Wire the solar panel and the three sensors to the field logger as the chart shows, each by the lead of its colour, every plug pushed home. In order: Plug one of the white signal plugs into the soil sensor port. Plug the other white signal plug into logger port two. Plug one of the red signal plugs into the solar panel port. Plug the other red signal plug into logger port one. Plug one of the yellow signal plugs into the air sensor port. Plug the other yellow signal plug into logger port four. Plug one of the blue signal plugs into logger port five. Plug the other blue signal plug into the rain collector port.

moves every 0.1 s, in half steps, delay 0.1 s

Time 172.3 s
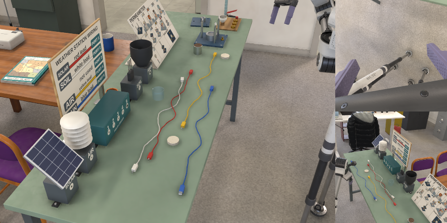C536 R617657629472586457474537589110e690665695

hold
B500501501
B500505503
B500509506
B500514509
B500519512
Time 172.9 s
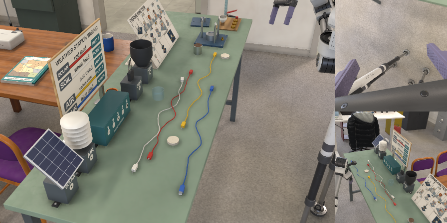C536 R615657627472586457474537589110e688665693

B500524515
B500528518
B500532520
B500535522
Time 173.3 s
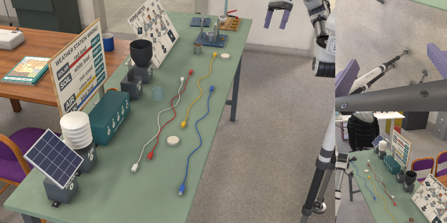C536 R607657616474586456470537588110e677665685

B500538525
B499540527
B499543528
B499544528
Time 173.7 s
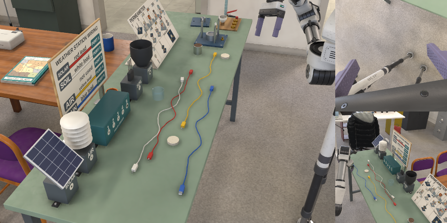C536 R594657596477586454464537586110e660665670

B500545529
B499546530
B499546530
B499546529
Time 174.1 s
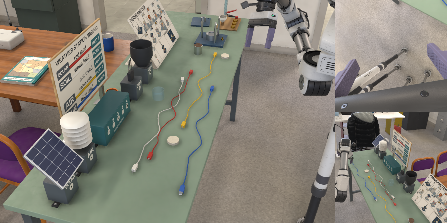C536 R581657571481586452457537583110e640665650

B500545529
B500543528
B499541527
B499539525
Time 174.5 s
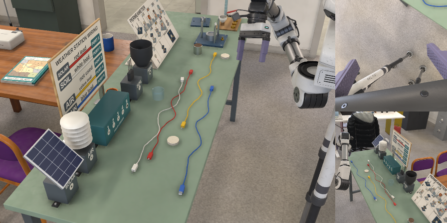C536 R570657545485586451450537579110e623665628

B500536523
B500533521
B500529519
B500525516
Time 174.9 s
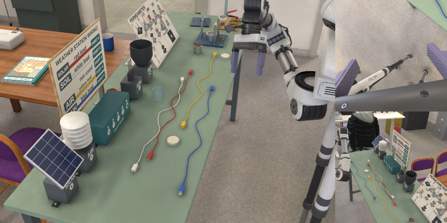C536 R563657523488586450445537575110e609665610

B500520513
B500516510
B500511507
B500506504
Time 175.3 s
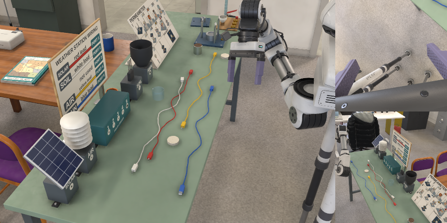C536 R559657510490586449442536573110e602665599

hold
hold
hold
hold
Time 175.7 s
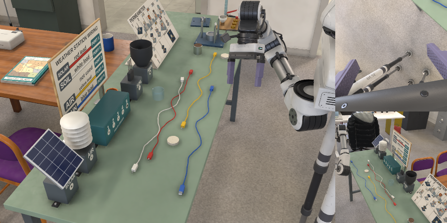C536 R559657508491586449442537572110e601665597

hold
Re528482499
Re556462496
Re572452493
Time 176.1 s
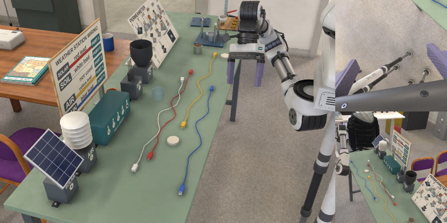C536 R559657508491586449442536572110e603663597

Re572450488
Re571448481
Re554462483
R501500498
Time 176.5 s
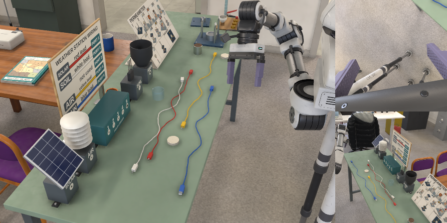C536 R559657508491586449442536573110e618653594

hold
hold
hold
R482516504501498503460e471524512
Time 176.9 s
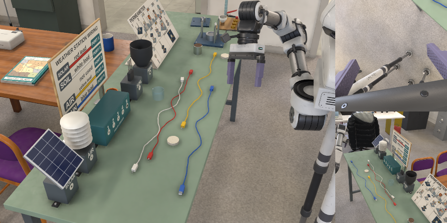C536 R559657508490586449442536573110e621651593

R460534508501498507460e457540518
R434556510500498513460
R419566511500498516500
R412572512500496518460
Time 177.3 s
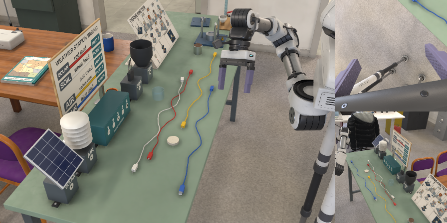C536 R549665509486585449438533572097e614657596

R409574513499496520460
R408574512499496520463
R409572513499496520500
R409574513499496520500
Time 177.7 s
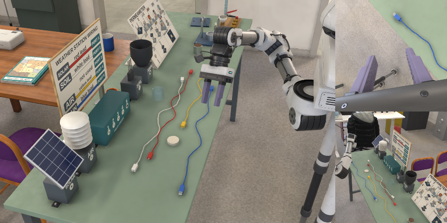C536 R531680512477582448432525569040e607666598

R409574513499496520500
R409572513497496519500
R409572513496494520500
R408572512496494520500
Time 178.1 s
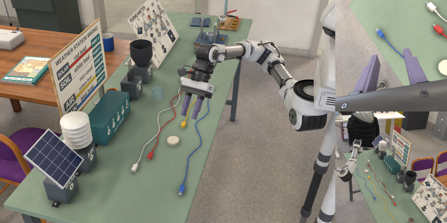C536 R513696514469578446427517566038e599677599

R408572512496494520500
R409572513497496519500
R409572513497494519500
R409572513496494520500
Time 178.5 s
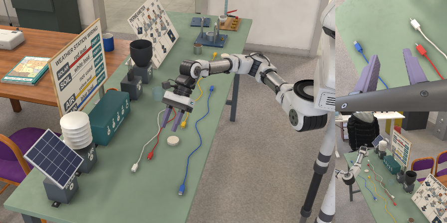C536 R495711516462572442422509562038e591690598

R412570512496494520500
R428558512496496516500
R448542509499496511500
R471522507499498506500
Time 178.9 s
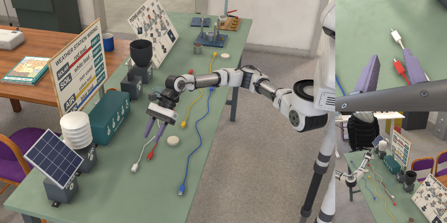C536 R479724518457566438419501559038e584703595

hold
hold
hold
hold
hold
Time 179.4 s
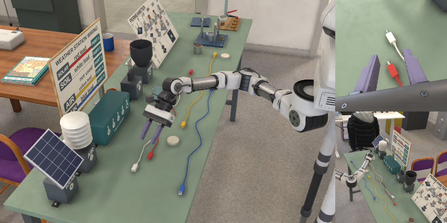C536 R476726519456565438418500558038e582706594

R490510488
R480520474
R471534457
R467540451
R466542448
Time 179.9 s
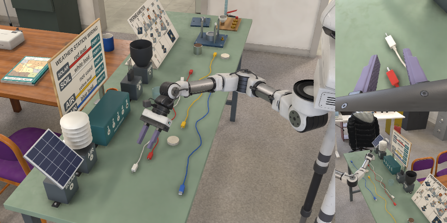C536 R473730514456565438419500558038e578707592

R468540454
R474536464
R480532474
R485526481
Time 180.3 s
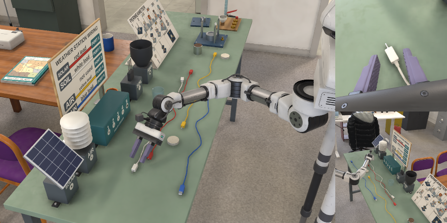C536 R467738505456565438418500558038e570709586

R490524485499500502461
R496516491
R497508496
hold
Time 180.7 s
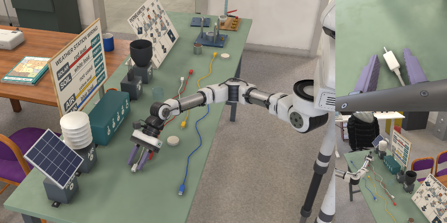C536 R464743502456564438418500558038e568712584

hold
hold
hold
hold
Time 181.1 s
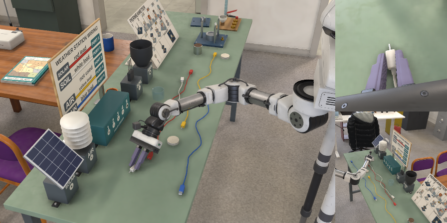C536 R464743502456564438418500558015e568712584

hold
R501474503500502500500
R502448508500504500500
R507428524500508500500
R511422542500516500500
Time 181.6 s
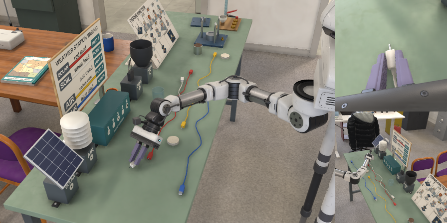C536 R465736503454564439420500559015e568709585

R516418563500524500500
R520420578500528500500
R519426592500530500500
R518434598501532498500
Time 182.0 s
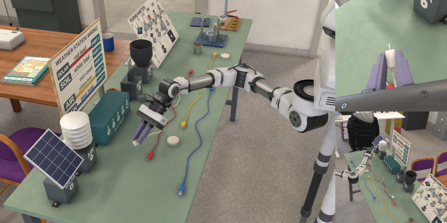C536 R468720516444564447431500572015e576699592

R516446606500534500500
R512460613500534500500
R511472619500534500500
R509480620498534499500
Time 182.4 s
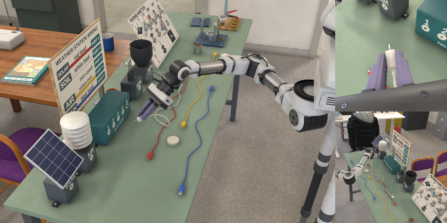C536 R471709539434564462450500587015e589690598

R508486622500532500500
R507492624500532500500
R504498624500532500500
R504502624500532500500
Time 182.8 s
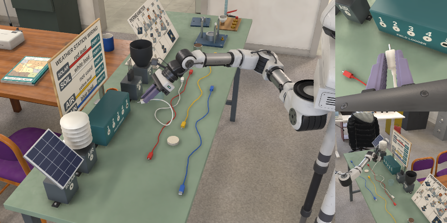C536 R473707564427564478471500596015e600688601

R507506624501532498500
R507512624501534498500
R508520622500534500500
R509528620502534501500
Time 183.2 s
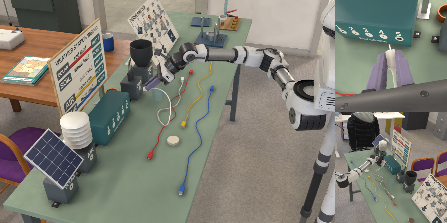C536 R474709589424565495494500600015e607687602

R511544612502534501500
R511560603500534500500
R509576589500534500500
R506580574500530500500
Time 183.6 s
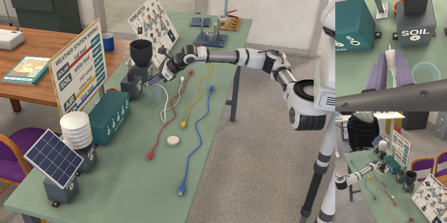C536 R476719612425565513518500598015e611689602

R495568552500520500500
R485550533500512500500
R485528515
hold
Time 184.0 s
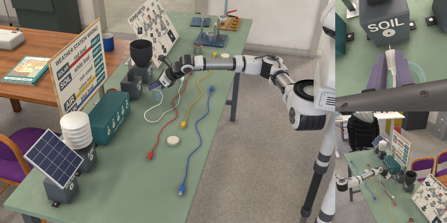C536 R475732622427565523531500595015e609695602

hold
hold
hold
R492500502
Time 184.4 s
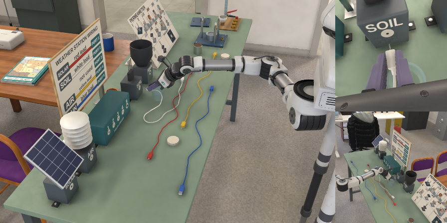C536 R475732622427565523531500595015e608696602

R484502505
R478502507502498501500
R478502507
R480502508
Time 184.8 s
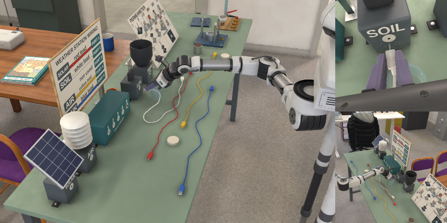C536 R472732623427564523530500595015e605696602

R484502505
R486502506
R484500505
R481500506
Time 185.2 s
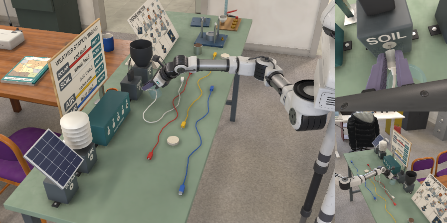C536 R469732624427564523530500595015e602696601

R479500505
R481500506
R478502507
R481502506
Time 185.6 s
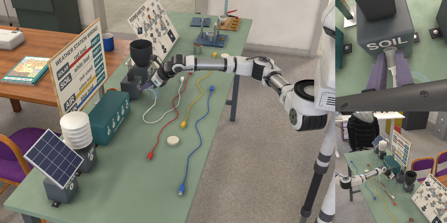C536 R466732625428565523530500595015e599696600

R484500505
R489500503
R497500501
hold
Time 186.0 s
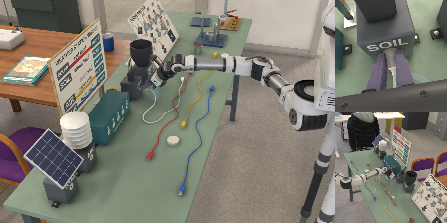C536 R466732625428565523530500595015e598696600

hold
R501500498
R504500497
hold
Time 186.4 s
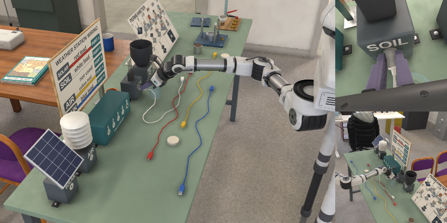C536 R466732625427564524530499595015e599696600

hold
R500498500500500500500
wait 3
R503498499500500500513
hold
hold
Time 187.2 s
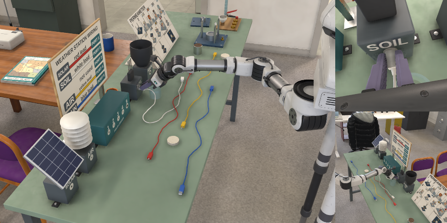C536 R466732625427564524530499595015e599696601

hold
hold
R513488498
R530470495498504499511
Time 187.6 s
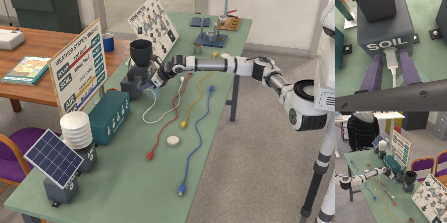C536 R467732625427564524530499595028e600696601

R547466505500516500500
R557480517500528500500
R561494526500536500500
R559498529499538502500
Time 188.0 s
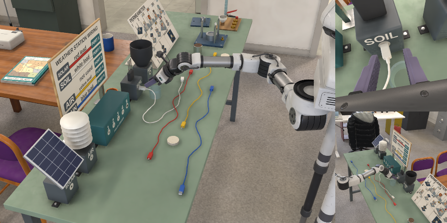C536 R475727626430564531540499592039e607693602

R559502529501540503500
R561504530500540500500
R561504530500540500500
R561502530500540500500
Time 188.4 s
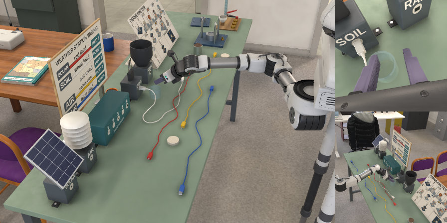C536 R487727631440563549563500577039e613693603

R562502528500540500500
R563502527501540498500
R561502526503540499500
R561502526502540501500
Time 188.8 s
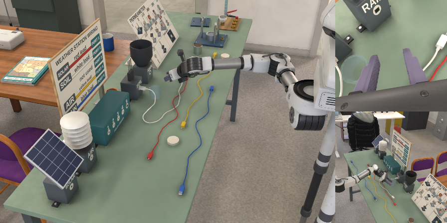C536 R500727637456563564582500557039e617693603

R563502527500540500500
R563504527500538500500
R552502521501532498500e502494501
R540502514501526498500e500494500
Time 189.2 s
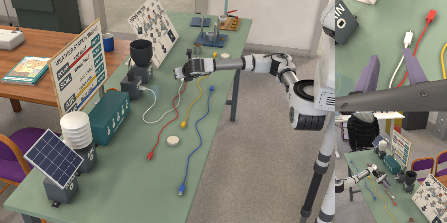C536 R513727642475562574595500532039e618693603

R521500507500516500500e500494500
R508502502
R502500501
hold
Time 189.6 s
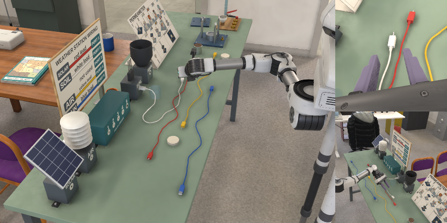C536 R519728644484562577598500520039e618692603

R499500502500500500490
R496510516500504500500
R491524534500512500500
R486538552500518500500
R483546561500522500500
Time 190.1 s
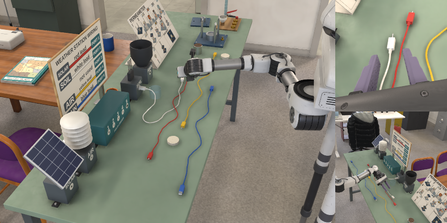C536 R518730648487562577599500516032e616693603

R485544558500520500500
R489540546500516500500
R493534535500510500500
R496530525500506500471
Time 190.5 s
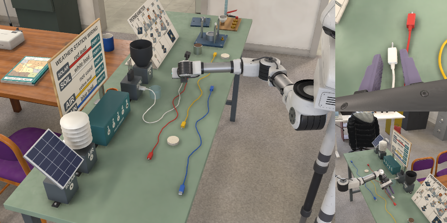C536 R515739659498563578600500502029e606698602

R497520514
R499510506
hold
hold
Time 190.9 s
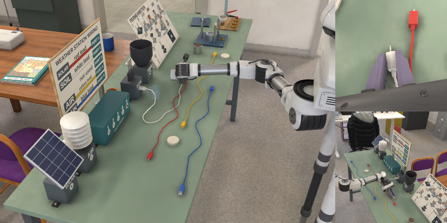C536 R514743663500562578600500500015e603700601

R500502500
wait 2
R499478497
R497454494500498500500
R487432482500492500500
R473428465500486500500
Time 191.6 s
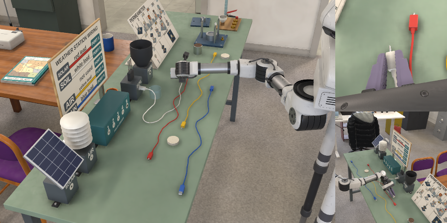C536 R514739662500562578600500500014e604698601

R457426448500478500500
R447430433500474500500
R442434426500472500500
R441438423500470500500
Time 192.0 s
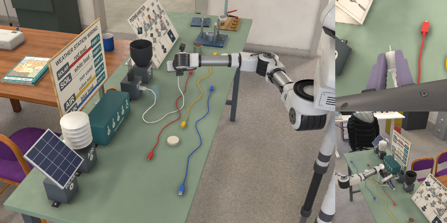C536 R506724652489562577599500514014e603691601

R441444419500468500500
R440450412500468500500
R442460405500470500500
R442470404500470500500
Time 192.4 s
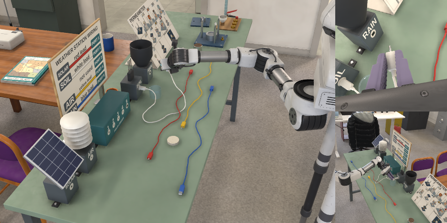C536 R494712636473562573594500535014e600685601

R443480402500468500500
R444486400500468500500
R444492396500470500500
R446498397500470500500
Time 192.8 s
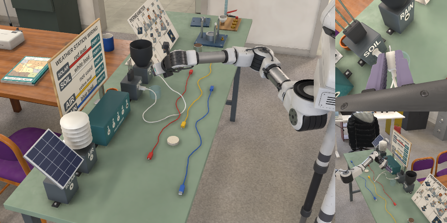C536 R482707615457562565584500555014e595683599

R447504395500470500500e462498487
R449510396500470500500e465496486
R450516394500470500500e465502486
R451524397498468499500e463514485
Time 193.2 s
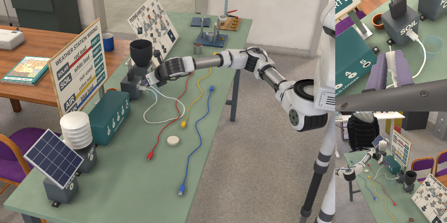C536 R471708594445562555570499571014e587682596

R452532398498468499500
R453542400500468500500
R456552404499470502500
R459560410499470502500
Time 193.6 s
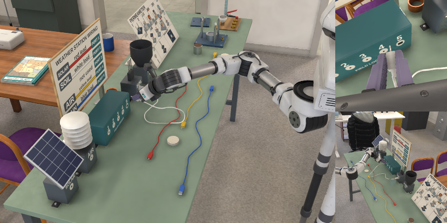C536 R462714573434563542553499585014e579686593

R463564417500472500500
R464562427500474500500
R465552450500482500500
R467538476499490502500
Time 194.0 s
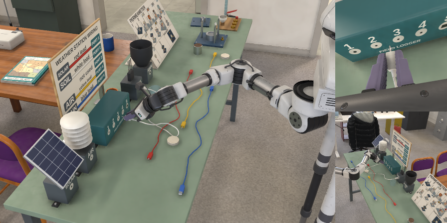C536 R453727556427563528535499594014e572693589

R479520493
R492508498500498500500
hold
hold
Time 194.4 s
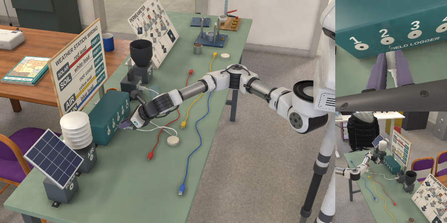C536 R449732552426562524531500595014e569697587

R495500502500498500500
R488500501500496500500
R486500501
R485500503
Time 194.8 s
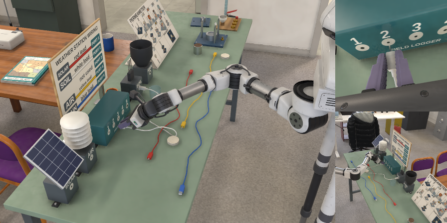C536 R448732552425563523529500596014e568697587

R484502505
R484500505
R484500505
R481500506499498502500
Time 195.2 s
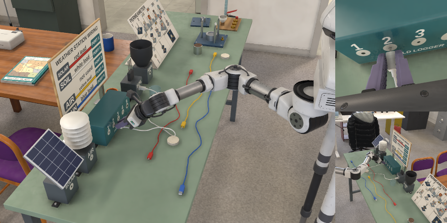C536 R445732553426563523529499596014e567697586

R481500506e490496493
R478500507e489496492
R481500506e490498493
Re495504497
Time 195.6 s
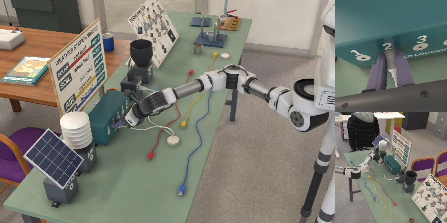C536 R443732554426564522528500596014e566696585

R489500503
R496500503
R497500501
hold
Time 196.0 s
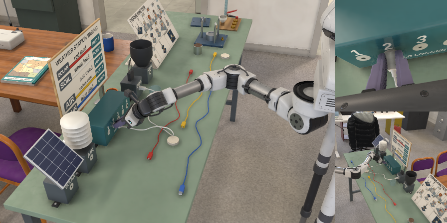C536 R443732554426563522528500596014e566696585

hold
R498500499
R500500500
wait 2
R503500499
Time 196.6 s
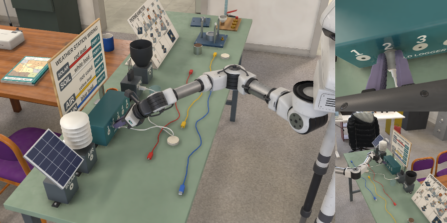C536 R443732554425562522528500596014e566696585

hold
hold
R503500499500500500513
hold
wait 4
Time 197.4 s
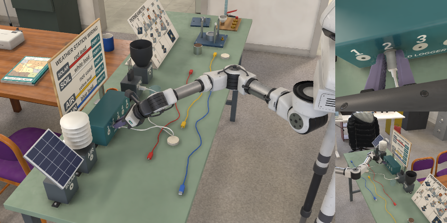C536 R443732554425562522528500596024e566696585

R503498499
R514484496
R525470491500496500500
R537468486500484500500
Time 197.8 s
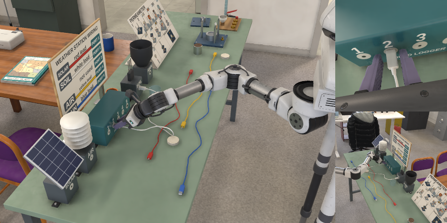C536 R444731553425562522528500596027e567696586

R542478481501472498511
R543490480501466498500
R541498479501464498500
R539502478499462497500
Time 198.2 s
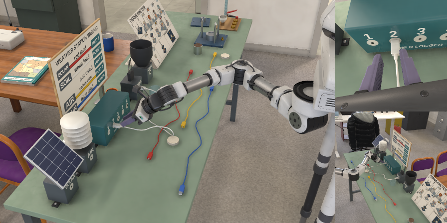C536 R452726550423563510512499599027e575693591

R539504478499462497500
R541504479498462499500
R541504479498462499500
R541502479501464498500
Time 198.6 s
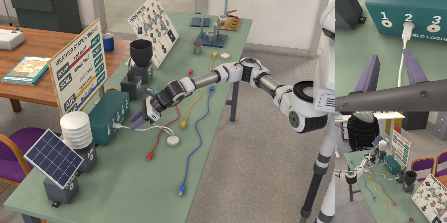C536 R461727545424564489486500599038e585694596

R541502479501464498500e534494513
R543502480501462498500
R544502481501462498500
R543502478501462498500
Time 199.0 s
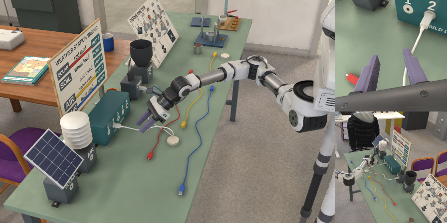C536 R469727541429564470461500592038e592693599

R543502480501462498500
R544502481500462500500
R546502481500462500500
R544502481501462498500
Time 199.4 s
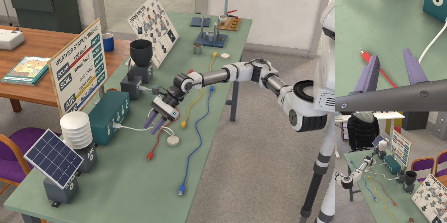C536 R478727537440565453438499579038e596698600

R542500481501464498500
R534502487501472498500
R525502491500480500500
R514500494500488500500
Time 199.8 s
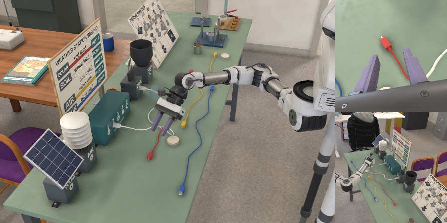C536 R487728533453565440421500561038e598704600

hold
R500500500
hold
hold
hold
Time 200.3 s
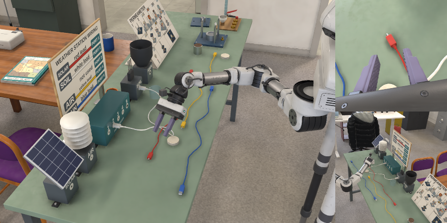C536 R488728532457565438418500557038e598705600

R490514485
R478528468
R467542451
R463544446
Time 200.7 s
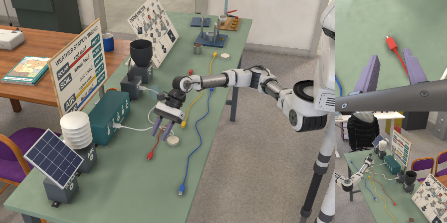C536 R486731528457565438418500557038e595706599

R468542454
R476536465
R484532475
R487528482498500499461
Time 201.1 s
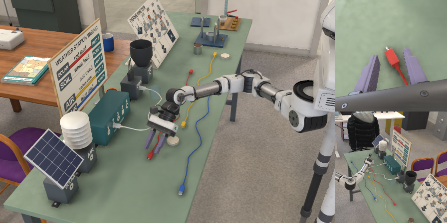C536 R480740519457565438418500557038e587708595

R491520491
hold
R500502500
hold
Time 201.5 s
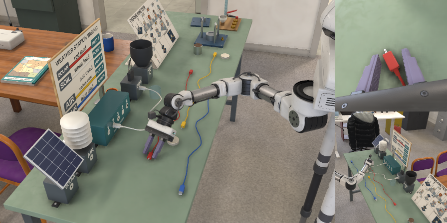C536 R478743518457565437418500557027e585711594

hold
hold
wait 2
R498476499500502500500
R494454494500504500500
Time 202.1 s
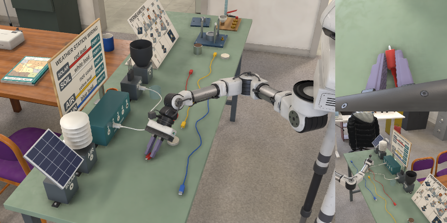C536 R478743518457565438418501557015e585711594

R481440481502514501500
R464446465500524500500
R450458453500534500500
R443472449500538500500
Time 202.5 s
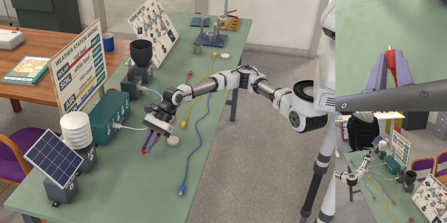C536 R473732513450565443425500567015e581702594

R441482448500540500500
R440486448500540500500
R440490448499540502500
R440492448499540502500
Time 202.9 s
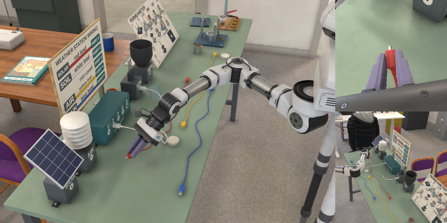C536 R461728502437566459446501584015e568689587

R441494448499540502500
R441496448500540500500
R441500448502540501500
R442502447502540501500
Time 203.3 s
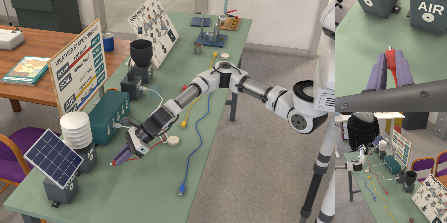C536 R449727491428565478471501596015e554686574

R444504448500542500500
R446504449500542500500
R448506445500540500500
R450508444502540501500
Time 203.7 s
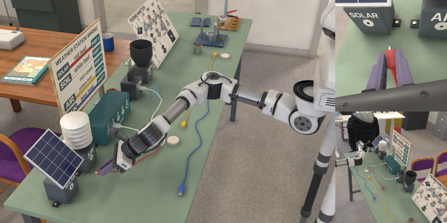C536 R437727480424565499499501600015e540686555

R453514443502540501500
R454518446500538500500
R457522461501528498500
R462524482501518498500
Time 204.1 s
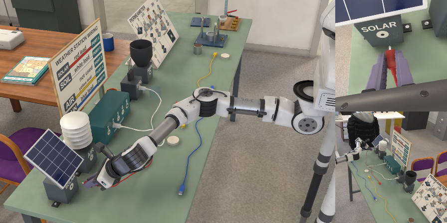C536 R427729469427565519525501597015e531688529

R475518496
hold
R499504502
hold
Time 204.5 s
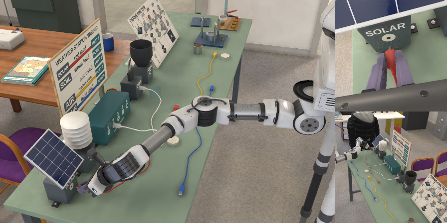C536 R423732468428565523530501595015e530690518

R499502502500502500500
hold
R497500501
R492498502502498501500
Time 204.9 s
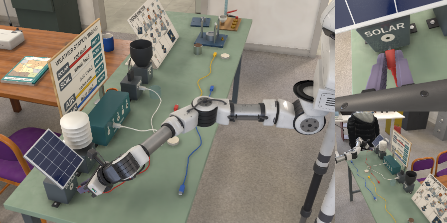C536 R423732468428565523531501595015e530690518

R488498505
R486498506
R484500505
R485500503
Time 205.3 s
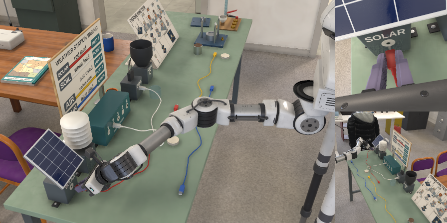C536 R421732469427565523530500595015e530690517

R484500505
R483500507
R483500507
R480502508
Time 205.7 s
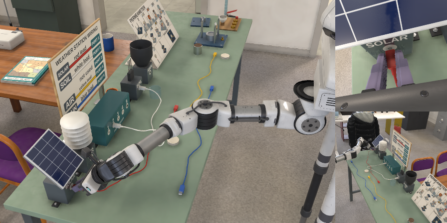C536 R418732469428566523530500595015e530691514

R477502508
R480502508
R488502505
R494502503
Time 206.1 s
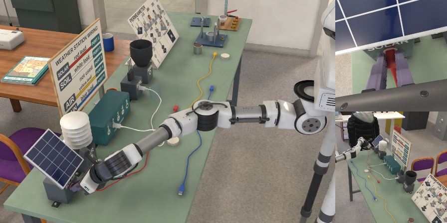C536 R417732470429566523530500595015e530691513

R499500502
hold
hold
R499500502
R502500501
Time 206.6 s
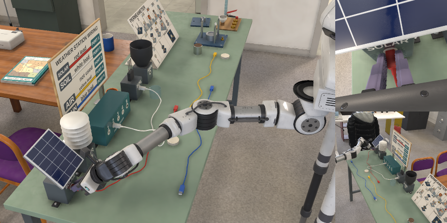C536 R417732470428565523530500595015e529691514

hold
hold
R503500499500502500513
hold
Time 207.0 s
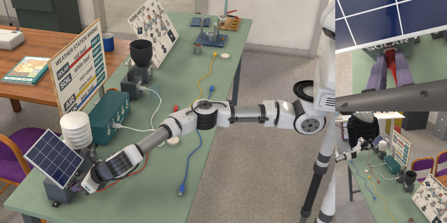C536 R417732470427565523530500595015e529691514

hold
R503500499501500498500
hold
hold
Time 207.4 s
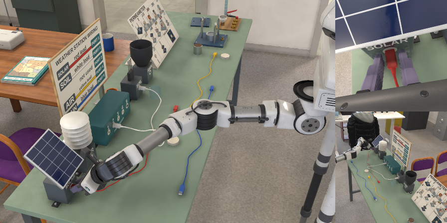C536 R418732470428565523530500595028e529691514

R503498499
R516482500
R532466503500504500500
R554466526500510500500
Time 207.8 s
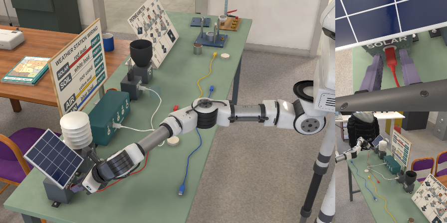C536 R420730469428565523531500595028e530690515

R571480549500516500514
R582494571500522500500
R590498577500526500500
R594500584500528500500
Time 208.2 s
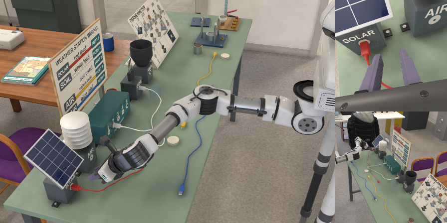C536 R435726480431565532542500591028e531686529

R594500584501528498500
R593502586501528498500e529486574
R591502585501528498500e530486568
R588502590501528498500e535486571
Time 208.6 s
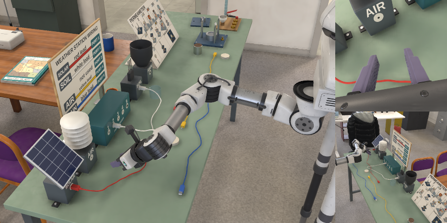C536 R454726496438565544558500582042e536684546

R584502592498528499500e540466566
R583502596498530499500e546446563
R579500599501530498500e546446554
R574502603501530498500e550464559
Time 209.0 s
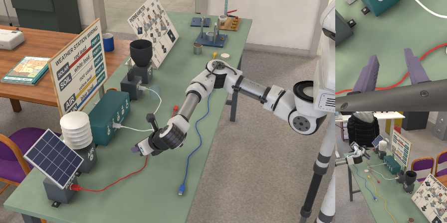C536 R471726515447565555572501569042e545677560

R571504606501528498500e554464556
R568502606501528498500e559456552
R566500605501528498500e560468552
R565502607499528497500e562484553
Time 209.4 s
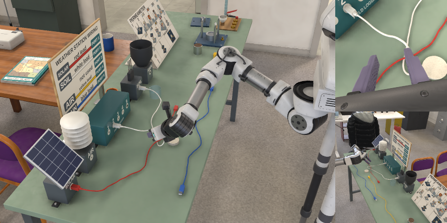C536 R485727536459565564584500554042e556669571

R563504608498528499500
R560502609500528500500
R557500610500528500500
R555502609501528498500
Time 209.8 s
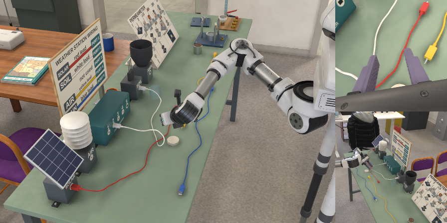C536 R498727558472565571593500537042e569666583

R550502606500526500500
R542502588500522500500
R532500564500516500500
R516500534
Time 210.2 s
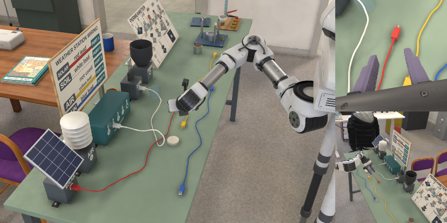C536 R508728578484565574598500520042e583666590

hold
hold
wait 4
R497500501
hold
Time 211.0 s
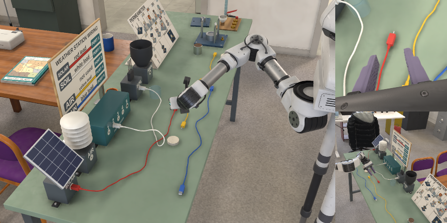C536 R509727581486565574598500518042e586666592

R500500500
hold
R501502503500502500500
R497512519500504500500
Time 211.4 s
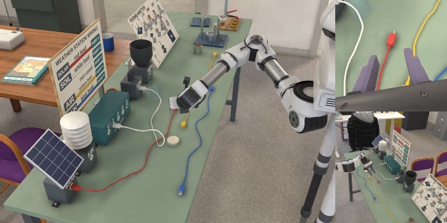C536 R509727581486565574598500518042e586666592

R491526538500504500500
R488540557500506500500
R489548564500508500500
R488544557500506500500
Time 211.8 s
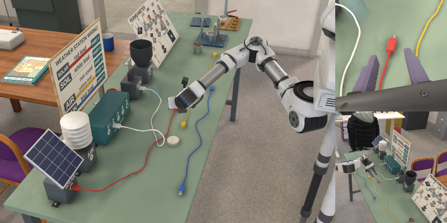C536 R508732588488565575599500515042e586669593

R490538544500504500500
R495532531
R495528522500502500460
R498518512500502500460
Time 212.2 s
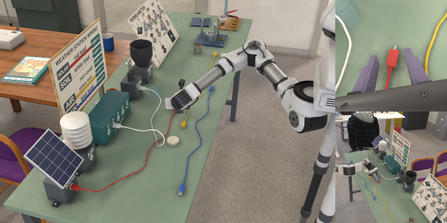C536 R506740598491565575599500512042e586673594

R498510504500500500460
R500502500
R500500500500500500471
hold
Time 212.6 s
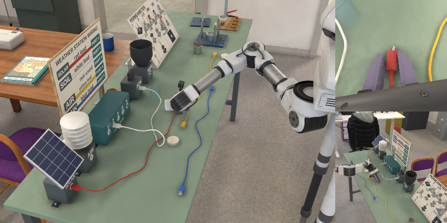C536 R505743599492565575599500511015e586675594

hold
hold
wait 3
R501478498
R497454496500498500500
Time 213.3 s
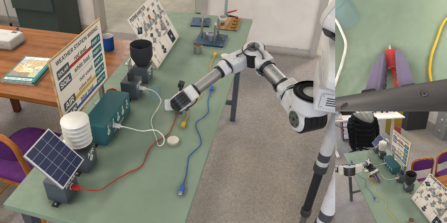C536 R505743599492565575599500511015e586675594

R488430489500490500500
R475422478500484500500
R462416464500474500500
R450416453500468500500
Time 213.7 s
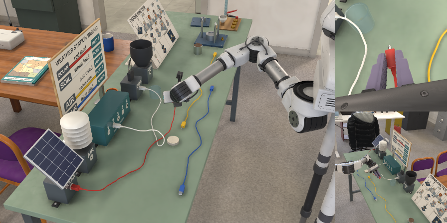C536 R502729596486565574598500519015e588668593

R442420447500464500500e495474488
R438428442500462500500e488496493
R434440438502462501500e481502492
R429454433501462503500
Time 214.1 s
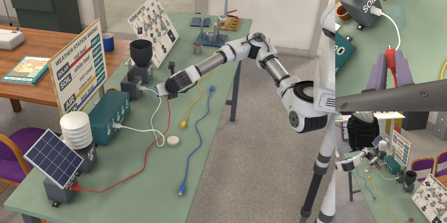C536 R490713585468566568590499543015e587663591

R424470426499462502500
R421482422500462500500
R421496419500462500500
R422510418500462500500
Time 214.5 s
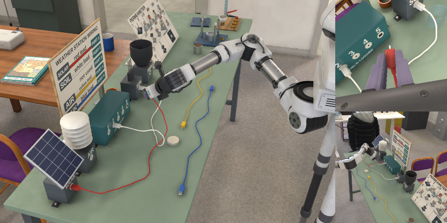C536 R474707570451565557575499566015e579663587

R428526419500462500500
R432538423499462502500
R441556428499462502500
R448570432499462502500
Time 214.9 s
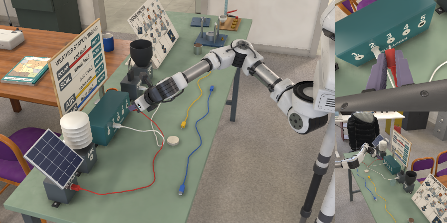C536 R459713553437565542556500583015e570668583

R456578438500464500500
R459576449500468500500
R462564469498478499500
R466546487497488501500e482524491
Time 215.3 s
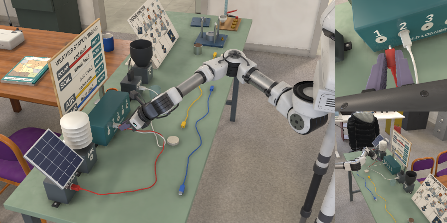C536 R450728541429565526534499594015e563677581

R481526497e491512495
R494508499500498500500
hold
hold
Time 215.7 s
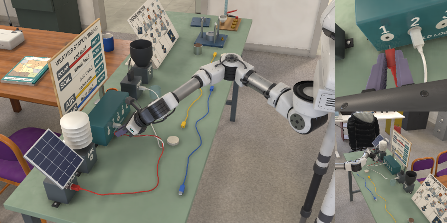C536 R447732541428566523531500595015e561681580

R493502501
R487502502499498502500
R483502502
R484500505
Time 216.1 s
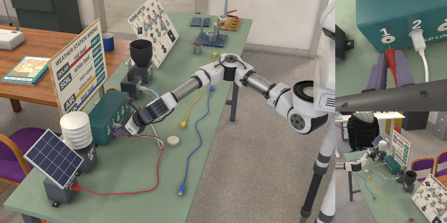C536 R445732541428565523530500595015e560681580

R484500505
R484500505
R484500505
R483500507
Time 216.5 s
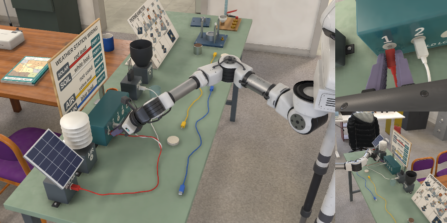C536 R442732542428566522530500595015e559682579

R480500508
R477500508
R480502508
hold
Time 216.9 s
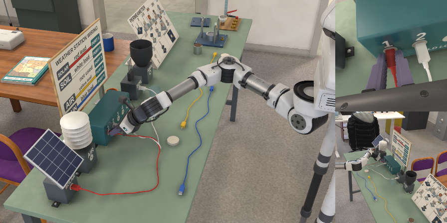C536 R440732542429566522530500595015e558682578

R491500504
R496500503
R499500502
hold
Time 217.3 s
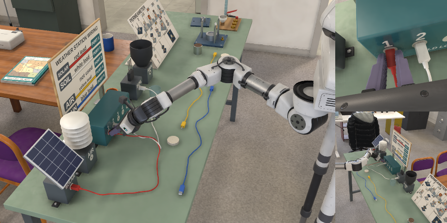C536 R440732542428566522530500595015e558682578

R497500501502500501500
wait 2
R500500500
R502500501
R503500499
hold
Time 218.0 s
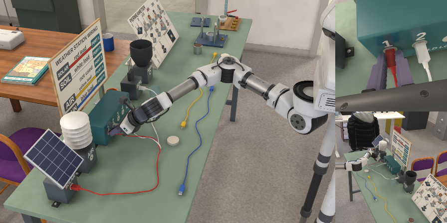C536 R440732542428565523530500595015e558683578

hold
R503500499500500500513
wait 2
R502500501
R507492499
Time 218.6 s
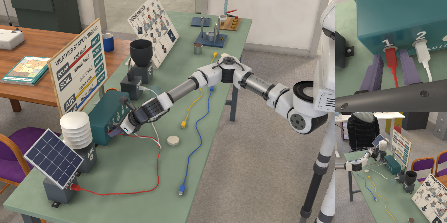C536 R441732542427565523530500595028e558683578

R520476497
R539466503500492500500
R560472516500482500500e565474548
R576486531500472500514e590478561
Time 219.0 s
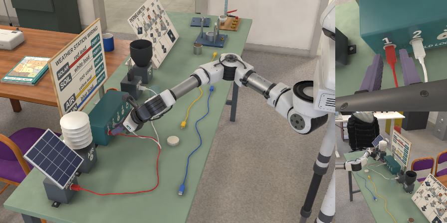C536 R445728542427565521528500596028e562680580

R586496539501466498500
R590500543499464497500
R592502544498462499500
R594502545500460500500
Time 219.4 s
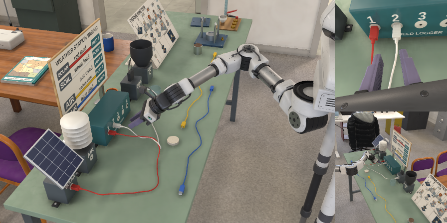C536 R461727549425566506507500600028e582677593

R594502545501460498500
R594502545501462498500
R594504545499462497500
R595504546499462497500
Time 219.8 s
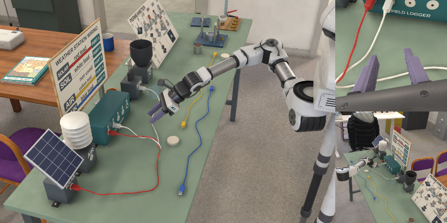C536 R481727558426566486480499598042e607674600

R595502546500460500500
R596500544500460500500
R595500546500460500500
R595502546498460499500
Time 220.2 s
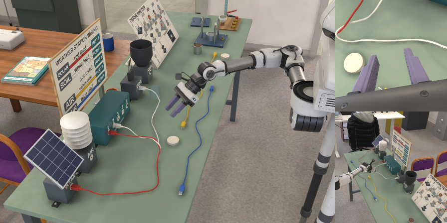C536 R500727568433567467455499589042e629685602

R597504547498460499500
R588502540501466498500
R567502531501474498500
R542502520500482500500
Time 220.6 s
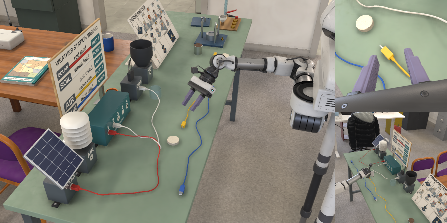C536 R519728576444567451434500575042e642698600

R518502509
hold
R500500500
hold
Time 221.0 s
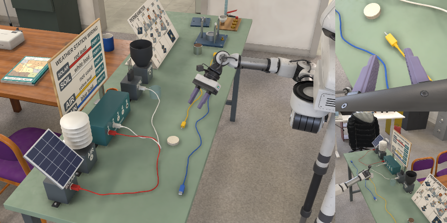C536 R525728579448566447428499570042e645701599

R492506494
R481518481
R466534466501500498500
R455544456
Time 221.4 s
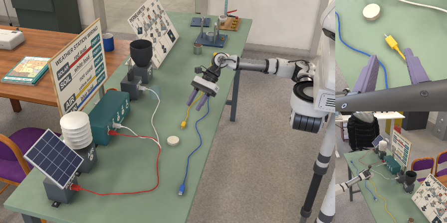C536 R522730576448567447428500570042e643701600

R455544456
R464540465
R475534475500500500500
R481530481
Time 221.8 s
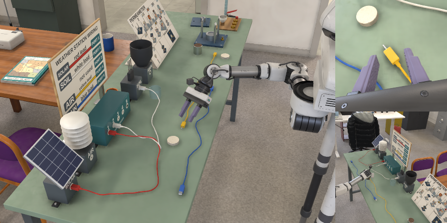C536 R514739568449567447428500570042e635703601

R487524486500500500460
R494514494500500500460
R498504499500500500460
hold
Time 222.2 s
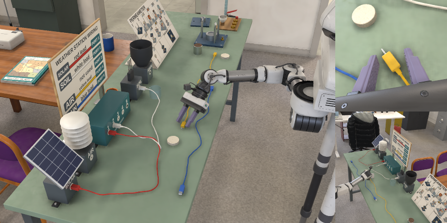C536 R512743566449567447428500569039e632705601

R500500500500500500468
hold
hold
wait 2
R499478497
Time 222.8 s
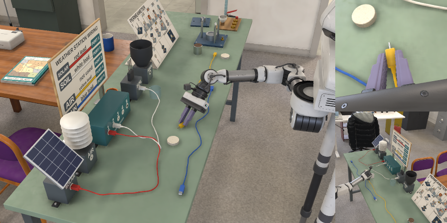C536 R512743566449567447428500569015e632706601

R496452495500502500500
R482430486500508500500
R468422474500516500500
R451418460500524500500
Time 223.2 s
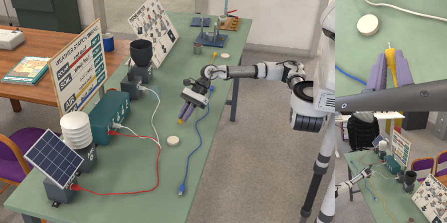C536 R510735565448567448430500571015e631701602

R440420450500528500500
R432426446500530500500
R429434442499532502500
R425444437499534502500
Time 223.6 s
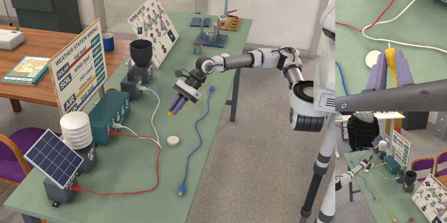C536 R499719556439568459444500583015e622683602

R419454434499534502500e414398466
R417466431500532500500e399442469
R414476432500534500500e387490474
R412488431499534502500e381504468
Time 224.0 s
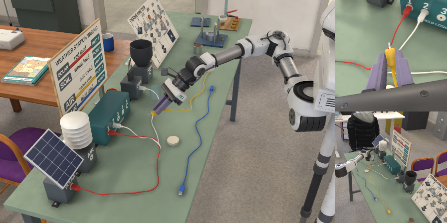C536 R482709543431568473464500593015e605664597

R412496431499534502500e377514459
R412506431502534501500e375518449
R415516430500534500500
R419530430500534500500
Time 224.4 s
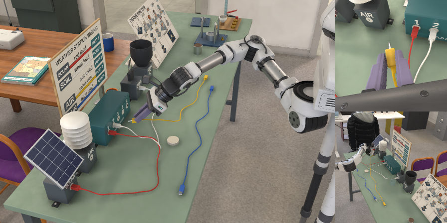C536 R465707528427568490486501599015e580666589

R423540432500534500500
R430554436502534501500
R437568439502534501500
R443576445500532500500
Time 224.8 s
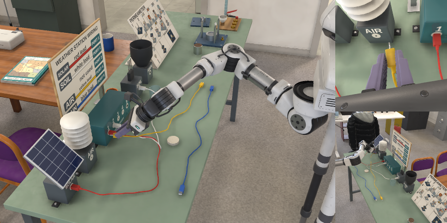C536 R449715514426567507510501600015e557668572

R447576454501528498500
R454564471501520498500
R463548489501512498500
R478528502500506500500
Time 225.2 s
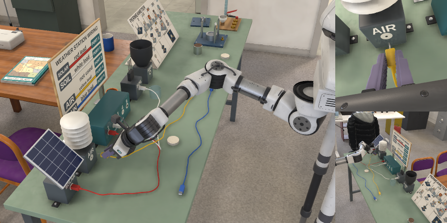C536 R438728503429568520528501596015e542677556

R492512502
hold
hold
R495502502
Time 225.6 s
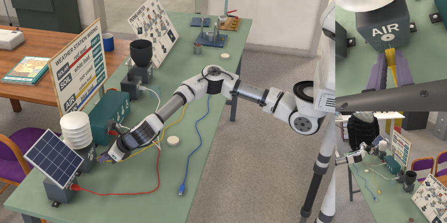C536 R435732504430567522531501595015e540679553

R489502503502498501500
R486500504
R486500504
R485500503
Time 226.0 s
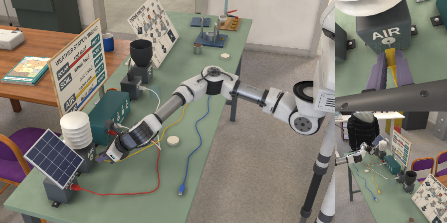C536 R433732504429567522530500595015e540680553

R484500505
R481500506
R480500508
R481500506
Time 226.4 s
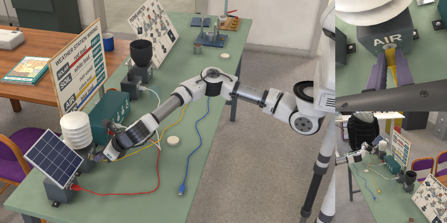C536 R430732505430568522530500595015e539680551

R478502507
R478502507
hold
R491502504
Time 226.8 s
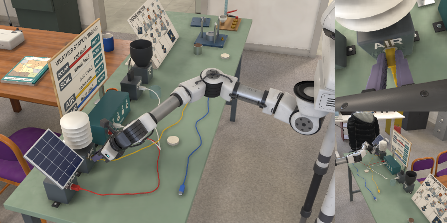C536 R429732505430568522530500595015e539681550

R497502501
R499502502
hold
hold
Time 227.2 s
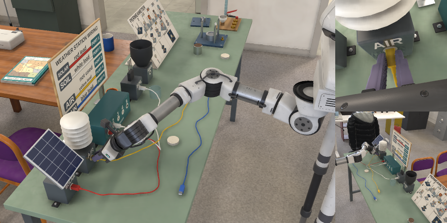C536 R429732505429567522530500596015e539681551

R500500500
hold
R502500501
hold
hold
R503500499501500498513
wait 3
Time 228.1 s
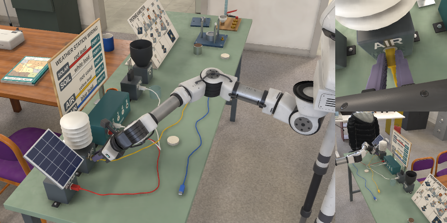C536 R429732505429567522529500596015e539681551

hold
hold
R506492501
R521474500500502500500
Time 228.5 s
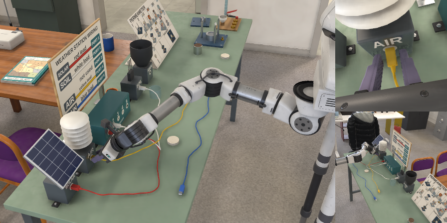C536 R430732505430567522530499596028e539681551

R538466513499508502500
R555472541499516502500
R566488567500524500512e536470551
R573496584500530500500e537470549
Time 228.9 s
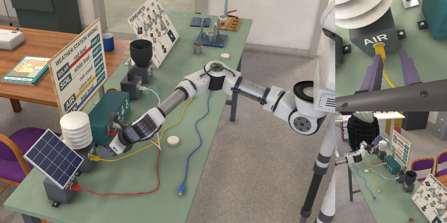C536 R438726510431567527537500593028e542677556

R576500590501534498500
R579502594501534498500
R580504592500534500500
R580504592500534500500
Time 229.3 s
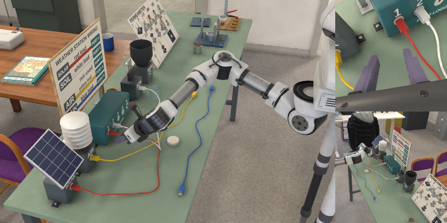C536 R454726528439567542556500583040e551671567

R580502592500534500500
R580502592501534498500
R582502593501536498500
R582502593500536500500
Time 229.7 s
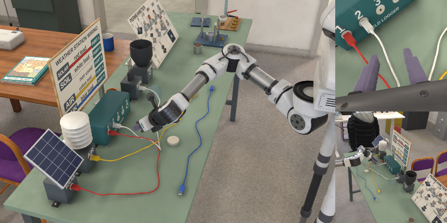C536 R471726547450567555574500567040e561669577

R580502592502534501500e555484536
R581502591503534499500
R581502591501534498500
R582502589500534500500
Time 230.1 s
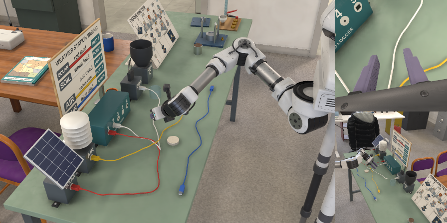C536 R487727565464566566588500548040e572666585

R581502591500534500500
R582502589501534498500
R582502589501534498500
R583502587502534501500
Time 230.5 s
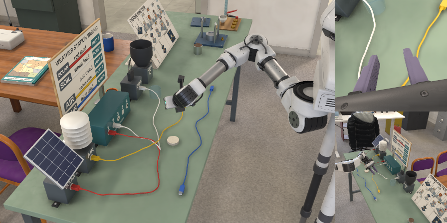C536 R504727584481566573597500526040e585666591

R583502587502534501500
R581502586501534498500
R571502576501530498500
R557502560500524500500
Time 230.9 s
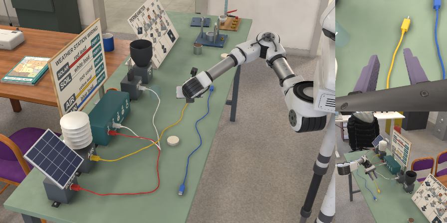C536 R521727601498565576600500502040e599665596

R537500538500514500500
hold
R503500504
hold
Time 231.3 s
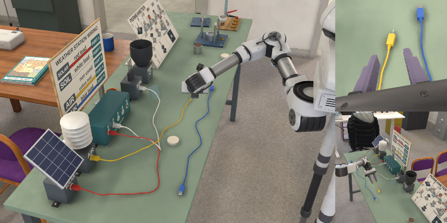C536 R527727608505565575600500494040e605665597

hold
R500512518
R500526538
R502540560500502500500
R503546567
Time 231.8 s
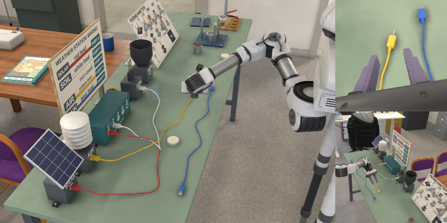C536 R527730612505565576600500494040e606667598

R505544559
R503538545
R501532532e499514506
R499530522500500500460e497510505
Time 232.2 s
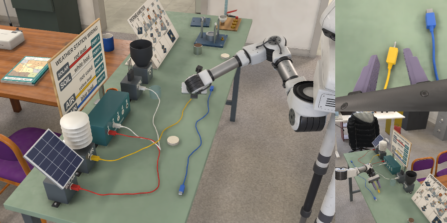C536 R528739624506565576600500493040e608672599

R500518513
hold
R500500500
hold
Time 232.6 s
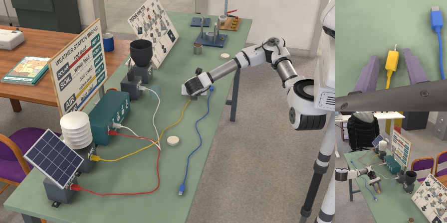C536 R528743627506565575600500493040e608673600

hold
hold
hold
hold
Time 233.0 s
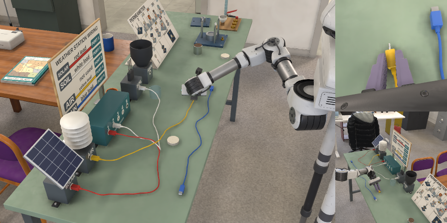C536 R528743627506565576600500493015e608673600

hold
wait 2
R498478499500498500500
R495452497500496500500
R485430490500490500500
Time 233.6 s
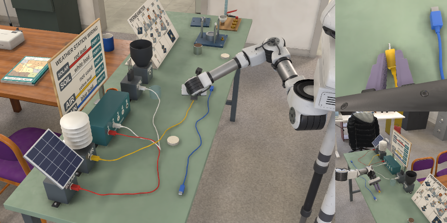C536 R528742627505565576600500493015e608672600

R472422481500482500500
R456420472500472500500
R446422465500466500500e505488496
R440426459500462500500e503500499
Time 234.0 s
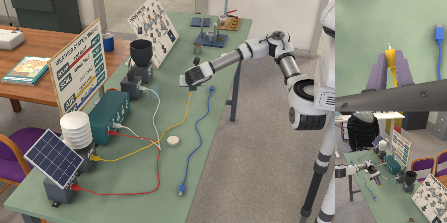C536 R523726623496565576600500505015e610664598

R437434457500462500500e497492496
R431442454502462501500e489498499
R427454450502462501500e480516503
R424468446500462500500e476518503
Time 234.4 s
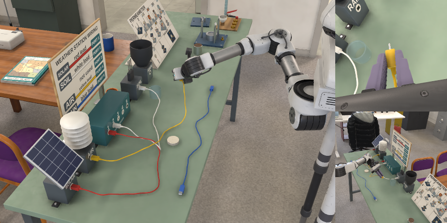C536 R509712614476565572595500532015e610663598

R421476444500462500500
R416486440500462500500
R416496437499460502500
R418508436499460502500
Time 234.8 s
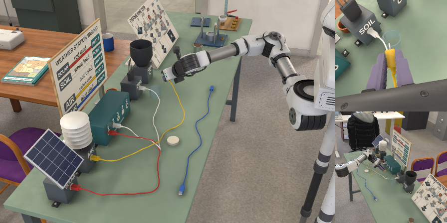C536 R493707603458565563583499556015e603666597

R422516438500462500500
R426528438500462500500
R430538440500462500500
R439554445499460502500
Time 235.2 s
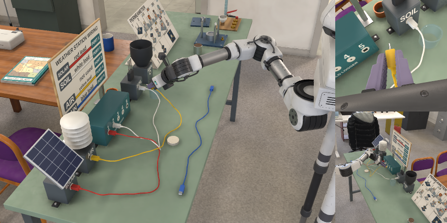C536 R477710590443566549565499576015e594670596

R445566446499462502500
R449572450500464500500
R453572457500466500500
R459560471500476500500
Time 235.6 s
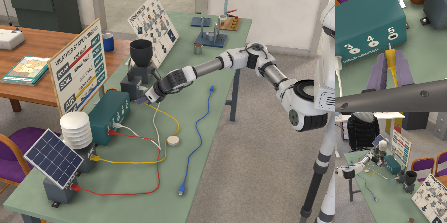C536 R465722579432566532542499591015e588679596

R465544488500486500500
R479522498
hold
R500500500
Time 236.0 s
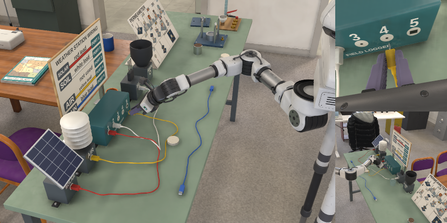C536 R458732575428566524531499595015e583685595

hold
R498500499
R494500499499498502500
R487500500499496502500e495496497
R483500502
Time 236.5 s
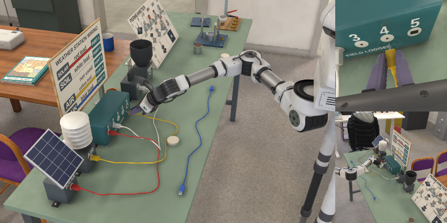C536 R457732575428565523530500595015e583686595

R485500503
R486500506
R484500505
R482498504
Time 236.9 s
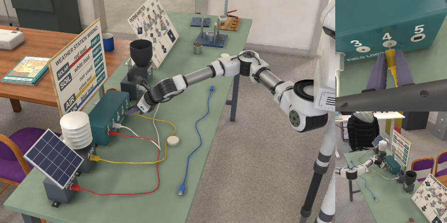C536 R454732576428565522529500596015e581685594

R481498506
R481498506
R478498507
R481498506
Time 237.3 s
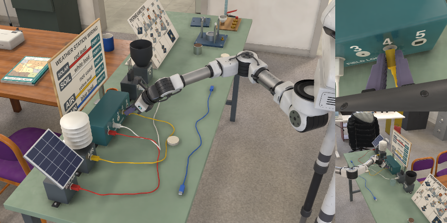C536 R452732576428566522529500596015e579685593

hold
R492498502
R497498501
R498498499
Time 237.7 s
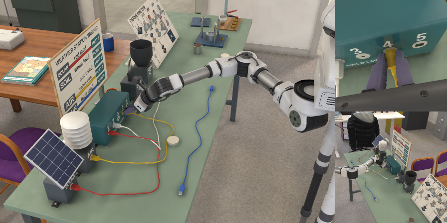C536 R451732577428566522529500596015e578685593

R498498499
hold
hold
R500498500
R503498499
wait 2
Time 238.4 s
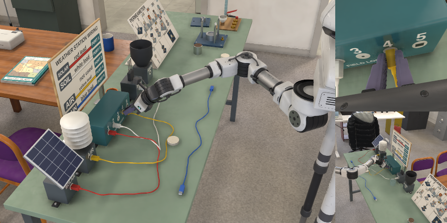C536 R451732577428565522529500596015e579686593

hold
R503498499500500500513
hold
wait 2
R503498499
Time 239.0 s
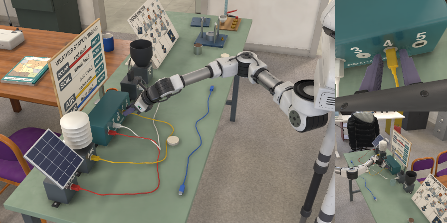C536 R452732576427565522529500596028e579686593

R513484493
R527468483500496500500
R542468463500486500500
R552480441498476499511
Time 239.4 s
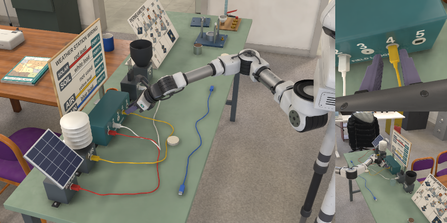C536 R455728574427565521527500596028e581684594

R556492424498468499500e543486516
R559498414501462498500e544484515
R562502408501460498500e541488513
R563504407501460498500e537492511
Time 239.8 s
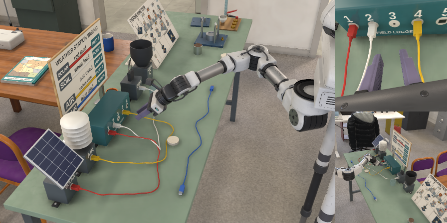C536 R467726558425566504505500600033e590681597

R562502408500460500500e534492509
R564504409498460499500
R564504409499460497500
R565504408501458498500
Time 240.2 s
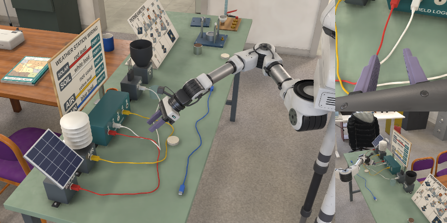C536 R480727540427566483477500597039e598679599

R565502408500458500500
R567502409498460499500
R566502410499460497500e504490500
R566502410501460498500e498490499
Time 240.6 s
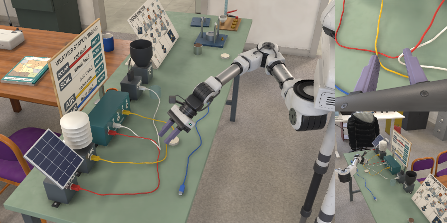C536 R493727521435566463451500587039e601678600

R568502411501460498500e494496499
R568502411500460500500e489504499
R568502411500460500500
R566502415500462500500
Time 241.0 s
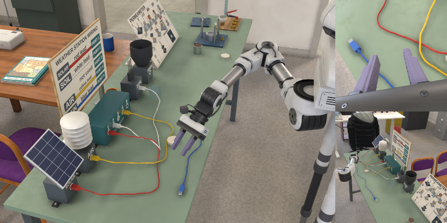C536 R507727503448567447429500570039e600677599

R554502432501470498500
R540502451501478498500
R520502475500488500500
R507500490498494499500
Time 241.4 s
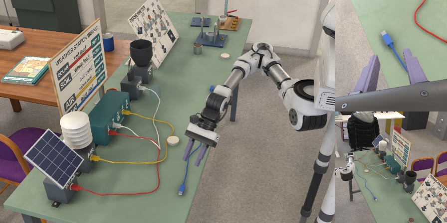C536 R517728490459567438417500555039e595678598

hold
hold
R491514484
R478528468
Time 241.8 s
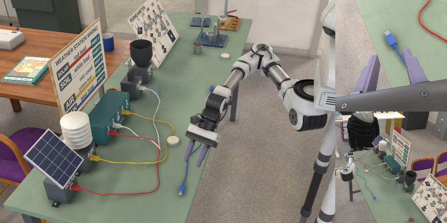C536 R517728489460567437416500554039e595679598

R469540452
R465544447
R471542453
R477536463
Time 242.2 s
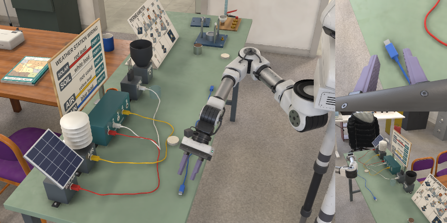C536 R511736480461567437416501554039e582681594

R484532475
R487528482499502502461
R494518490
R497508496500500500500
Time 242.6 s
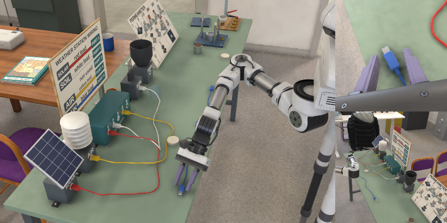C536 R508742474460567437416500554036e574687590

hold
hold
hold
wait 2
R499478502
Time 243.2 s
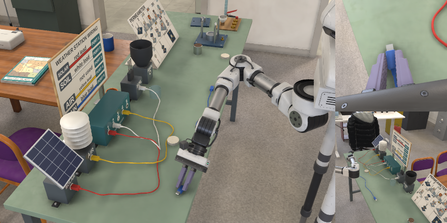C536 R508743474460567437416500554014e573688590

R498452508500502500500
R491432522500510500500
R481426540500516500500
R471424564500524500500
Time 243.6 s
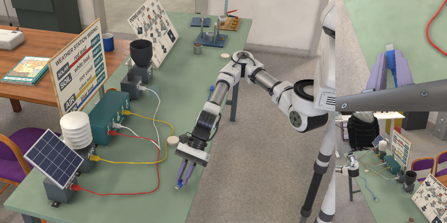C536 R507735476458567439417500556014e575683591

R463424578500530500500
R460430588500534500500e555452516
R458436591500534500500
R457444597500536500500
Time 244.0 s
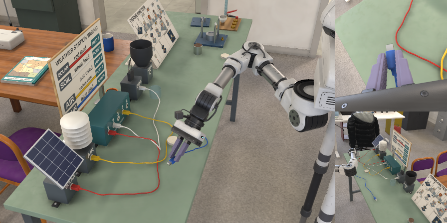C536 R500719491447567448430500572014e585673594

R455454601500536500500
R454464604502536501500
R453474606502534501500
R453482611500534500500
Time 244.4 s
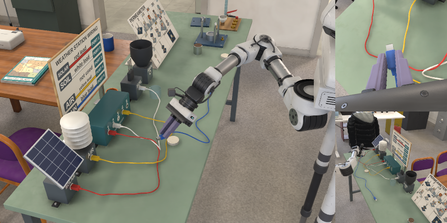C536 R491709512436567463450500587014e594667596

R452490612500534500500
R453498611499536502500
R454504612502536501500
R456512613502536501500e503496499
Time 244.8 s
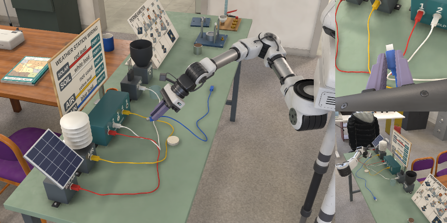C536 R481707535429567479472501596014e599666597

R457520611500534500500e498500499
R461530608500536500500
R462540606500536500500
R466552602500536500500
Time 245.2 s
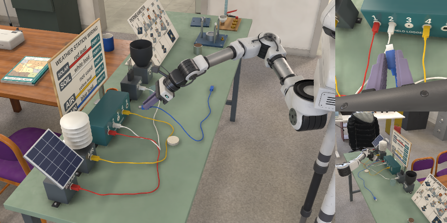C536 R473711558426567498497500600014e598667597

R470562595500534500500
R473566585502532501500
R473566576502528501500
R473556556500520500500
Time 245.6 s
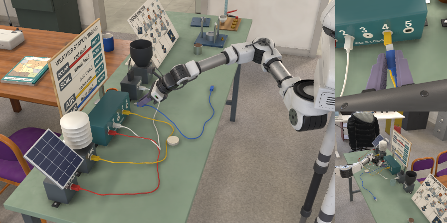C536 R466723577428567515521500598014e594673597

R472542535500512500500
R481522515
hold
R500500500
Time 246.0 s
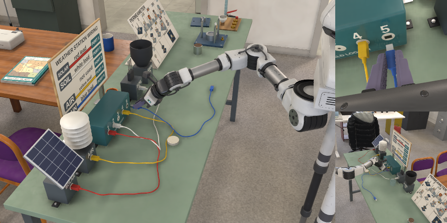C536 R461732586430567523531500595014e589679597

hold
hold
R492502502
R484502505500498500500
R479502505
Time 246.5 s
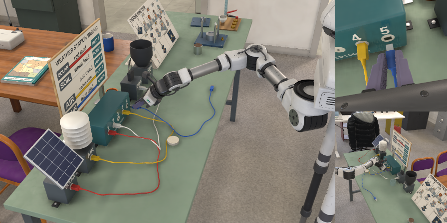C536 R460732587429567523531500595014e589679597

R482500504
R484500505
R486500506
R484500505
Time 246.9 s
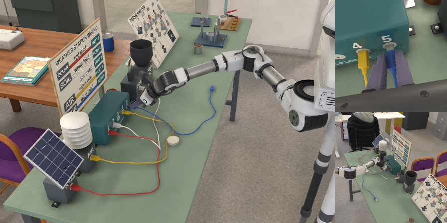C536 R457732587429567522530500595014e586680595

R481500506
R481500506
R480502508
R481502506
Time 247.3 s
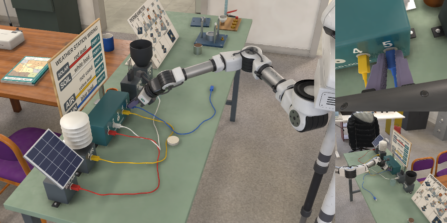C536 R455732588430568522530500595014e584681595

hold
R491500504e496496498
R497502501e506494501
hold
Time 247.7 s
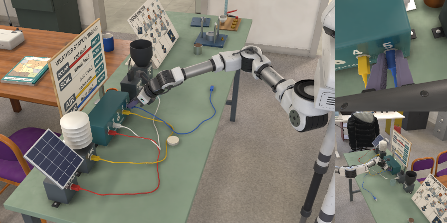C536 R454732588430568522530500595014e583680594

R497500501
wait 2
R500500500
R503500499
hold
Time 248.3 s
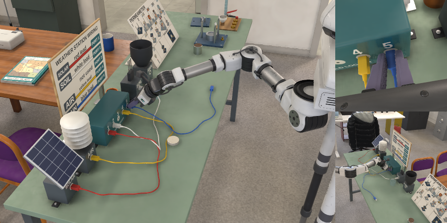C536 R455732588429567522530500595014e584680594

hold
hold
R503500499498500499513
hold
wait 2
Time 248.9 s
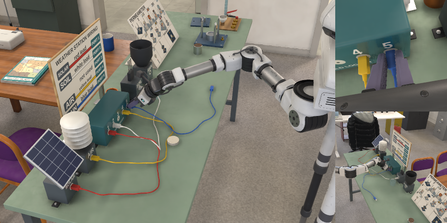C536 R455732588429567522530500595014e584680595

hold
hold
R503498499
R515482497500502500500
R532468499500504500500
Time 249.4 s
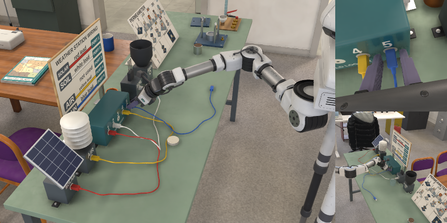C536 R455732588429567522530500595027e584680595

R558468510502514501500
R581482523502524501511
R596494533500534500500
R603498541500538500500
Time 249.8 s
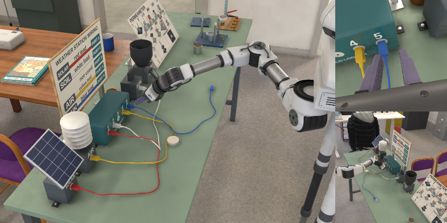C536 R466726590431567529538500592027e593675597

R606502543500540500500e564482511
R608504544500540500500e563482509
R609504542500542500500e562482506
R609504542500542500500
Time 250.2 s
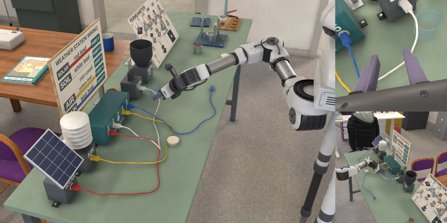C536 R487726598441566546562500579038e607672600

R609504542500540500500
R609504542501540498500
R610504540501542498500
R610504540501542498500e555486495
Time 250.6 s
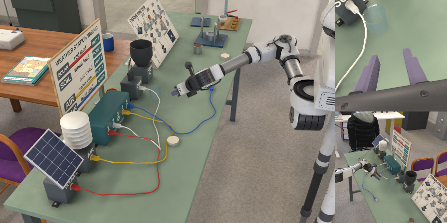C536 R510727606456566561581501558038e619670600

R610504540500540500500e554488492
R612502541502540501500e555490491
R611502539500542500500e555492491
R607504537501540498500
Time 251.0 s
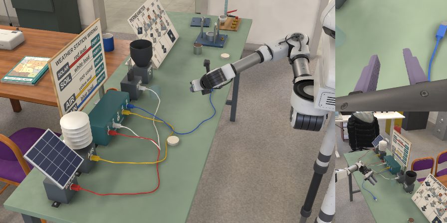C536 R532727614474565571594501533038e631668599

R589504529501532498500
R566502521501524498500
R535502512500514500500
hold
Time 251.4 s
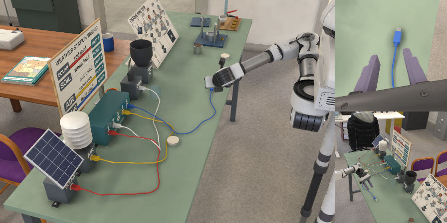C536 R551728620491565575599500511038e641667597

R502500501
hold
R500502504
R499514520
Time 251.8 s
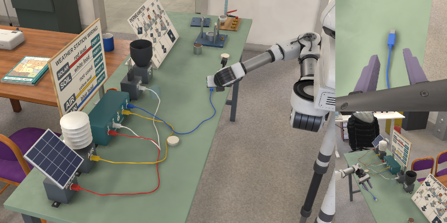C536 R552728621493565576600500509038e641667597

R495526538
R495538556
R493544564
R494544558
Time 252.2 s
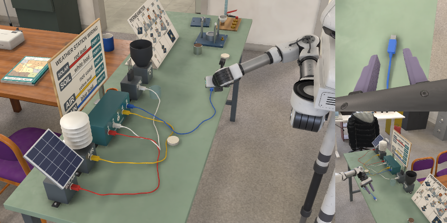C536 R551734629494565576600500508038e642670598

R496538546
R497532532500500500500
R497528523500500500461
R498518512
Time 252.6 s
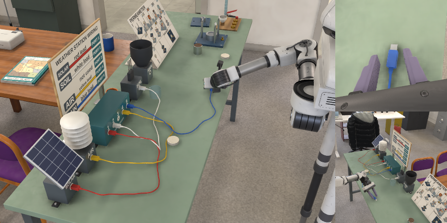C536 R551741638494565576600500508038e641676599

R500508504
R500502500
hold
hold
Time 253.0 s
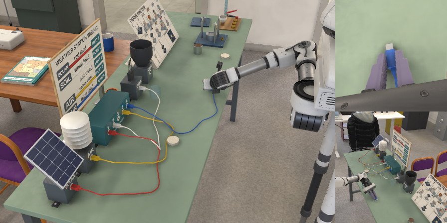C536 R550743639494565576600500508015e640677599

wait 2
R497476501500498500500
R492452502500496500500e504466493
R472440510500484500500
R450446517500472500500
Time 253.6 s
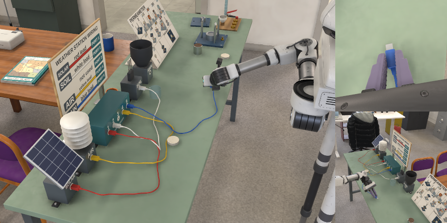C536 R549737640492565576599500511015e641675599

R434458522500464500500
R427470522500462500500
R424480523500460500500
R424486523500458500500
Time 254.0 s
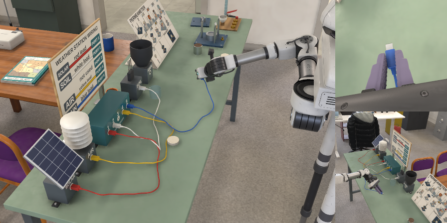C536 R536729644474565571594500535015e640671598

R424490523502458501500e482504504
R423494520501458503500e475502505
R423496520499460502500e471510507
R423498520500460500500e466514509
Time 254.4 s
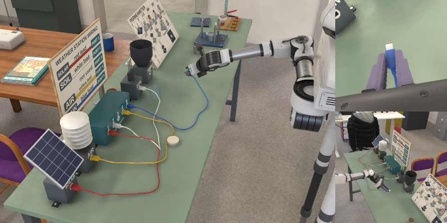C536 R520727649454565561580500560015e636671599

R423502520500458500500e460512508
R423504520500458500500
R425504521499460502500
R425506521501460503500
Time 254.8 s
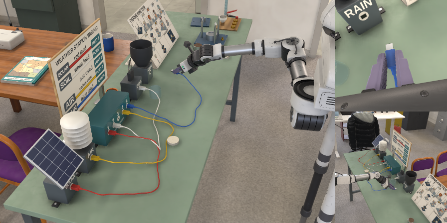C536 R505727653439565545559500580015e627674601

R425512521502460501500
R428516521500462500500
R436522518500472500500
R451524515500482500500
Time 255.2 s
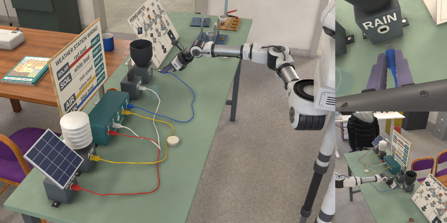C536 R490729658429565527536500593015e615684602

R471516507
hold
hold
hold
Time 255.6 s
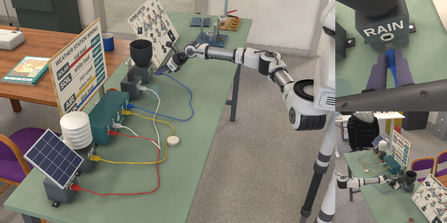C536 R484732659428565524531500595015e606690602

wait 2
R492500502500498500500
R483500502
R478500502
R482500504
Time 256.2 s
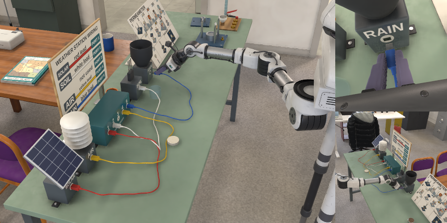C536 R483732659428565523530500595015e604691602

R486500506
R484500505
R484500505
R481500506
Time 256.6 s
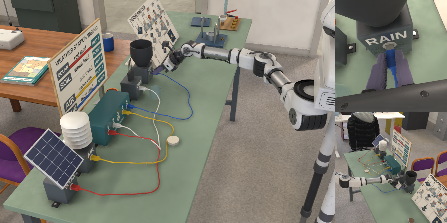C536 R480732660428565523530500595015e600691601

R481500506
R480502508
R480502508
hold
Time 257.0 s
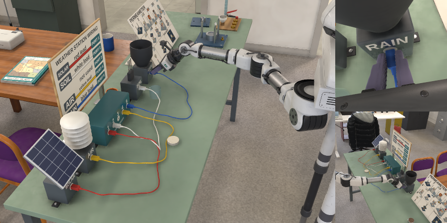C536 R478732661428566522530500595015e597692600

R491502504
R497502501
hold
R497502501
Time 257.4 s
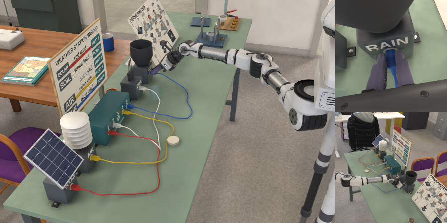C536 R478732661428566523530500595015e597692600

hold
hold
R500500500
R503500499
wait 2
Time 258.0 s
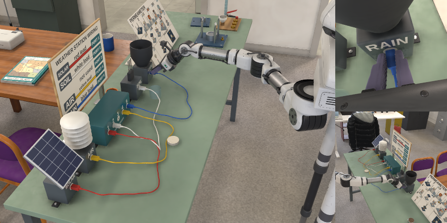C536 R478732661428565523530500595015e598692600

hold
R503500499500500500513
hold
hold
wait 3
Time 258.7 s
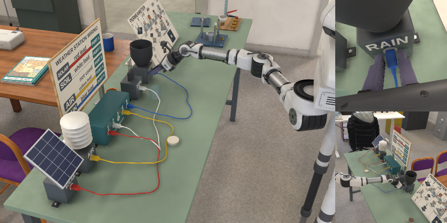C536 R478732661427565523530500595027e598692600

R503498499
R514482496
R527462492500500500532
R543442487
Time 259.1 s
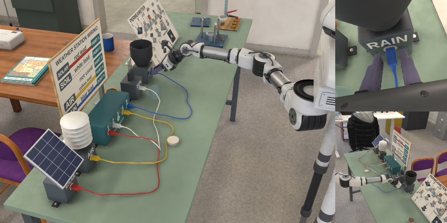C536 R480730660428565523530500595035e600691601

R557434483
R567426481
R571422477
R574418476
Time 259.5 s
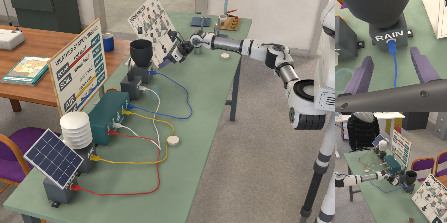C536 R492716657428565524531500595060e613682602

R572422475
R560436480
R543454487
R522476493
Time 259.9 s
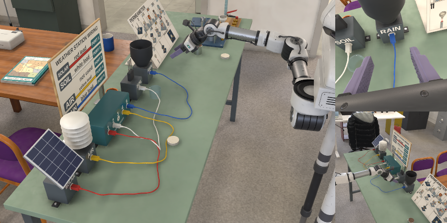C536 R505701652427565524531500595060e628673601

hold
hold
R500500500
hold
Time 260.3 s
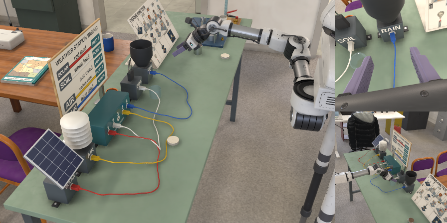C536 R507700652427565523530500595060e631672600

hold
hold
hold
hold
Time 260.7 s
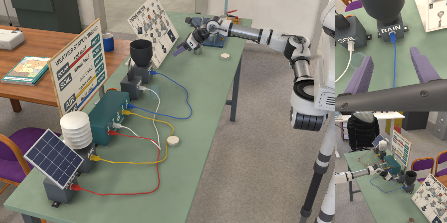C536 R507699652427565523530500595060e631672600

hold
hold
hold
hold
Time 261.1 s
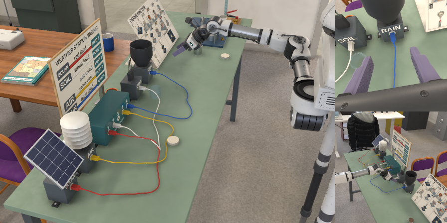C536 R507699652427565523530500595060e631672600

done
